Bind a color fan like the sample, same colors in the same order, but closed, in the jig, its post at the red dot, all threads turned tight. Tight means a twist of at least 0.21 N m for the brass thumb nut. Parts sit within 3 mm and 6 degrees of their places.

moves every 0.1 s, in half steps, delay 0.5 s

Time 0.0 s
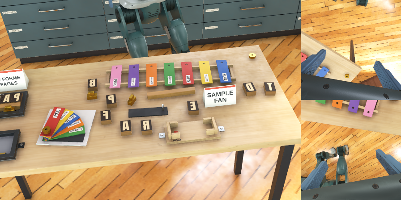C542 R464703626500600501411501455110e398648662 L563707655500600499588500547110e605663717

hold
B502499499
B508495495
B517490489
B526484483
B534479478
B542474473
B548470470
B552466466
B556464464
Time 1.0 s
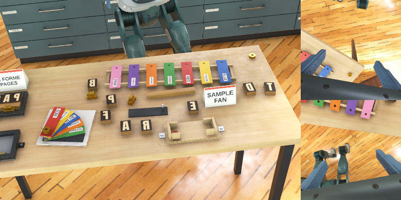C542 R462703622500600500410500457110e397648659 L561706649500600499589500545110e605663712

B558462462
B560462461
B560461460
B559462461
B557463463
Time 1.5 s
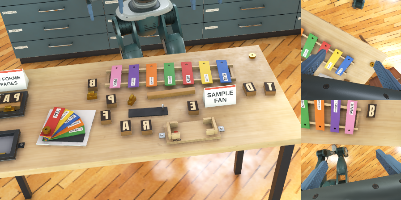C542 R446703598500600500406501466110e386648643 L548707614500600499594500535110e598663675

B554466465
B549469468
B542474473
B535478477
B528483482
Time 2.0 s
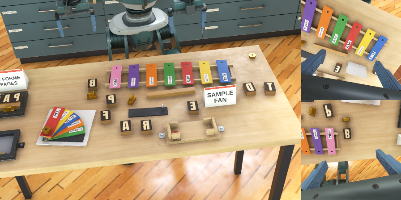C542 R421703569501600500402501480110e368648622 L524707571500600499598500522110e583663624

B520488487
B511493493
hold
hold
hold
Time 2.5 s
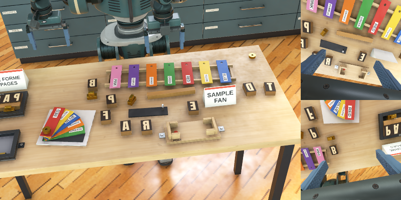C542 R400703550501600500400501490110e353648608 L503707542500600499599500512110e566663587

hold
hold
hold
hold
E507501
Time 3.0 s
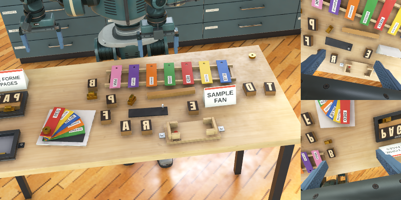C542 R396703547501600500400501492110e349648605 L499706537500600499600500510110e561663578

E529505
E562510
E595516
E615519
E617520
E598517
E565511
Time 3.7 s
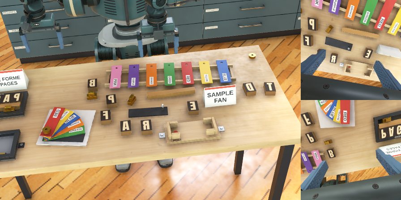C542 R396703547501600500400501492110e349648605 L499707537500600499600500510110e561663578

hold
hold
hold
hold
hold
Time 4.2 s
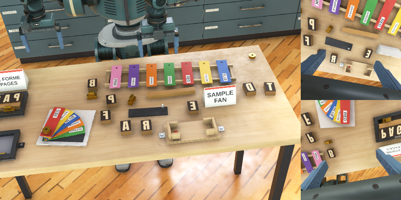C542 R396703547501600500400501492110e349648605 L499707537500600499600500510110e561663578

hold
L498504499500496500500
L495510496500488500495
L491518492500478500500
L488526490500470500496
L486530489500466500500
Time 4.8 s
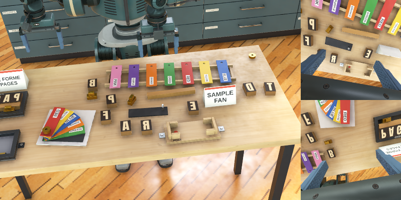C542 R396703547501600500400501492110e349648605 L499707537500600499600500510110e561663578

L486532489500464500495
L485532487500462500500
L485534487500462500496
L485532487500462500500
L483532489500462500496
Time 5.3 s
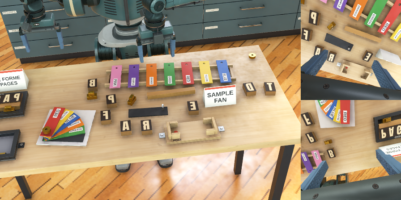C542 R396703547501600500400501492110e349648605 L497711535500600499596500527101e560664577

L483532489500462500500
L485532487500462500496e484504492
L485532487500462500500e484502492
L486532489500462500496
L483532489500462500500
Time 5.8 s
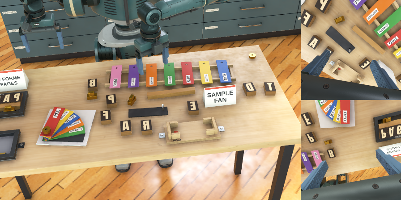C542 R396703547501600500400501492110e349648605 L493719532500600500582500557088e556667574

L485532487500462500495
L485532487500462500500
L486534489500462500496
L485534487500462500500
L485536487500462500496
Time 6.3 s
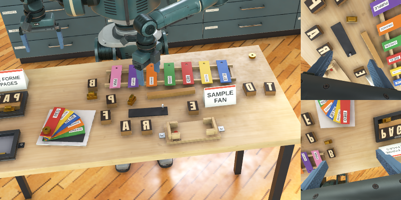C542 R396703547501600500400501492110e349648605 L489728529500600500558500582080e552668571

L485540487500462500500
L483548489500462500497
L488558490500466500500
L489566491498472499500
L494558495498484499500
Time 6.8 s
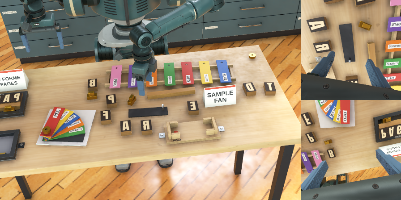C542 R396703547501600500400501492110e349648605 L485736526500600500527499596067e547672568

L496542499500494500500
L498520499499498502500
hold
hold
hold
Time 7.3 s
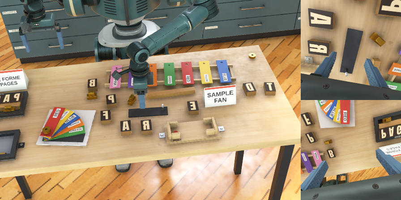C542 R396703547501600500400501492110e349648605 L482750523501600500497500600064e542678565

L502508501500500500490
L500520503500500500488
L500536503
L500544503e493514496
L502538501e493514496
L500524500
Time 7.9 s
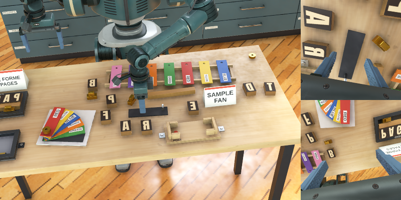C542 R396703547501600500400501492110e349648605 L482754523500600500496500600064e541681565

hold
hold
hold
L500500500500500500486
hold
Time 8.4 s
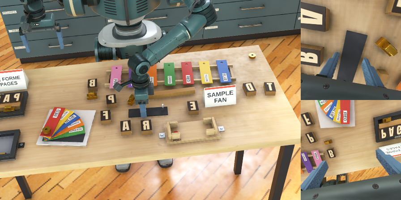C542 R396703547501600500400501492110e349648605 L482762523500600500496500600052e540684564

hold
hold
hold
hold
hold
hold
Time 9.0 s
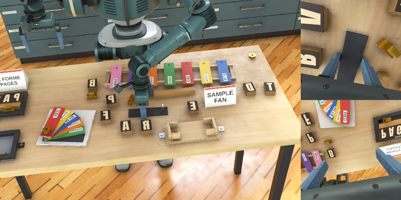C542 R396703547501600500400501492110e349648605 L482764523500600500496500600044e540685564

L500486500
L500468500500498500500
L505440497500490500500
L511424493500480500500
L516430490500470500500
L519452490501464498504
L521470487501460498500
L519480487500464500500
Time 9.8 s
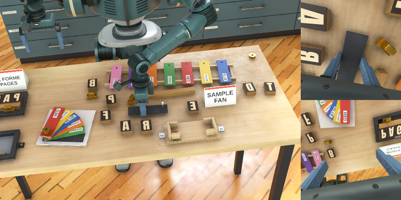C542 R396703547501600500400501492110e349648605 L482760523500600500494500600043e541684564

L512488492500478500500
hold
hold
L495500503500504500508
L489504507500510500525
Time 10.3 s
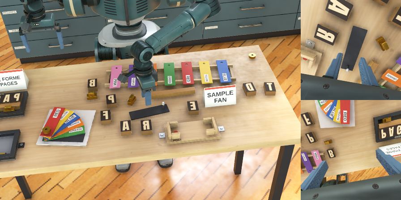C542 R396703547501600500400501492110e349648605 L486746520500600500466500594038e543676566

L480520512500518500500
L476538514500522500515
L482542509500516500500
L492536504499508502500
L499522502
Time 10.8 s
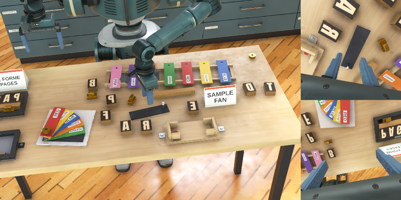C542 R396703547501600500400501492110e349648605 L487745520500600500461500592045e544675567

hold
hold
hold
L500510500500502500489
L500524500500502500487
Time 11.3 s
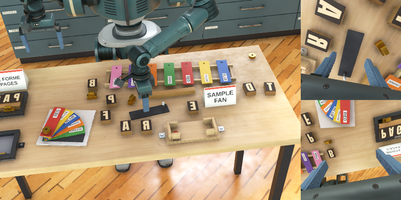C542 R396703547501600500400501492110e349648605 L483753522500600500473500596064e542680565

L500540500
L500546500
L500538500
L500526500
L500512500
hold
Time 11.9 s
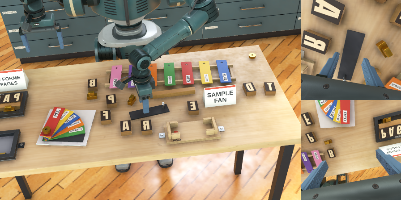C542 R396703547501600500400501492110e349648605 L483757522500600500474500597051e542681565

L500500500
L500500500500500500487
hold
hold
hold
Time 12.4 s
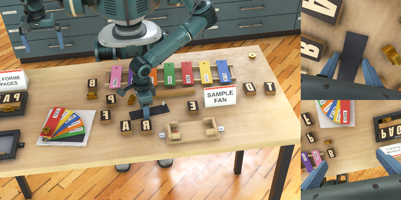C542 R396703547501600500400501492110e349648605 L483764522500600500474500597051e541686564

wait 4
L500484500
L501466498500498500500
L507440495500490500500
L514424493501478498500
L517430488501468498500
L520450488500462500500
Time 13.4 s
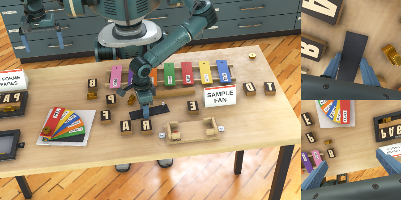C542 R396703547501600500400501492110e349648605 L483764522500600500474500597043e541686564

L523468488500460500500
L523478488500460500500
L521484487501460498500e503482505
L521488487501460498500e503484505
L521492487498460499500
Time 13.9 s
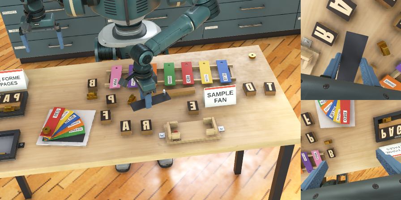C542 R396703547501600500400501492110e349648605 L486749521500600500458500591043e543679566

L523494488498460499500
L523496488500460500500
L523498488500460500500
L524500486500460500500
L521500487501460498500
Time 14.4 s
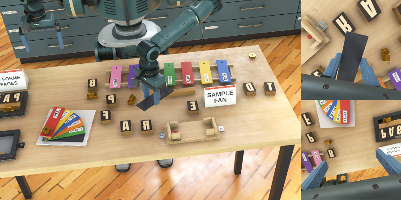C542 R396703547501600500400501492110e349648605 L491744517500600500428500570043e545674567

L521500487501460498500
L521500487500460500500
L523500488500460500500
L523500488500460500500
L523500488500460500500
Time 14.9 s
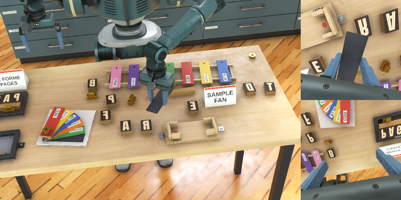C542 R396703547501600500400501492110e349648605 L497743514500600500408500540043e548674568

L521500487498460499500
L521500487498460499500
L521498487500460500500
L523500488500460500500
L523500488501460498500
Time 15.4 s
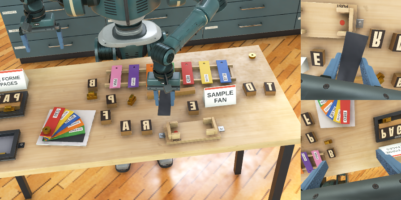C542 R396703547501600500400501492110e349648605 L503743511500600500400500504043e549674569

L523500488501460498500
L521500487500460500500
L521500487500460500500
L523500488500460500500
L523500488500460500500
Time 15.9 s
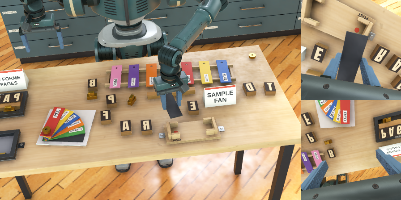C542 R396703547501600500400501492110e349648605 L509743507500600500405500468043e550674569

L521500487500460500500e497496500
L521500487500460500500
L521498487500460500500
L523500488500460500500
L523500488501460498500
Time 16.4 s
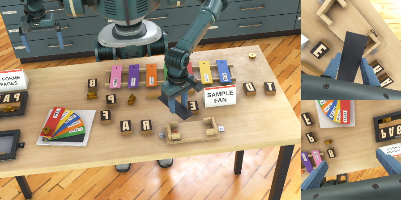C542 R396703547501600500400501492110e349648605 L515743504500600500423500436043e550674569

L521500487501460498500
L520500488500460500500
L521502487498460499500
L523502488498460499500
L521506487500460500500
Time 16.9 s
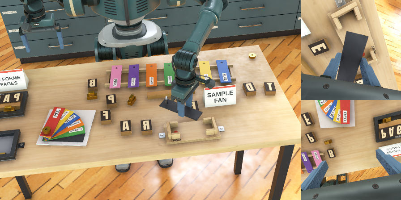C542 R396703547501600500400501492110e349648605 L521743501500600500451500413043e550674569

L521512487500460500500
L520524488500464500500
L518536491500468500500
L512540495500480500500
L504536498
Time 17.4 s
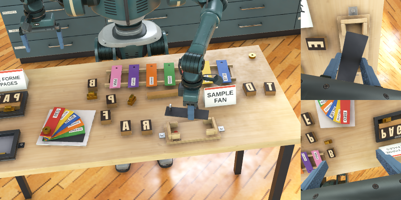C542 R396703547501600500400501492110e349648605 L526743498500600500485500401043e549676568

L500520500
L500506500500500500500
hold
hold
hold
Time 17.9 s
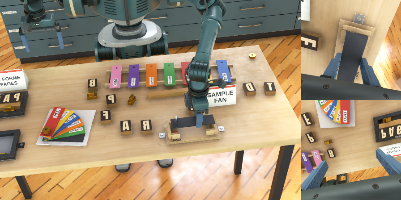C542 R396703547501600500400501492110e349648605 L531751495500600500511500401043e548681567

L497502500
L494506501498500499500
hold
L497502500
L500504500
L500510500
L500512500
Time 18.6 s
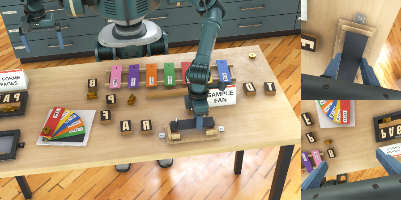C542 R396703547501600500400501492110e349648605 L530753495500600500511500401043e547682567

L500508500
L500504500
hold
hold
L500500500
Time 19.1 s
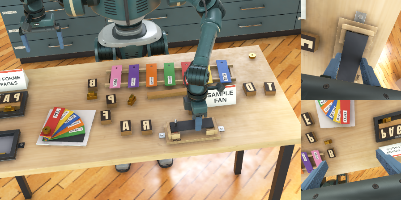C542 R396703547501600500400501492110e349648605 L530755495501600499511499401043e547683566

L500502500
L500510500
L500518500
L500524500
L500522500500502500517
L500514500
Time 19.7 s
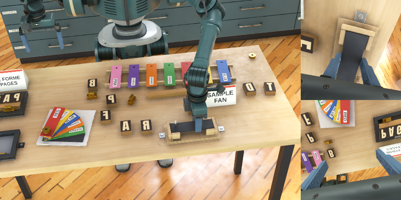C542 R396703547501600500400501492110e349648605 L530756495501600499511499401043e547683566

hold
hold
hold
hold
L500486500
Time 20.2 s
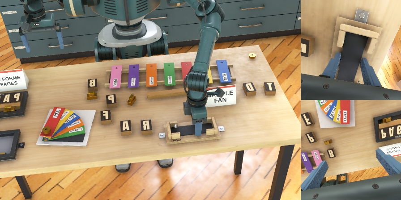C542 R396703547501600500400501492110e349648605 L530760495501600499510499401050e547686566

L500466500
L499438504500502500500
L496418515500508500500
L490426534500522500500
L487450554500532500500e543440530
L483476564502538501500
L483490564502538501500
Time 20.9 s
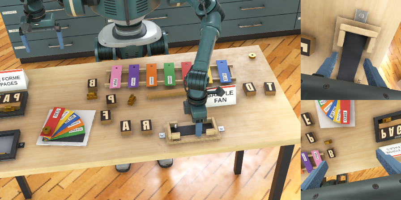C542 R396703547501600500400501492110e349648605 L530758495501600499510499401060e547685566

L482500563502538501500
L482500563500540500500
L482500563500540500500
L482500563502538501500
L482500563502538501500
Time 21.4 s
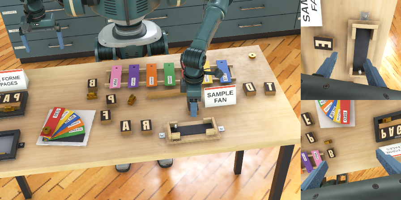C542 R396703547501600500400501492110e349648605 L527743505500600499490499401060e556671573

L483500561500538500503
L482500563501538498500
L483498561501538498500
L483500564502540501500
L483500564502540501500
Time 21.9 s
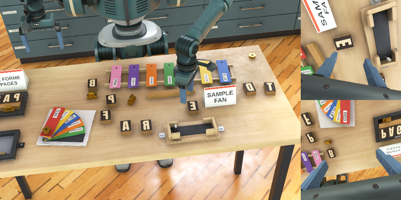C542 R396703547501600500400501492110e349648605 L522743521500600499456499410060e565666580

L482500563502538501500e512488517
L483498561500538500500e510488516
L482498563500538500500
L483500564502538501500
L482500563502538501500
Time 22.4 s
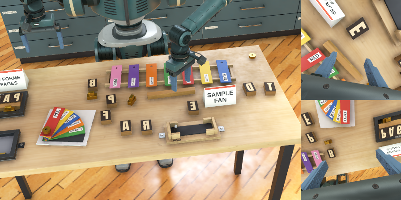C542 R396703547501600500400501492110e349648605 L518743538500600499428500431063e571664585

L483502561500538500500
L482506563500540500500
L483516561502538501500
L485536553503532500500
L490554541500524500500e485516480
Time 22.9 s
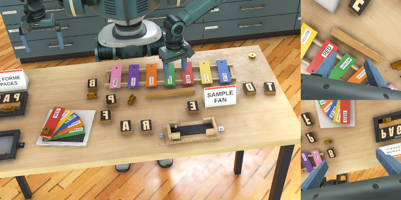C542 R396703547501600500400501492110e349648605 L513743554500600500409500459063e575663589

L492554525500514500500
L497540510500506500500
L499522502
hold
hold
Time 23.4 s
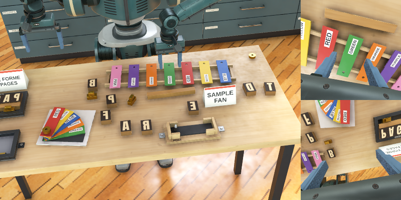C542 R396703547501600500400501492110e349648605 L509747570500600500400500492063e576664590

hold
L503512500500500500489
L503526497
L501530498
L500526500e504524493
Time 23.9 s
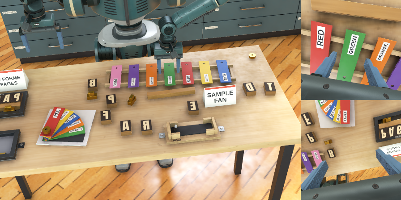C542 R396703547501600500400501492110e349648605 L508755573500600500400500498063e574667586

L500516500
hold
hold
L500498500500500500486
hold
L500500500
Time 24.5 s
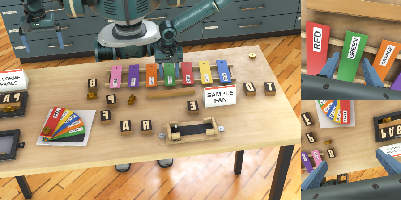C542 R396703547501600500400501492110e349648605 L508761572500600500400500499052e573671585

hold
hold
hold
L500484500
L500466497
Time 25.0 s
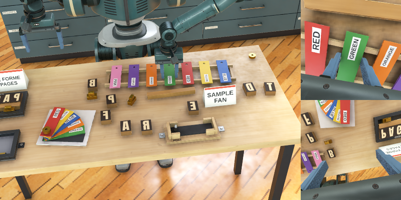C542 R396703547501600500400501492110e349648605 L508761572500600500400500498044e574672585

L504436485500492500500
L509420471500484500500
L514428455500472500500
L517452442500464500500
L518476434500460500500e494488501
L518490434500458500500
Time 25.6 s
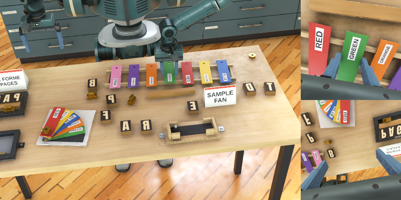C542 R396703547501600500400501492110e349648605 L508757572500600500400500498043e574670586

L518498434501458498500
L518502434500460500500
L518502434498460499500
L518500434498460499500
L518500434500460500500
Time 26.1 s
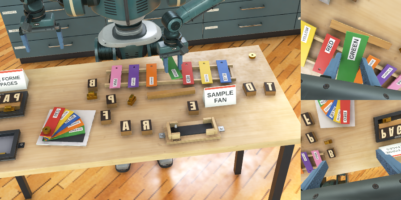C542 R396703547501600500400501492110e349648605 L512743558500600500405500470043e576664590

L518500434500460500500
L518500434498460499500
L518500434498460499500
L518500434500458500500e474502478
L518500434500458500500
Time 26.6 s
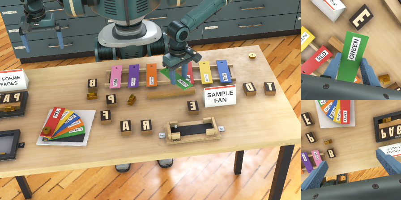C542 R396703547501600500400501492110e349648605 L517743542500600500422500437043e573665587

L518500434498460499500
L519502436498460499500
L518502434497460500500
L518500434499460502500
L518500434500460500500
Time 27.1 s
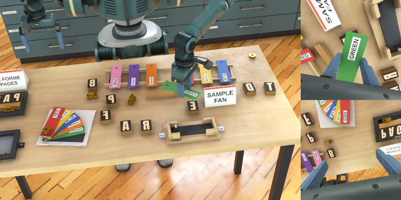C542 R396703547501600500400501492110e349648605 L522743524500600500450500413043e568667581

L518502434498460499500
L516516440498464499500
L514528449498468499500
L510536469500480500500
L506534487
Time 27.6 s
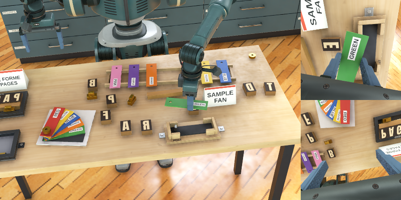C542 R396703547501600500400501492110e349648605 L526743507500600500484500401043e559671574

L501522498
hold
L500500500
hold
hold
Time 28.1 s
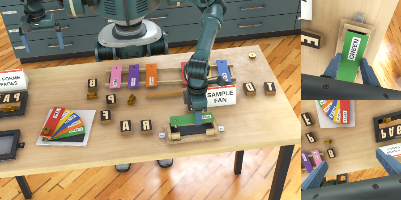C542 R396703547501600500400501492110e349648605 L530749495500600500510500401043e548679567

hold
L500502500500498500500
L500508500
L500516500
L500524500
L500522500
L500516500
L500510500
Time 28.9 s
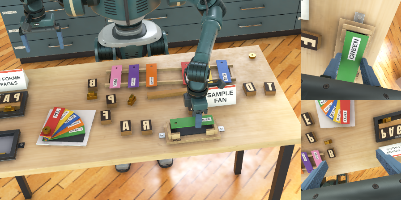C542 R396703547501600500400501492110e349648605 L530751495500600499511499401043e548681567

L499508502
L500506500
L500502500
hold
hold
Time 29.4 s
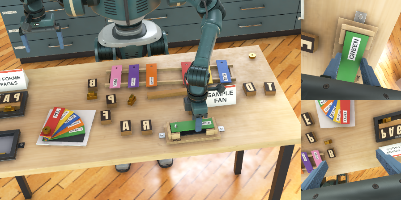C542 R396703547501600500400501492110e349648605 L530755495500600499511499401043e548684566

hold
L500506500
L500512500
L500516500
L500514500500500500517
L500510500
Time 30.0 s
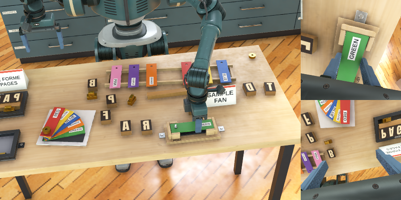C542 R396703547501600500400501492110e349648605 L530757495500600499511499401043e548684566

hold
hold
hold
hold
L500486500
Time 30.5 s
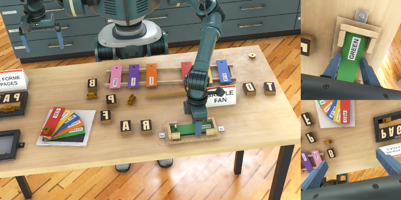C542 R396703547501600500400501492110e349648605 L530760495500600499511499401048e547686566

L499466502
L495438506500504500500
L490420518500512500500
L482430537500522500500
L474456554500532500500
L467482561500538500500e535458527
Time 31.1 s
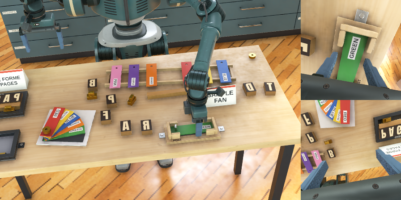C542 R396703547501600500400501492110e349648605 L530758495500600499511499401060e547686566

L466494563500540500500
L466498563502540501500
L469500563503538500500
L469500563500538500500
L468500564500538500500
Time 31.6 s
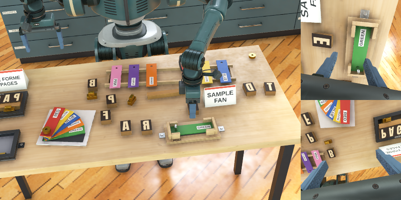C542 R396703547501600500400501492110e349648605 L525743504500600499493499400060e554674571

L466498563502540501500
L466500563502540501503
L467500561500538500500
L467500561500538500500
L468500564503538500500
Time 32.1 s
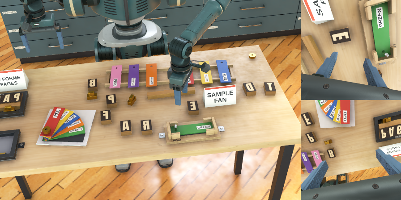C542 R396703547501600500400501492110e349648605 L517743520500600499459499409060e561668576

L468500564503538500500e499484507
L469498563500538500500e498486506
L467498561500538500500e499490504
L467500561502538501500e497494500
L466500563502540501500
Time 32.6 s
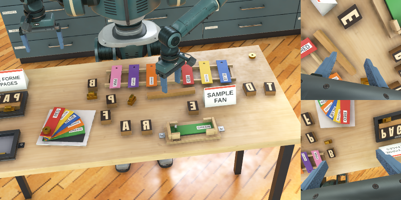C542 R396703547501600500400501492110e349648605 L508743536500600499430499429063e565665580

L468500564502540501500
L468500564500538500500
L467506561500538500500
L467516561500538500500
L472538552502532501500
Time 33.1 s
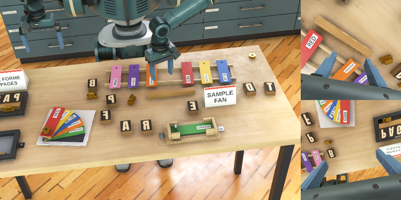C542 R396703547501600500400501492110e349648605 L500743553500600500410500456063e564662581

L480554540502524501500
L489554522502514501500
L495540509
L499522502
hold
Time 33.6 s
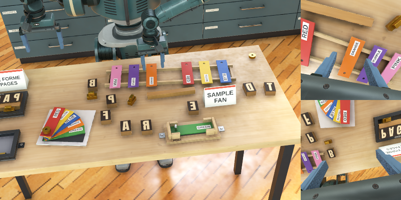C542 R396703547501600500400501492110e349648605 L492745569500600499401500490063e561661579

hold
hold
L500512497500500500489e493500496
L501524496
L501530498
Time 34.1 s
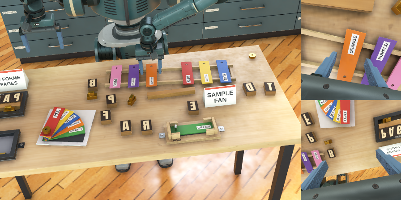C542 R396703547501600500400501492110e349648605 L489756573500600500400500499063e557667574

L500526500
L500516500
hold
hold
L500500500500500500486
hold
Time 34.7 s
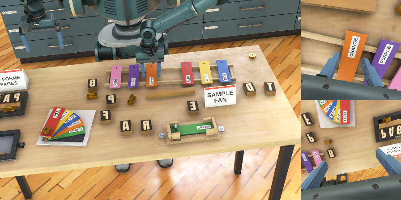C542 R396703547501600500400501492110e349648605 L490759572500600500400500498052e556668573

hold
hold
hold
hold
L500486500
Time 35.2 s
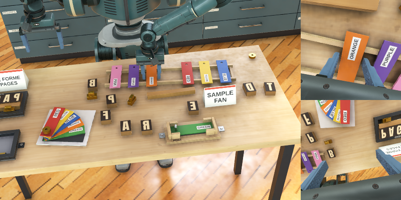C542 R396703547501600500400501492110e349648605 L490762572500600500400500498051e555669572

L501468498
L506440489500496500500
L511424480500488500500
L519428461500476500500
L526448446501466498500
L533470439501462498500
L533488439498462499500e514496511
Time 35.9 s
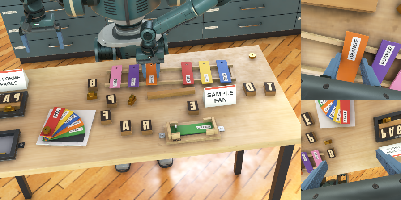C542 R396703547501600500400501492110e349648605 L490759572500600500400500498043e556668573

L533496439498462499500e509498508
L531500437498462499500e505500504
L531500437500462500500
L533502439500462500500
L533502439500462500500
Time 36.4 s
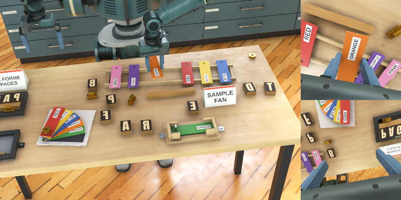C542 R396703547501600500400501492110e349648605 L495744562500600501403500476043e563662580

L533500439498462499500
L533500439498462499500
L531500440498462499500
L531502440500462500500
L531500437500462500500
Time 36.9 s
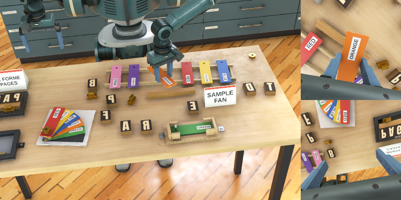C542 R396703547501600500400501492110e349648605 L503743546500600500416500445043e565663581

L531500437500462500500
L531500437498462499500
L531500440498462499500
L533500439498462499500
L533500439499462502500
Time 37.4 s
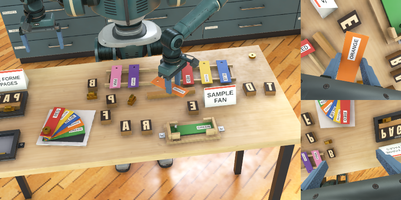C542 R396703547501600500400501492110e349648605 L512743530500600500440500420043e564665579

L533502439500462500500
L533502439498464499500
L530504439498464499500
L526516446498466499500
L523530457500472500500
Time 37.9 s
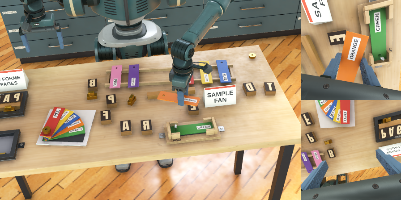C542 R396703547501600500400501492110e349648605 L520743514500600500471500404043e560669575

L513536475500484500500
L506532489
L501518498
hold
L500500500
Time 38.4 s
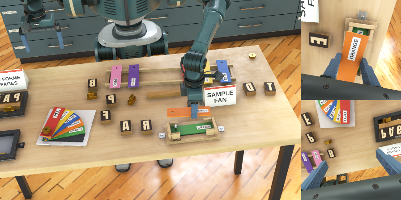C542 R396703547501600500400501492110e349648605 L528744499500600499503499400043e551676569

hold
hold
L500504500499498502500
L500508500
L500516500
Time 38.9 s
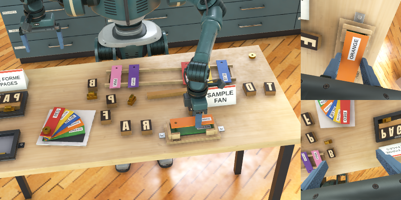C542 R396703547501600500400501492110e349648605 L530751495500600499510499401043e548681567

L500524500
L500522500
L500516500
L500510500
L500510500
hold
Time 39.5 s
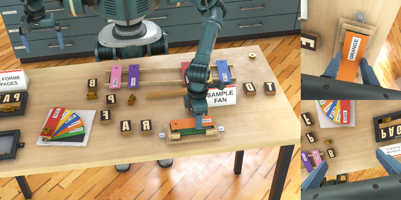C542 R396703547501600500400501492110e349648605 L530753495500600499511499401043e548682567

hold
hold
L499504502
L500508500
L500512500
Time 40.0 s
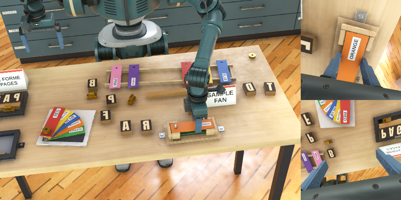C542 R396703547501600500400501492110e349648605 L530757495500600499511499401043e548684567

L500510500500500500517
hold
hold
hold
hold
hold
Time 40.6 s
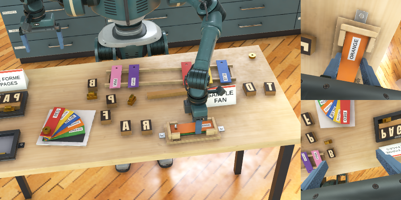C542 R396703547501600500400501492110e349648605 L530759495500600499511499401043e548685566

L500486500
L500468500
L504440508500506500500
L509424520500514500500e527444517
L518434538500524500500
L525462554500532500500
L530484561500538500500
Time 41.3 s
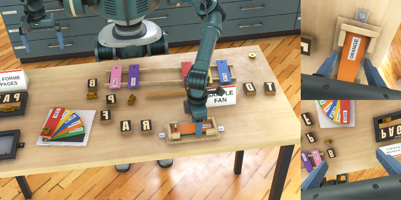C542 R396703547501600500400501492110e349648605 L530758495500600499511499401060e548685566

L529494563500540500500
L529498563501538498500
L529500563503538500500
L529500563502538501500
L529500563500538500500
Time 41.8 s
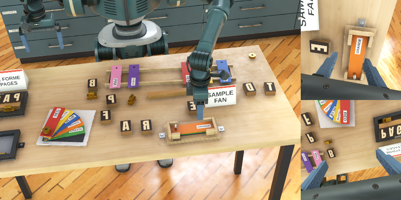C542 R396703547501600500400501492110e349648605 L533744502500600499496499400060e557673573

L529500563500538500500
L529500563503538500503
L529500563503538500500
L527500561500538500500
L527500561500538500500
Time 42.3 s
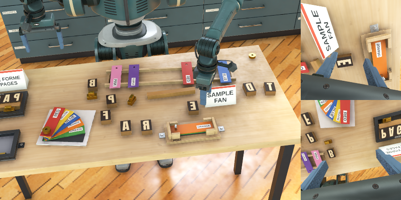C542 R396703547501600500400501492110e349648605 L540743519500600499462499408060e573670584

L529500563500540500500e542530558
L529500563501538498500e541532563
L530500564500538500500
L528498560502538501500
L527500561503538500500
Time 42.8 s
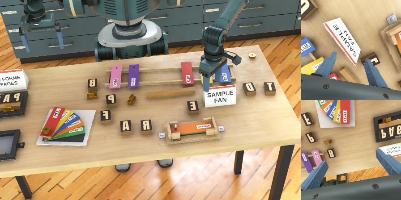C542 R396703547501600500400501492110e349648605 L548743535500600499433499426063e585670598

L529500563501538498500
L529502563500538500500
L529506563500538500500
L527516561502538501500
L523538550503532500500
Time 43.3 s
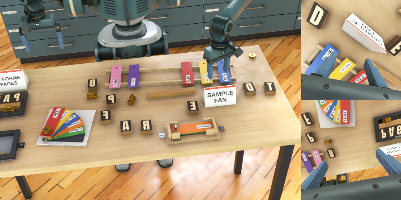C542 R396703547501600500400501492110e349648605 L555743551500600499411499454063e595677615

L519554539501524498500
L511554522500514500500
L505540509
L502522501
hold
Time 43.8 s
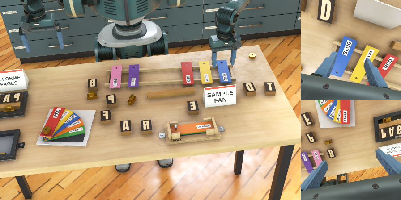C542 R396703547501600500400501492110e349648605 L562745567500600499401500487063e600686633

hold
hold
L497512500500500500489
L496524499
L498530499
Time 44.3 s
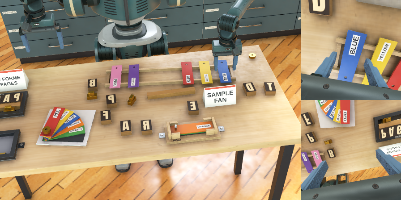C542 R396703547501600500400501492110e349648605 L565756573500600500400500498063e600690639

L500524500
L500514500
L500506500
hold
L500500500500500500486
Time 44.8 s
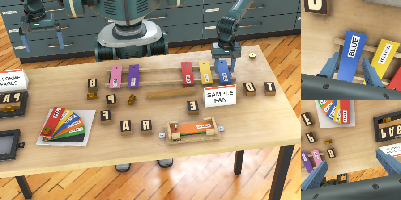C542 R396703547501600500400501492110e349648605 L565759573500600500400500498052e600690638

hold
hold
hold
hold
hold
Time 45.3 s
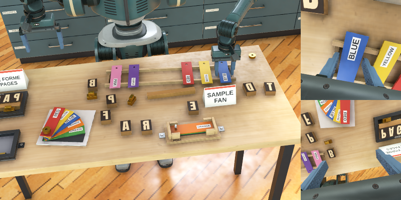C542 R396703547501600500400501492110e349648605 L565762573500600500400500498052e600690637

L500486500
L500468497
L495442491500494500500
L489424478500488500500
L482428462500476500500
L477448447501466498500
L473470439501462498500
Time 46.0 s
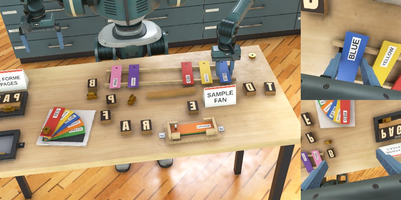C542 R396703547501600500400501492110e349648605 L565761572500600500400500498043e600690637

L471486437500462500500
L473496439499462502500
L473500439499462502500
L473502439500464500500
L471500437498462499500
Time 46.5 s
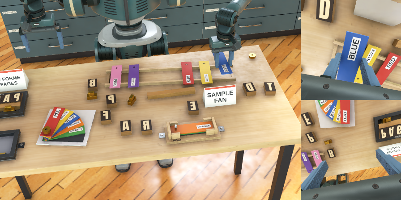C542 R396703547501600500400501492110e349648605 L561745565500600500402500483043e599685630

L470500439498462499500
L473500439498462499500
L473500439500462500500
L473500439500462500500
L473500439500462500500
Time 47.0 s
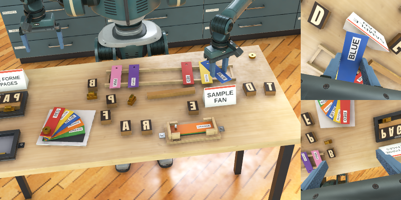C542 R396703547501600500400501492110e349648605 L554743549500600500413500451043e594679612

L473500439497462500500
L472500440497464500500
L473500439500464500500
L473500439500462500500
L471500437498462499500
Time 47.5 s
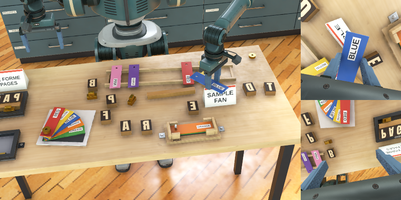C542 R396703547501600500400501492110e349648605 L547743533500600500435500424043e585677596

L473500439498462499500
L472500440500462500500
L473500439499462502500
L472504440497464500500
L475518446498466499500
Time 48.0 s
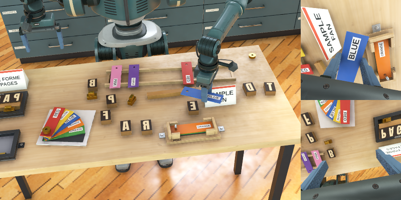C542 R396703547501600500400501492110e349648605 L540743517500600500464500407043e574677583

L480532455498472499500
L490536474500484500500
L498532490
L500518500
L500506500
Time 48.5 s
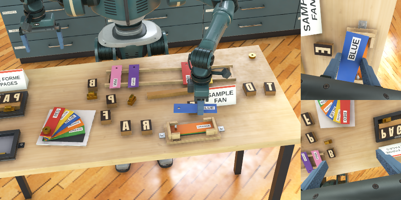C542 R396703547501600500400501492110e349648605 L532743501500600499497499400043e559679572

hold
hold
hold
L500502500500498500500
L500506500
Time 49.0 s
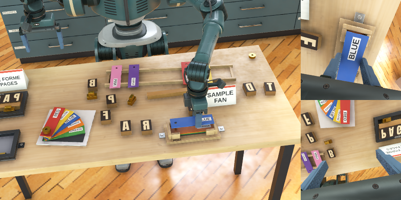C542 R396703547501600500400501492110e349648605 L530751495500600499510499401043e550685567

L500516500
L500524500
L500524500
L500516500
L500510500
L500508500
L500506500
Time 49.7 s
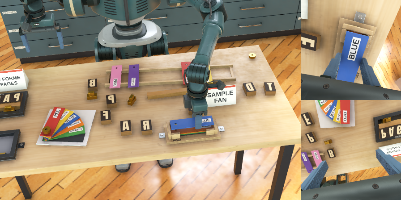C542 R396703547501600500400501492110e349648605 L530753495500600499511499401043e550686567

hold
hold
hold
L500504500
L500508500500500500517
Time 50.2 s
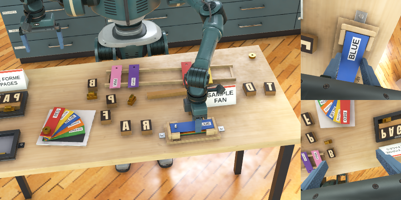C542 R396703547501600500400501492110e349648605 L530757495500600499511499401043e549688567

L500508500
hold
hold
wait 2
L500486500
L502468501
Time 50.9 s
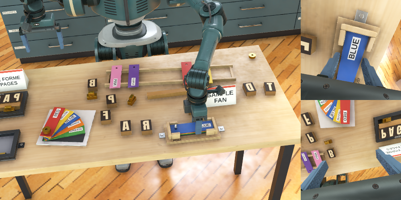C542 R396703547501600500400501492110e349648605 L530758495500600499511499401054e549689567

L502442510500506500500
L504428524500516500500
L510438542500526500500
L512464557500534500500
L514488561500538500500e562472541
L511496561502538501500
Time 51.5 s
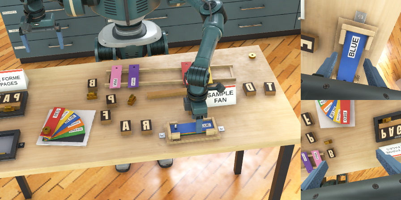C542 R396703547501600500400501492110e349648605 L530754495500600499511499401060e550687567

L511498561502538501500
L513500563502538501500
L516500562500538500500
L513500563500538500500
L511498561501538498500
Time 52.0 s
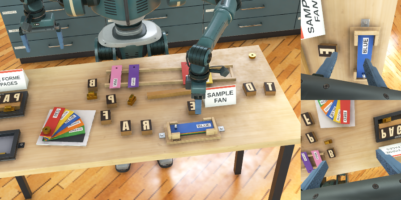C542 R396703547501600500400501492110e349648605 L533743508501600499484499401060e563678575

L513500563503538500500
L514500561502538501500
L514500561502538501503
L511500561500538500500
L513500563501538498500
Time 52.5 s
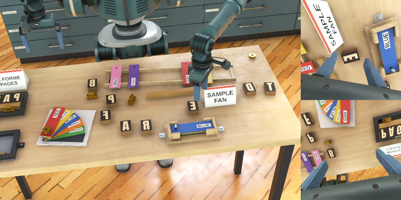C542 R396703547501600500400501492110e349648605 L536743524500600499452499413060e576676585

L513500563500538500500
L514500561502538501500e527500549
L514500561502538501500e526500550
L513500563501538498500e525510549
L513500563501538498500e525516552
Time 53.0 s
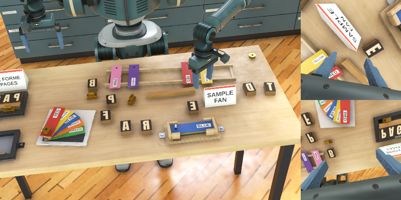C542 R396703547501600500400501492110e349648605 L539743540500600499425499434063e586677597

L513500563502538501500
L513506560502538501500
L513518560500536500500
L511538553500530500500
L508554540501524498500
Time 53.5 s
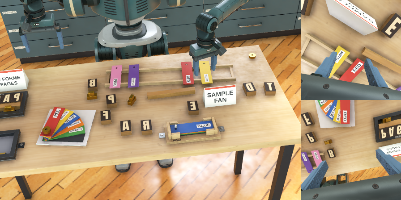C542 R396703547501600500400501492110e349648605 L543743556500600500407500464063e593678610

L505552522503514500500
L501540508
L500522503500500500500
hold
L500500500
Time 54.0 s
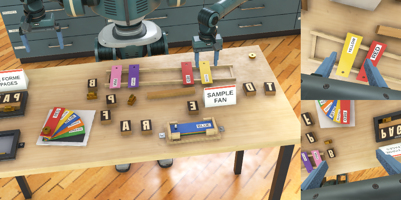C542 R396703547501600500400501492110e349649605 L546749571500600500400500494063e598684623

hold
L498502499500500500489
L498512499
L500524497500502500500
L500528497
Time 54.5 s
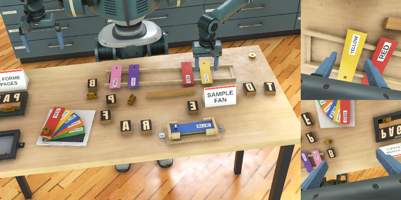C542 R396703547501600500400501492110e349649605 L546756573500600500400500498063e599687625

L498524499
L500514500
hold
hold
L500500500500500500486
hold
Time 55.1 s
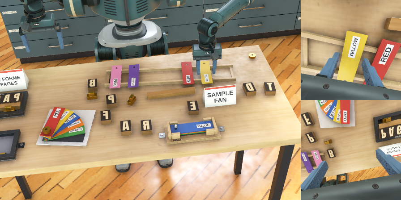C542 R396703547501600500400501492110e349649605 L546760573500600500400500499052e598687623

hold
hold
hold
hold
L500484500
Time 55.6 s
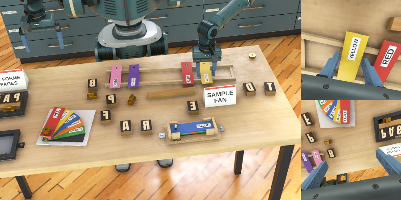C542 R396703547501600500400501492110e349649605 L546761573500600500400500499047e598688623

L500464497500498500500
L497436485500490500500e500476500
L493420471500482500500
L490428453500472500500
L488454443500464500500
L487478434500460500500
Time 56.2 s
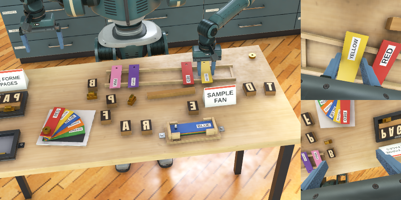C542 R396703547501600500400501492110e349649605 L546759572500600500400500499043e598688623

L485492433500460500500
L485498433500460500500
L487498434498460499500
L487500434498460499500
L487500434497460500500e470484452
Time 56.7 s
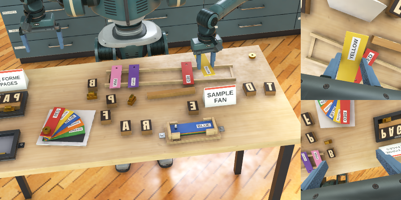C542 R396703547501600500400501492110e349649605 L544744562500600500403500476043e596681617

L487502434499458502500
L487500434500458500500
L487500434500460500500
L487500434498460499500
L487500434498460499500
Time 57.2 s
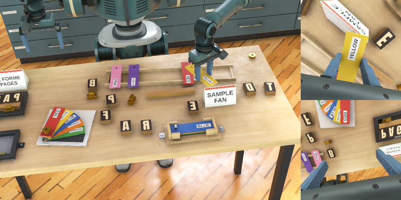C542 R396703547501600500400501492110e349649605 L540743545500600500418500443043e589678602

L487500434498460499500
L487500434499460502500
L487502434499460502500
L485500433498460499500
L485500433498460499500
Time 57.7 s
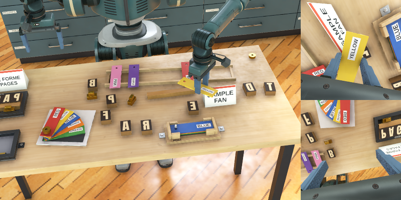C542 R396703547501600500400501492110e349648605 L537743528500600500444500417043e580676590

L487500434500460500500
L488504436500460500500
L489516441498462499500
L490528450498468499500
L494534469497480500500
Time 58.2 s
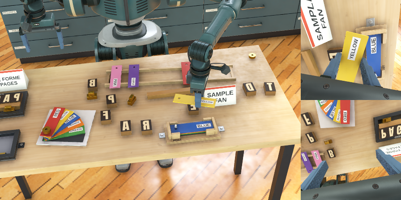C542 R396703547501600500400501492110e349648605 L533743511500600500477500403043e568677578

L497534487
L500522497
hold
hold
hold
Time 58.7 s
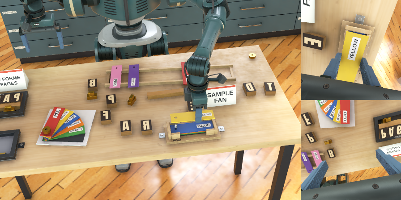C542 R396703547501600500400501492110e349648605 L530747496500600500509500400043e552682568

hold
L500502500
L500506500502500501500
L500516500
L500522500
L500522500
L500516500
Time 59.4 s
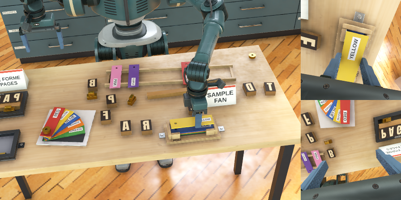C542 R396703547501600500400501492110e349648605 L530751495500600499511499401043e550685567

L500512500
L500508500
L500506500
L500502500
hold
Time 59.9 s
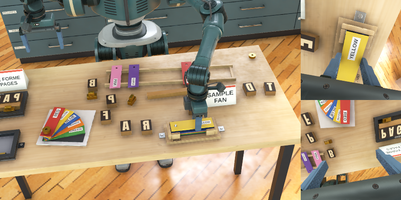C542 R396703547501600500400501492110e349648605 L530755495500600499511499401043e550687567

hold
L500500500
L500502500500500500517
hold
hold
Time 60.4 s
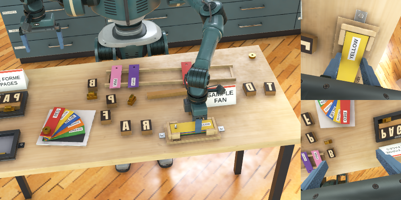C542 R396703547501600500400501492110e349648605 L530757495500600499511499401043e550689567

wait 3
L500484500
L500466503500502500500
L500440516500510500500
L499432536500522500500
L498446550500532500500e553450533
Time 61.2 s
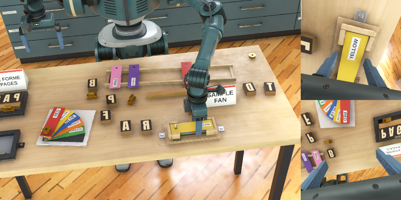C542 R396703547501600500400501492110e349648605 L530757495500600499511499401060e550689567

L499472561500538500500
L498490566500540500500
L498496566500540500500
L498500566502540501500
L498500566502540501500
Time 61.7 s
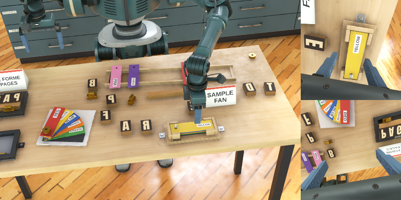C542 R396703547501600500400501492110e349648605 L529745500500600499500499400060e554682569

L498500566503542500500
L498500566501542498503
L496500564500540500500
L498500566500540500500
L498500566502540501500
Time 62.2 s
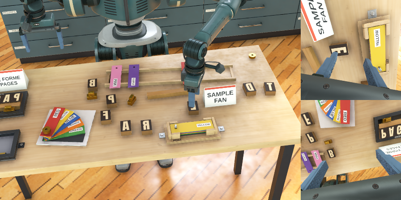C542 R396703547501600500400501492110e349648605 L529743517499600499465499406060e568676579

L498500566502540501500
L498500566500540500500e524498530
L498500566501540498500e523492532
L498500566501540498500
L498500566502540501500
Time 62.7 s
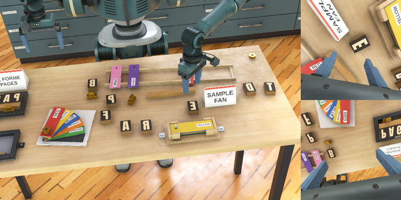C542 R396703547501600500400501492110e349648605 L528743534500600499433499425063e578675588

L499498564502540501500
L499500564500540500500
L498506566501540498500
L498516566503540500500
L498536556502536501500
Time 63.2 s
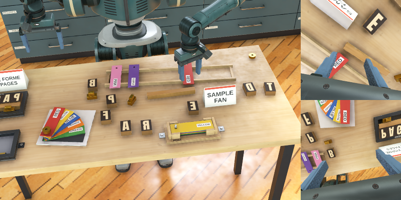C542 R396703547501600500400501492110e349649605 L528743551500600499411500454063e585675596

L499554546500528500500
L498554527500516500500
L498542512500508500500e501510496
L500524503
hold
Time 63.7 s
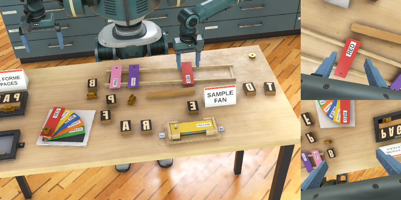C542 R396703547501600500400501492110e349648605 L527745567500600500401500488063e590677604

hold
hold
L500512500500498500489
L502524501
L502530501
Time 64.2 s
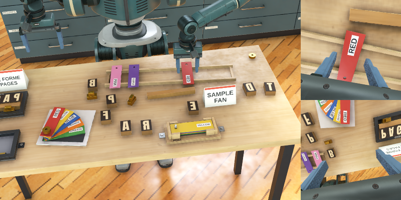C542 R396703547501600500400501492110e349648605 L527756572500600500400500499063e592681605

L500526500
L500516500
hold
hold
L500500500500500500486
hold
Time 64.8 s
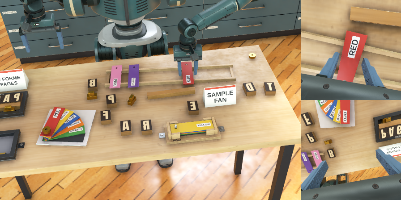C542 R396703547501600500400501492110e349648605 L527760572500600500400500499052e592683605

hold
hold
hold
hold
L500484500
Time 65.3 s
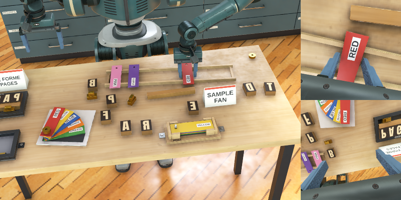C542 R396703547501600500400501492110e349648605 L527762572500600500400500498045e591684604

L500464497
L501436486500492500500
L501418470500482500500e496462505
L501428454500470500500
L502452442500464500500
L502478434500460500500
L504490433500460500500
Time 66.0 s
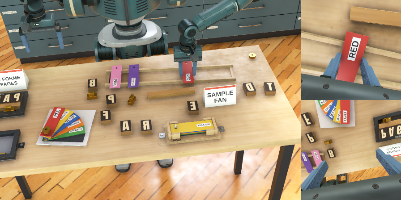C542 R396703547501600500400501492110e349648605 L527758572500600500400500499043e592683605

L502498434500460500500
L502500434500460500500
L502500434498460499500
L502500434498460499500
L502500434500458500500e471492466
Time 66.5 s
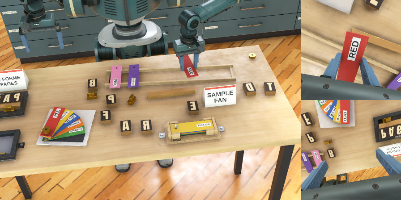C542 R396703547501600500400501492110e349649605 L528743560500600500404500473043e589676602

L502500434500458500500
L502500434498460499500
L501502436498460499500
L502500434498460499500
L502500434499460502500
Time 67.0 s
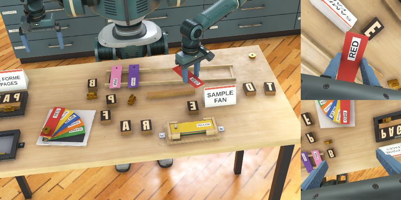C542 R396703547501600500400501492110e349649605 L528743543500600500420500440043e583675593

L502500434499460502500
L502502434498460499500
L502500434498460499500
L502500434500460500500
L502500434500460500500
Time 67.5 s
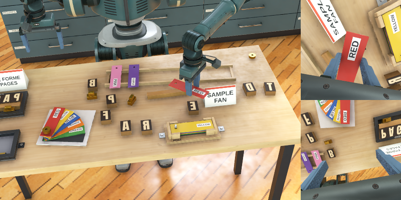C542 R396703547501600500400501492110e349648605 L529743526501600500447500415043e575675584

L501504436498460499500
L503514440498462499500
L502528447497468500500
L501536467497480500500
L500536487
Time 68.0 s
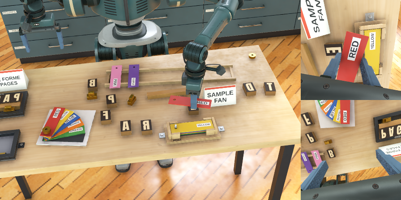C542 R396703547501600500400501492110e349648605 L529743509500600500481500402043e564677575

L501522498
hold
hold
hold
hold
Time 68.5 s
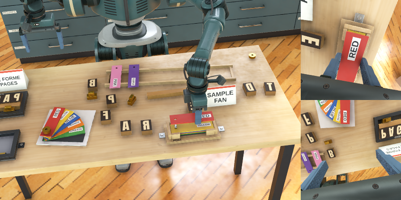C542 R396703547501600500400501492110e349648605 L530748495500600499510499401043e551684568

L500502500
L500506500
L500516500
L500524500
L500524500
L500516500
L500508500
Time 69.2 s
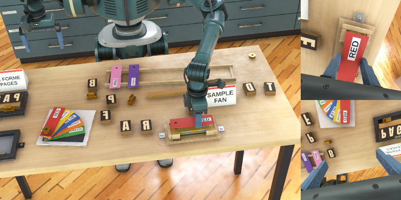C542 R396703547501600500400501492110e349648605 L530751495500600499511499401043e550685567

hold
hold
L500500500
L500498500
L500498500502498501500
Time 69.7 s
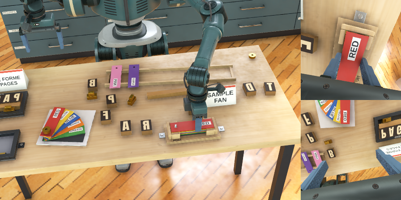C542 R396703547501600500400501492110e349648605 L530756495500600499510499401043e550688567

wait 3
L500500500
L500502500
hold
L500504500
hold
hold
L500502500502500501517
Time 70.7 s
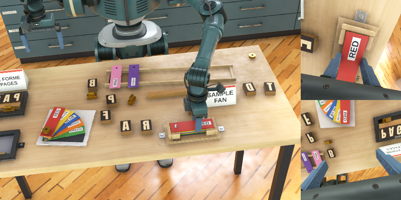C542 R396703547501600500400501492110e349648605 L530756495500600499511499401043e550688567

hold
hold
L500500500
hold
hold
hold
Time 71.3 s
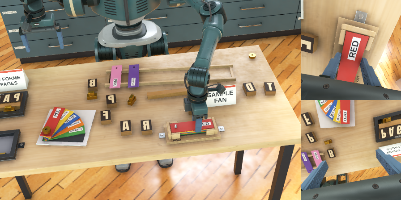C542 R396703547501600500400501492110e349648605 L530756495499600500511500401050e550688567

hold
L500486500
L503468503
L512444517500498500500
L523432538500496500500
L541446563500494500500e581444549
L555476584501492498500e596458566
L562494595501490498500e598472576
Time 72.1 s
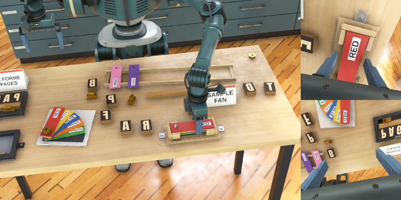C542 R396703547501600500400501492110e349648605 L530755495499600500511500401060e550688567

L560500597502490501500
L562500598502490501500
L562502598502492501500
L563500596501492498500
L563500596501490498497
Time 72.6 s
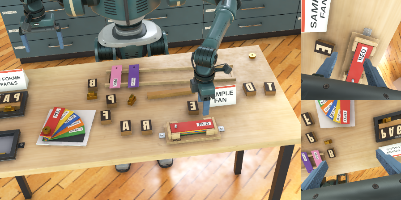C542 R396703547501600500400501492110e349648605 L538743507500600499516499401060e565677576

L563500596503490500500
L562500595502490501500
L562500595501490498500
L563500596501490498500
L563500596501490498500
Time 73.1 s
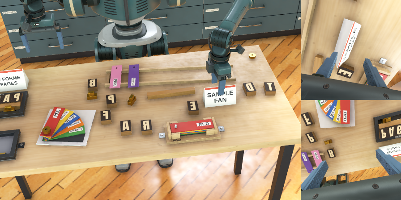C542 R396703547501600500400501492110e349648605 L553743532500600499524499403060e587676599

L563500596500490500500
L562500595500490500500
L563500596503492500500e490566609
L563500596503492500500e480570600
L562500595501490498500e471562598
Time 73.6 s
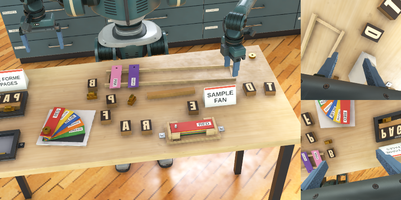C542 R396703547501600500400501492110e349648605 L569743557500600499532500405057e599683626

L560504594501490498500e467534597
L558510592503492500500e466504588
L548528574503494500500e470488574
L535548552501494498500e475484555
L520552527
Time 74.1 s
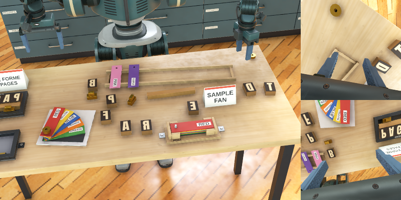C542 R396703547501600500400501492110e349649605 L585743582499600499540500408057e598700655

L510540510
L502522501
hold
hold
hold
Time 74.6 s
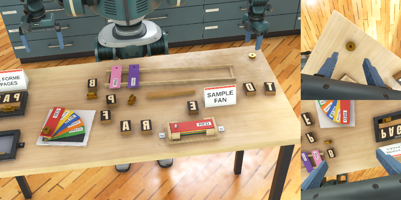C542 R396703547501600500400501492110e349648605 L598749602500600500546500411057e590703676

L500508497500500500485
L500520497500500500481
L500536497
L498542499
L498538499e500506500
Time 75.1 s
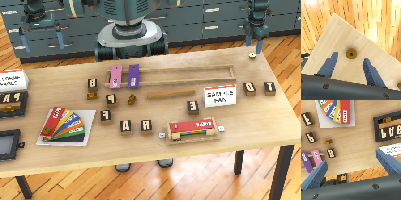C542 R396703547501600500400501492110e349648605 L599754603500600500547500412057e589702678

L500526500
L500512500
hold
L500500500
L500500500500500500480
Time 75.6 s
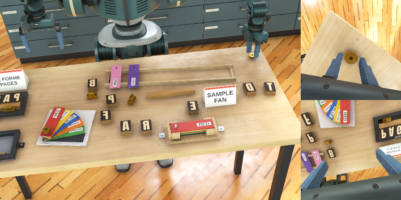C542 R396703547501600500400501492110e349648605 L599762603500600500547500412038e590702678

hold
hold
hold
hold
hold
hold
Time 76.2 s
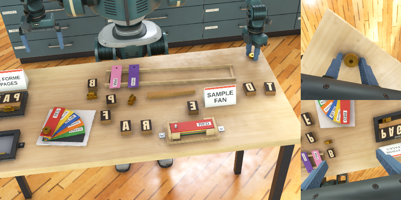C542 R396703547501600500400501492110e349648605 L599764603500600500547500412036e590702677

hold
L500484500
L500466497
L494436492
L484416479500498500500e511498480
L466416456500496500500e523494457
L450434435500494500500e533484432
L436462421500492500500e536474418
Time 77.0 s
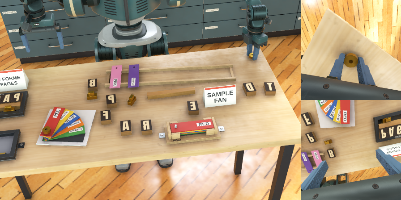C542 R396703547501600500400501492110e349648605 L599763603500600500547500412029e590702677

L431484414500492500500e534470406
L429496410499492502500
L427500409499492502500
L426502410499490502500
L426502410499490502500
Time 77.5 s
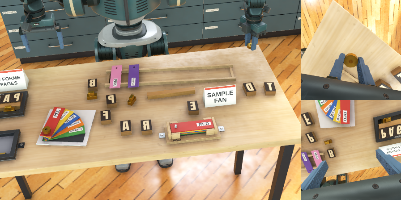C542 R396703547501600500400501492110e349648605 L593745595500600500549500413029e594700669

L427500409500492500500
L427500409500492500500
L427500409497492500500
L427500409497490500500e466474394
L429500410499492502500e454476392
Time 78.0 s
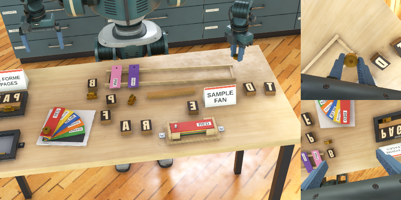C542 R396703547501600500400501492110e349648605 L574743572500600500556500417029e600691642

L429498410500492500500e446480396
L426500410500492500500e439488401
L427500409497492500500e433492405
L429500410497492500500
L429500410497490500500
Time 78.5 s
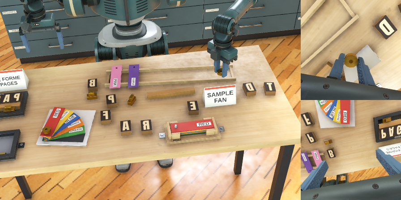C542 R396703547501600500400501492110e349648605 L555743548500600500562500422029e595684612

L429500410498490499500
L429500410500492500500
L429500410499492502500
L429500410497492500500
L435504418498494499500
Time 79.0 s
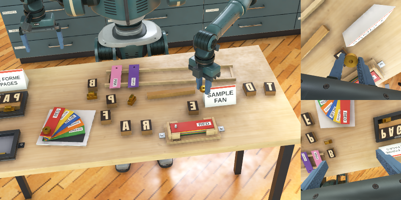C542 R396703547501600500400501492110e349648605 L537743525500600500568500427029e579680587

L443508427498494499500
L461516447
L480526471498498499500
L496524489
L503512497
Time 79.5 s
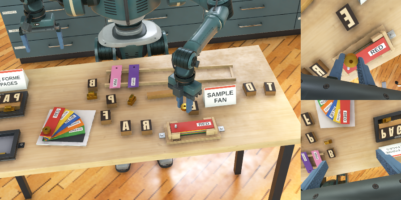C542 R396703547500600500400501492110e349648605 L518743502500600500574500432029e553683568

hold
hold
hold
L508504506
L513510516
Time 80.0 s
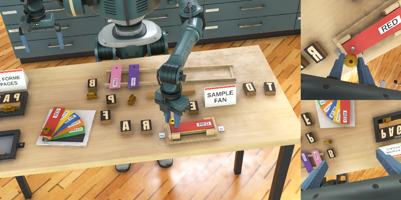C542 R396703547501600500400501492110e349648605 L508748491501600499576499435029e531689562

L513514516
L508516512
L503518505
L500518503
L500510500
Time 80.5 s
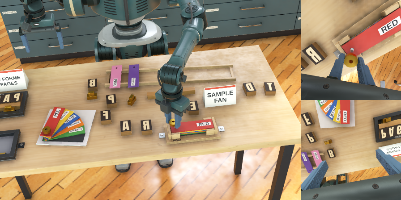C542 R396703547501600500400501492110e349648605 L510749491501600499576499435029e532689563

hold
hold
L500500500500544500500
L500500500500592500500
L500502500500616500500
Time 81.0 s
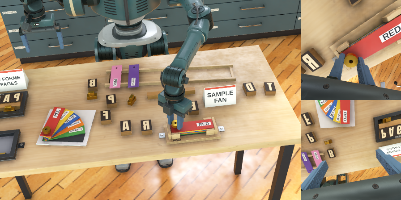C542 R396703547501600500400501492110e349648605 L511753493501600499576499435029e538690563

L501502498499616502500
L501500498499616502500
L501500498499616502500
L500500500498618499500
L500500500497618500500
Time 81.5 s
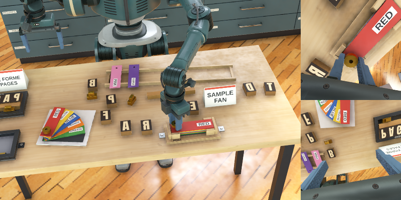C542 R396703547501600500400501492110e349648605 L511753493501600500544499410029e538691563

L500500500499616502500
L501502498500616500500
L500502500500618500500
L500500500499618502500
L500500500499616502500
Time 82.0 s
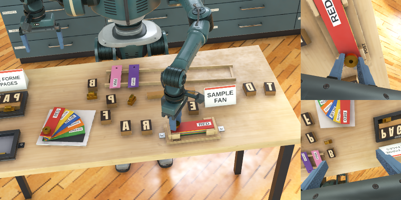C542 R396703547501600500400501492110e349648605 L511753493501600499444500417029e538691564

L500500497500616500500
L498500499500618500500
L498500499500618500500
L500500500500616500500
L500500500500616500500
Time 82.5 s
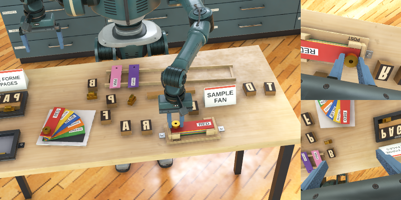C542 R396703547501600500400501492110e349648605 L511753493500600499400500506029e539692564

L500500500500618500500
L500500500500618500500
L500500500500616500500
L500500500500616500500
L500500500500618500500
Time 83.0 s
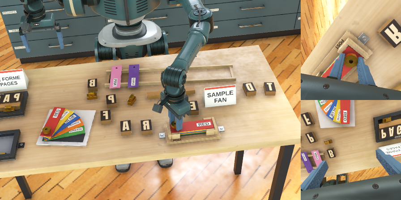C542 R396703547501600500400501492110e349648605 L511753493500600499454501589029e539693564

L500500500500618500500
L500500500500616500500
L500500500500616500500
L500500500500618500500
L500500500500610500500
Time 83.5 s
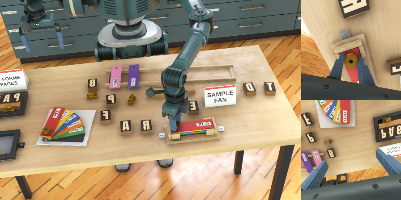C542 R396703547501600500400501492110e349648605 L511753493500600499553501585029e539693564

L500500500500570500500
L501500498500528500500
hold
hold
L500500500500500500510
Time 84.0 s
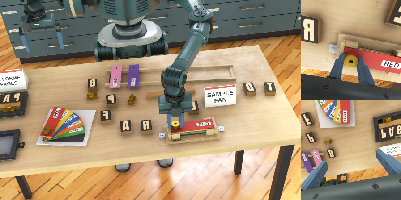C542 R396703547501600500400501492110e349648605 L511753493500600499600500497029e538693564

L500500500500502500509
hold
hold
L500500500500492500500
L500500500500452500500
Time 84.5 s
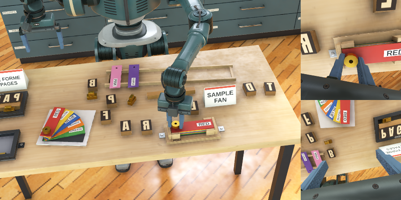C542 R396703547501600500400501492110e349648605 L511753493500600499597500476029e538694564

L500500500500410500500
L500500500500388500500
L502500501500384500500
L500500500500382500500
L500500500500382500500
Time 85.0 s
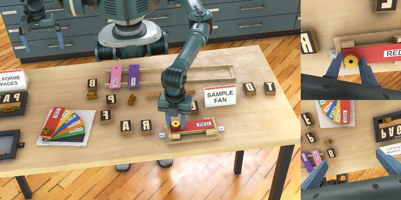C542 R396703547501600500400501492110e349648605 L511753493500600499598500480038e538694564

L500500500500382500500
L500500500500384500500e500490500
L500500500500384500500
L500500500500382500500
L500500500500382500500
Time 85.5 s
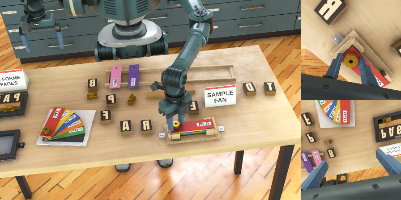C542 R396703547501600500400501492110e349648605 L511753493500600499570501571038e539694564

L500500500500384500500
L500500500500384500500
L500500500500382500500
L500500500500382500500
L500500500500382500500
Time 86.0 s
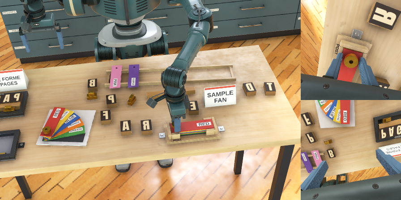C542 R396703547501600500400501492110e349648605 L511753493500600499474501596038e538692564

L500500500500384500500
L500498500500384500500
L500498500500382500500
L500500500500382500500
L500500500500382500500
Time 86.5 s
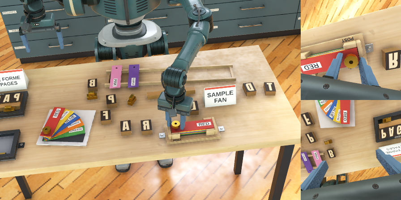C542 R396703547501600500400501492110e349648605 L511753493500600499403500526038e538692564

L500500500500382500500
L500500500500382500500
L500500500500384500500
L500500500500384500500
L500500500500390500500
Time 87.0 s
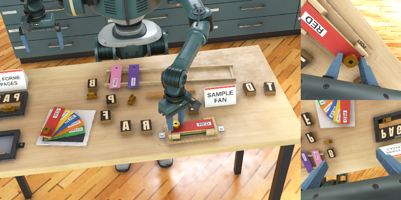C542 R396703547501600500400501492110e349648605 L511753493500600499429499430038e538692564

L500500500500428500500
L500500500500470500500
hold
L500500500502500501480
hold
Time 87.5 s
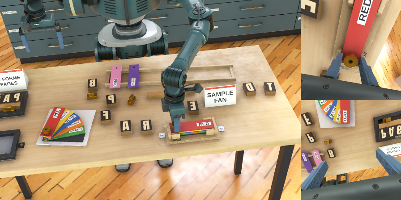C542 R396703547501600500400501492110e349648605 L511753493500600499524499403038e538691564

L499500502500502500500
hold
L500500500500508500500
L500500500500546500500
L500502500500588500500
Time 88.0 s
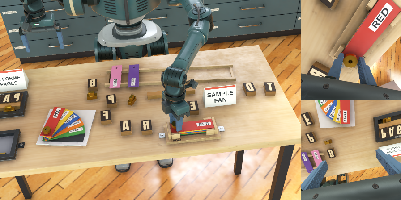C542 R396703547501600500400501492110e349648605 L511753493500600499545500411029e538691564

L500502500500612500500
L500502500500616500500
L500502500500618500500
L500502500500618500500
L500502500500618500500
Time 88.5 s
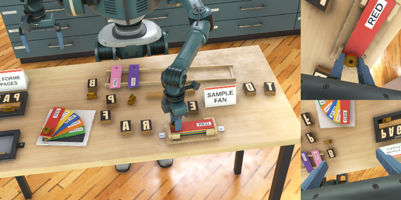C542 R396703547501600500400501492110e349648605 L511753493500600499525499403029e538691564

L500502500500618500500
L500502500500618500500
L500502500500618500500
L500502500500618500500
L500502500500618500500
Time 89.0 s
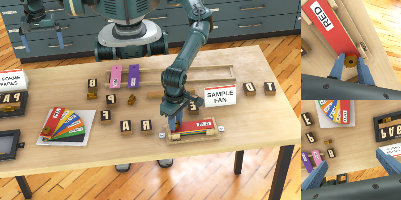C542 R396703547501600500400501492110e349648605 L511753493500600499430500429029e538692564

L500502500500618500500
L500502500500618500500
L500502500500616500500
L500502500500618500500
L500502500500618500500
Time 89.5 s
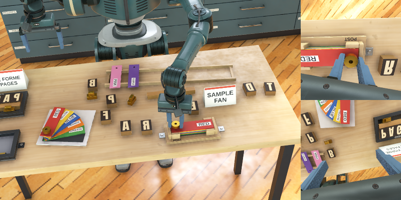C542 R396703547501600500400501492110e349648605 L511753493500600499403500525029e538693564

L500502500500618500500
L500502500500618500500
L500502500500618500500
L500502500500616500500
L500502500500616500500
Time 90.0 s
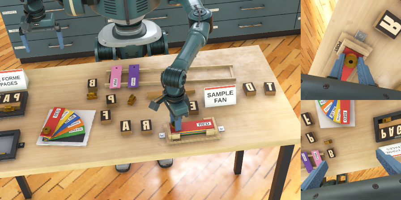C542 R396703547501600500400501492110e349648605 L511753493501600499473501596029e538693564

L500502500500618500500
L500502500500618500500
L500502500500618500500
L500502500500610500500
L500502500500572500500
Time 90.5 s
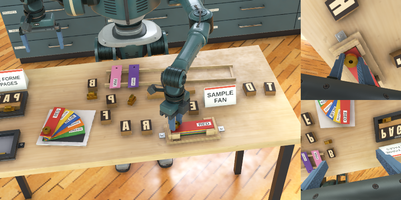C542 R396703547501600500400501492110e349648605 L511753493500600499570500572029e539693564

hold
hold
hold
L500502500500500500510
hold
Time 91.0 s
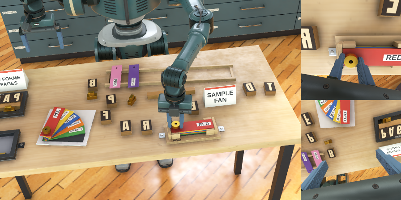C542 R396703547501600500400501492110e349648605 L511753493500600499598500480029e539694564

hold
hold
L501498498500474500500
L501498498500430500500
L498498499500396500500
L497500500500384500500
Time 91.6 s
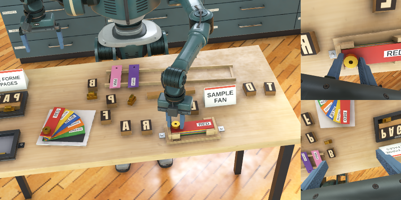C542 R396703547501600500400501492110e349648605 L511754493500600499597500475038e539694564

L500500500500382500500
L500500500500382500500
L500500500500384500500
L500500500500384500500e500492500
L500500500500382500500
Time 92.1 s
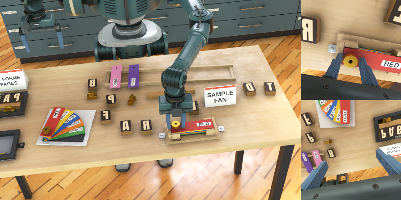C542 R396703547501600500400501492110e349648605 L511754493500600499599500516039e538694564

L500498500500382500500
L500498500500384500500
L502500501500384500500
L500500500500382500500
L500500500500382500500
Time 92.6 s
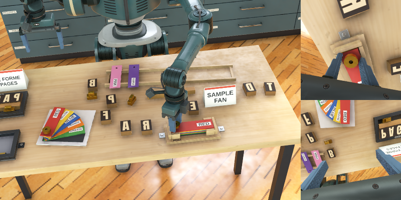C542 R396703547501600500400501492110e349648605 L511754493500600499536500593039e538693564

L500500500500382500500
L500500500500384500500
L500500500500384500500
L500500500500382500500
L500500500500382500500
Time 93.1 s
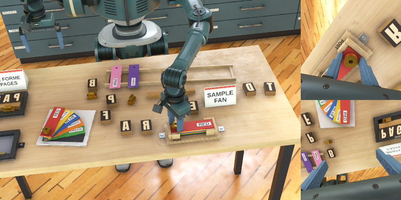C542 R396703547501600500400501492110e349648605 L511754493500600500437500578039e538692564

L500500500500384500500
L500500500500384500500
L500500500500382500500
L500500500500382500500
L500500500500382500500
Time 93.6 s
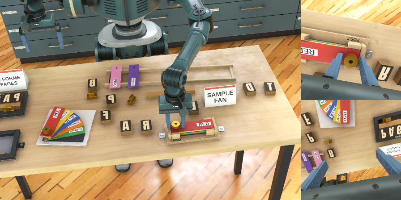C542 R396703547501600500400501492110e349648605 L511754493500600499401500485039e538692564

L500500500500384500500
L500500500500382500500
L500500500502406501500
L500500500502452501500
hold
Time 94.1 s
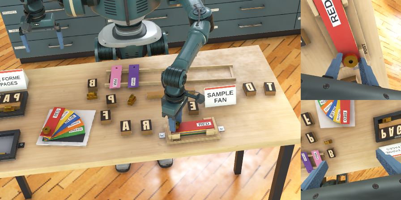C542 R396703547501600500400501492110e349648605 L511753493500600499464499407039e539692564

hold
L500500500500500500479
hold
hold
hold
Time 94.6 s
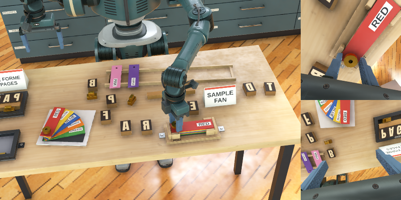C542 R396703547501600500400501492110e349648605 L511753493500600499545499411039e538691564

hold
hold
L500500500500526500500
L500502500500570500500
L500502500498604499500
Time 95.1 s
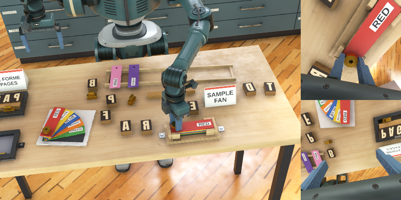C542 R396703547501600500400501492110e349648605 L511753493500600499545499411028e538692564

L500502500498616499500
L500502500500616500500
L500502500500618500500
L500502500500618500500
L500502500500618500500
L500502500500618500500
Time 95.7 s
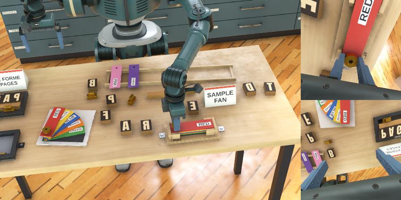C542 R396703547501600500400501492110e349648605 L511753493500600499505499400028e538692564

L500502500500618500500
L500502500500618500500
L500502500500616500500
L500502500500618500500
L500502500500618500500
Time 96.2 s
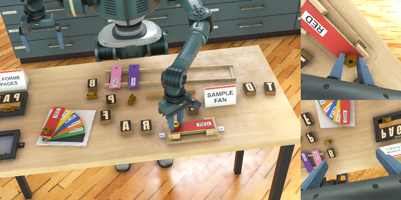C542 R396703547501600500400501492110e349648605 L511753493500600499416500445028e538692564

L500502500500618500500
L500502500500618500500
L500502500500616500500
L500502500500618500500
L500502500500618500500
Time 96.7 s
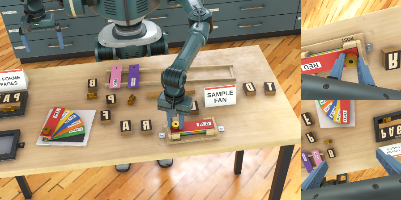C542 R396703547501600500400501492110e349648605 L511754493500600499411501545028e538693564

L500502500500618500500
L500502500500618500500
L500502500500616500500
L500502500500616500500
L500502500500618500500
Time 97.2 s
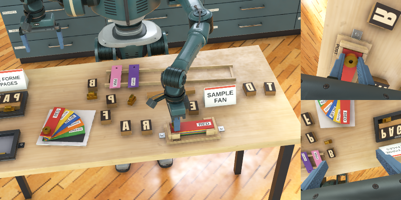C542 R396703547501600500400501492110e349648605 L511754493500600499494501600028e538693564

L500502500500618500500
L500502500500618500500
L500502500500592500500
L500502500500548500500
L500502500500514500500
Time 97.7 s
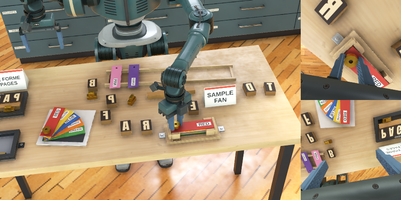C542 R396703547501600500400501492110e349648605 L511754493500600499583500556028e539694564

hold
hold
L500502500500500500511
hold
hold
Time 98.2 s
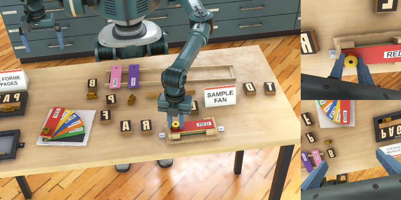C542 R396703547501600500400501492110e349648605 L511754493500600499597500476027e539694564

hold
L500498497500474500500
L500498497500430500500
L498498499500396500500e499492502
L499500502500384500500
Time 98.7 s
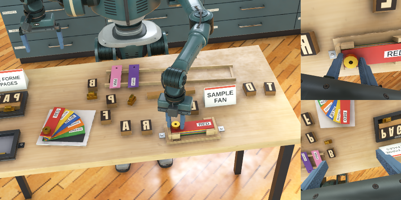C542 R396703547501600500400501492110e349648605 L511754493500600499597500475038e539694564

L502500501500382500500
L502502501500382500500
L500500500500382500500
L500500500500384500500
L500500500500382500500
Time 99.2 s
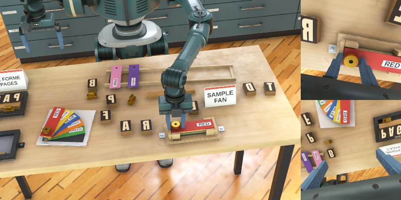C542 R396703547501600500400501492110e349648605 L511754493500600499599500516038e538694564

L500500500500382500500
L500500500500382500500
L500498500500384500500
L500500500500384500500
L500500500500384500500
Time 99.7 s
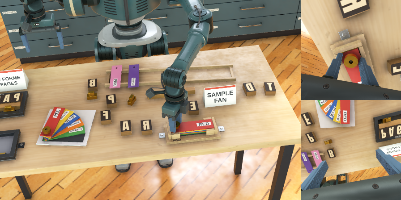C542 R396703547501600500400501492110e349648605 L511754493500600499536501593038e538693564

L500500500500382500500
L500500500500382500500
L500500500500382500500
L500500500500384500500
L500500500500384500500e500490497
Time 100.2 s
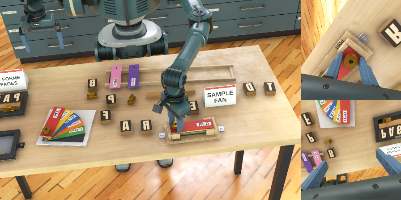C542 R396703547501600500400501492110e349648605 L511754493500600499437501578038e538693564

L500500500500382500500
L500498500500382500500
L500500500500382500500
L500500500500382500500
L500500500500382500500
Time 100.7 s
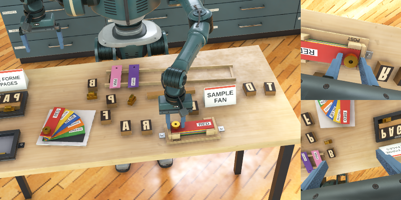C542 R396703547501600500400501492110e349648605 L511754493500600499401500485038e538693564

L500500500500382500500
L500500500500382500500
L500500500500408500500
L500498500500454500500
hold
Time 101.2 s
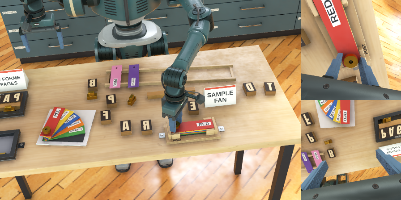C542 R396703547501600500400501492110e349649605 L511754493500600499464499407038e538691564

L500500500
L500500500500500500480
hold
L500500500
hold
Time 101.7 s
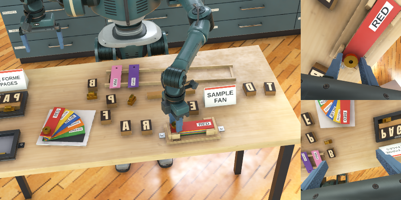C542 R396703547501600500400501492110e349649605 L511754493500600499545499410038e538691564

hold
hold
L500500500500524500500
L500502500500570500500
L500502500500604500500
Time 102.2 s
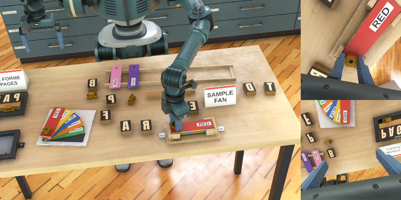C542 R396703547501600500400501492110e349649605 L511754493500600499545499411027e538691564

L500502500500616500500
L500502500500616500500
L500502500500618500500
L500502500500618500500
L500502500500618500500
L500502500500616500500
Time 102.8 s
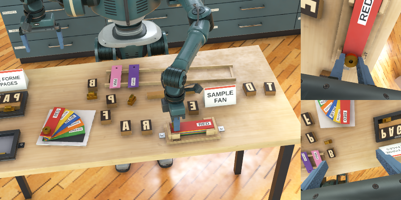C542 R396703547501600500400501492110e349649605 L511754493500600499505499400027e538691564

L500502500500618500500
L500502500500618500500
L500502500500618500500
L500502500500618500500
L500502500500618500500
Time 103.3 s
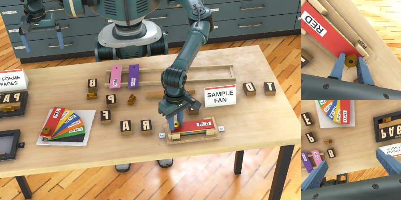C542 R396703547501600500400501492110e349649605 L511754493500600499416500445027e538692564

L500502500500618500500
L500502500500618500500
L500502500500616500500
L500502500500618500500
L500502500500618500500
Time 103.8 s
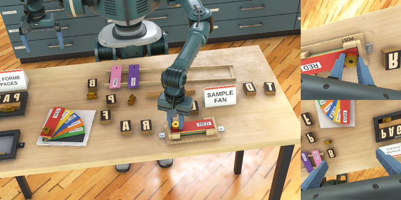C542 R396703547501600500400501492110e349649605 L511754493500600499411500545027e538693564

L500502500500618500500
L500502500500618500500
L500502500500618500500
L500502500500618500500
L500502500500616500500
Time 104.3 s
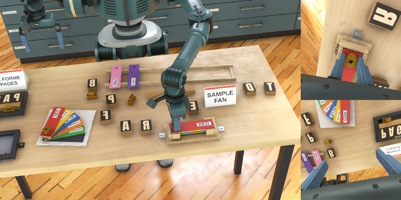C542 R396703547501600500400501492110e349649605 L511754493500600499493501600027e538693564

L500502500500618500500
L500502500500618500500
L500502500500592500500
L500502500500548500500
L500502500500514500500
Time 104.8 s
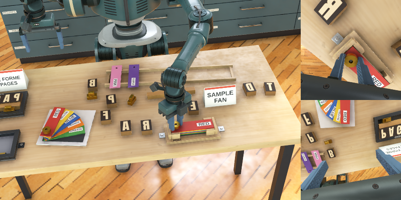C542 R396703547501600500400501492110e349649605 L511754493500600499583500556027e538694564

hold
hold
L500502500500500500511
hold
hold
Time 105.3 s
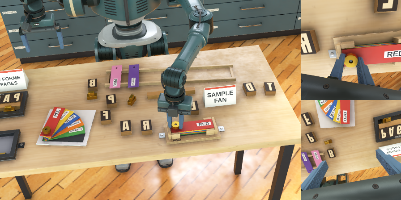C542 R396703547501600500400501492110e349649605 L511754493500600499597499476027e539694564

hold
L500498500500474500500
L500498500500430500500
L500498500500396500500
L500500500500384500500
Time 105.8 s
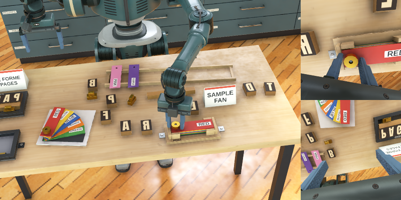C542 R396703547501600500400501492110e349649605 L511754493500600499597499475038e539694564

L500500500500384500500
L500500500500384500500
L500500500500382500500e498492499
L500500500500382500500
L500500500500382500500
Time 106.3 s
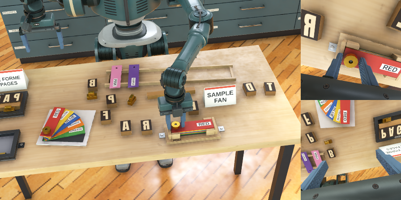C542 R396703547501600500400501492110e349649605 L511754493500600499596500527038e539694564

L500500500500384500500
L500500500500382500500
L498498499500382500500
L500498500500382500500
L500500500500384500500
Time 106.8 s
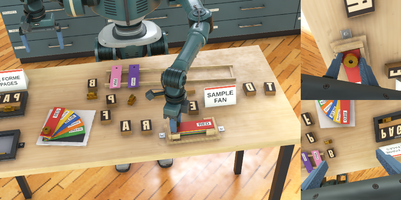C542 R396703547501600500400501492110e349649605 L511754493500600499526500597038e538693564

L500500500498384499500
L500500500500382500500
L500500500500382500500
L501500498500382500500
L500500500500384500500
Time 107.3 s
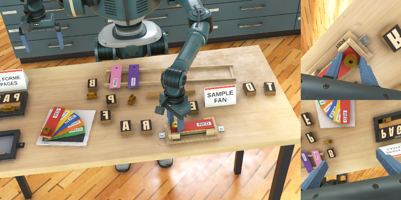C542 R396703547501600500400501492110e349649605 L511754493500600500429500571038e538693563

L500500500500382500500
L500500500500382500500
L500500500500382500500
L500500500500384500500
L500500500500382500500
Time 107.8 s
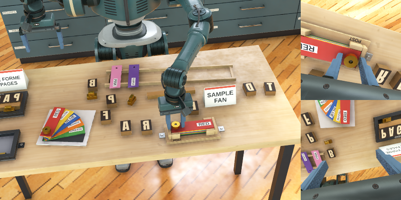C542 R396703547501600500400501492110e349649605 L511754493500600499403500474038e538693564

L500500500500382500500
L500500500500382500500
L500500500500408500500
L500500500500452500500
hold
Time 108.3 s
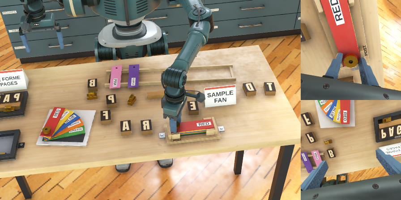C542 R396703547501600500400501492110e349649605 L511754493500600499473499404038e539692564

hold
L500500500502500501480
hold
hold
hold
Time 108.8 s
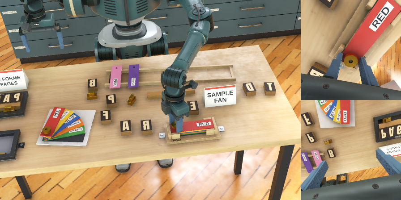C542 R396703547501600500400501492110e349649605 L511754493500600499545499411038e538692564

hold
hold
L500500500500526500500
L500502500498568499500
L500502500498600499500
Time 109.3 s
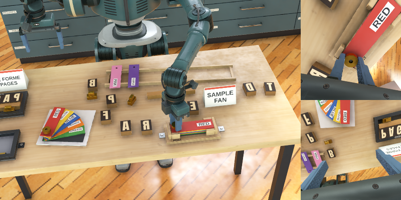C542 R396703547501600500400501492110e349649605 L511754493500600499545499411027e538692564

L500502500500612500500
L500502500500616500500
L500502500500616500500
L500502500500616500500
L500502500500614500500
L500502500499614502500
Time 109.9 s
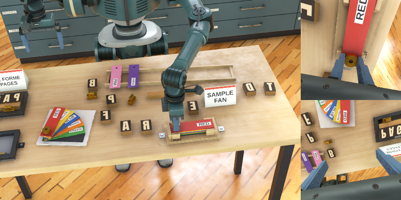C542 R396703547501600500400501492110e349649605 L511754493500600499497499400027e538692564

L500502500499614502500
L500502500499616502500
L500502500500616500500
L500502500500614500500
L500502500499614502500
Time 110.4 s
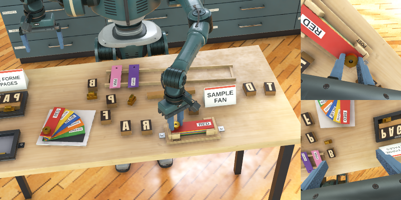C542 R396703547501600500400501492110e349649605 L511754493500600500413500450027e538693563

L500502500500614500500
L498502499500614500500
L498502499500616500500
L498502499500616500500
L500502500500616500500
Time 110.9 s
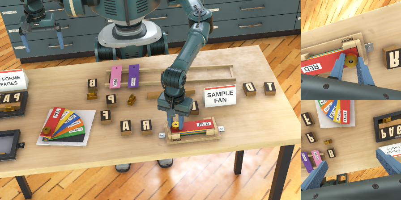C542 R396703547501600500400501492110e349649605 L511754493501600499412501548027e538693564

L501502498500618500500
L500502497500596500500
L500502497500552500500
hold
hold
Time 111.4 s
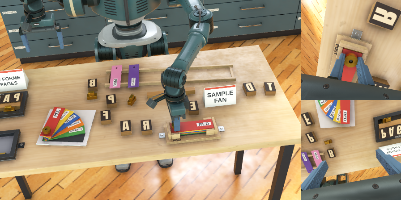C542 R396703547501600500400501492110e349649605 L511754494500600499493501600027e539694564

L500502497500548500500
L500502497500592500500
L500502497500614500500
L500500500500608500500
L500500500500572500500
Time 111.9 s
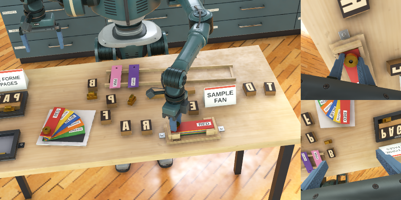C542 R396703547501600500400501492110e349649605 L511754494500600499544500590029e538694564

L500500500500532500500
hold
hold
L500500500500502500513
hold
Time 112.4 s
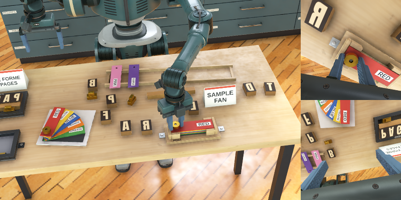C542 R396703547501600500400501492110e349649605 L511754493500600499594500535030e538694564

hold
L500500500500500500500
L500498500500500500507
L500490500
L500476500500500500520
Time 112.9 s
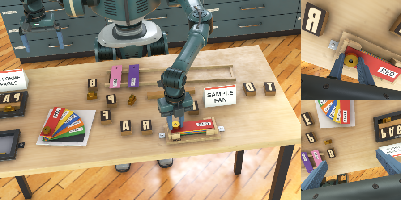C542 R396703547501600500400501492110e349649605 L511754493500600499596500528033e538694564

Re500498500 L499454504e512468502
L497434513500500500532
L490428534
L483432556500500500529
L481442564
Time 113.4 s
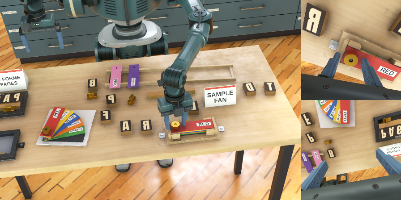C542 R396703547501600500400501492110e349649605 L511753493500600499596500528053e538694564

L483452561500500500516
L486468545
L491478529
hold
L499496504
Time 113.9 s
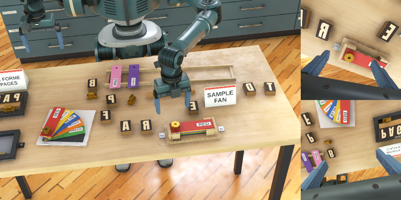C542 R396703547501600500400501492110e349648605 L509737501500600499596500528098e546685566

hold
hold
hold
hold
hold
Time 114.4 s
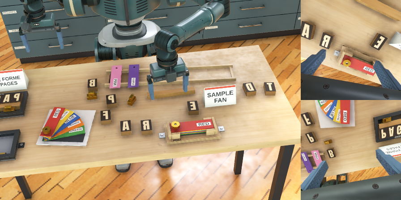C542 R396703547501600500400501492110e349648605 L506730510500600499596500528110e553680569

hold
hold
hold
hold
hold
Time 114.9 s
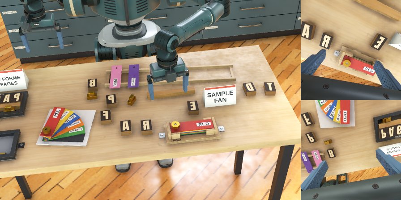C542 R396703547501600500400501492110e349648605 L506730510500600499596500528110e553680569

hold
hold
hold
hold
hold
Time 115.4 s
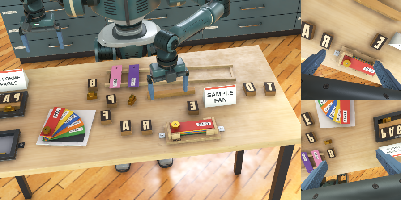C542 R396703547501600500400501492110e349648605 L506730510500600499596500528110e553680569

done
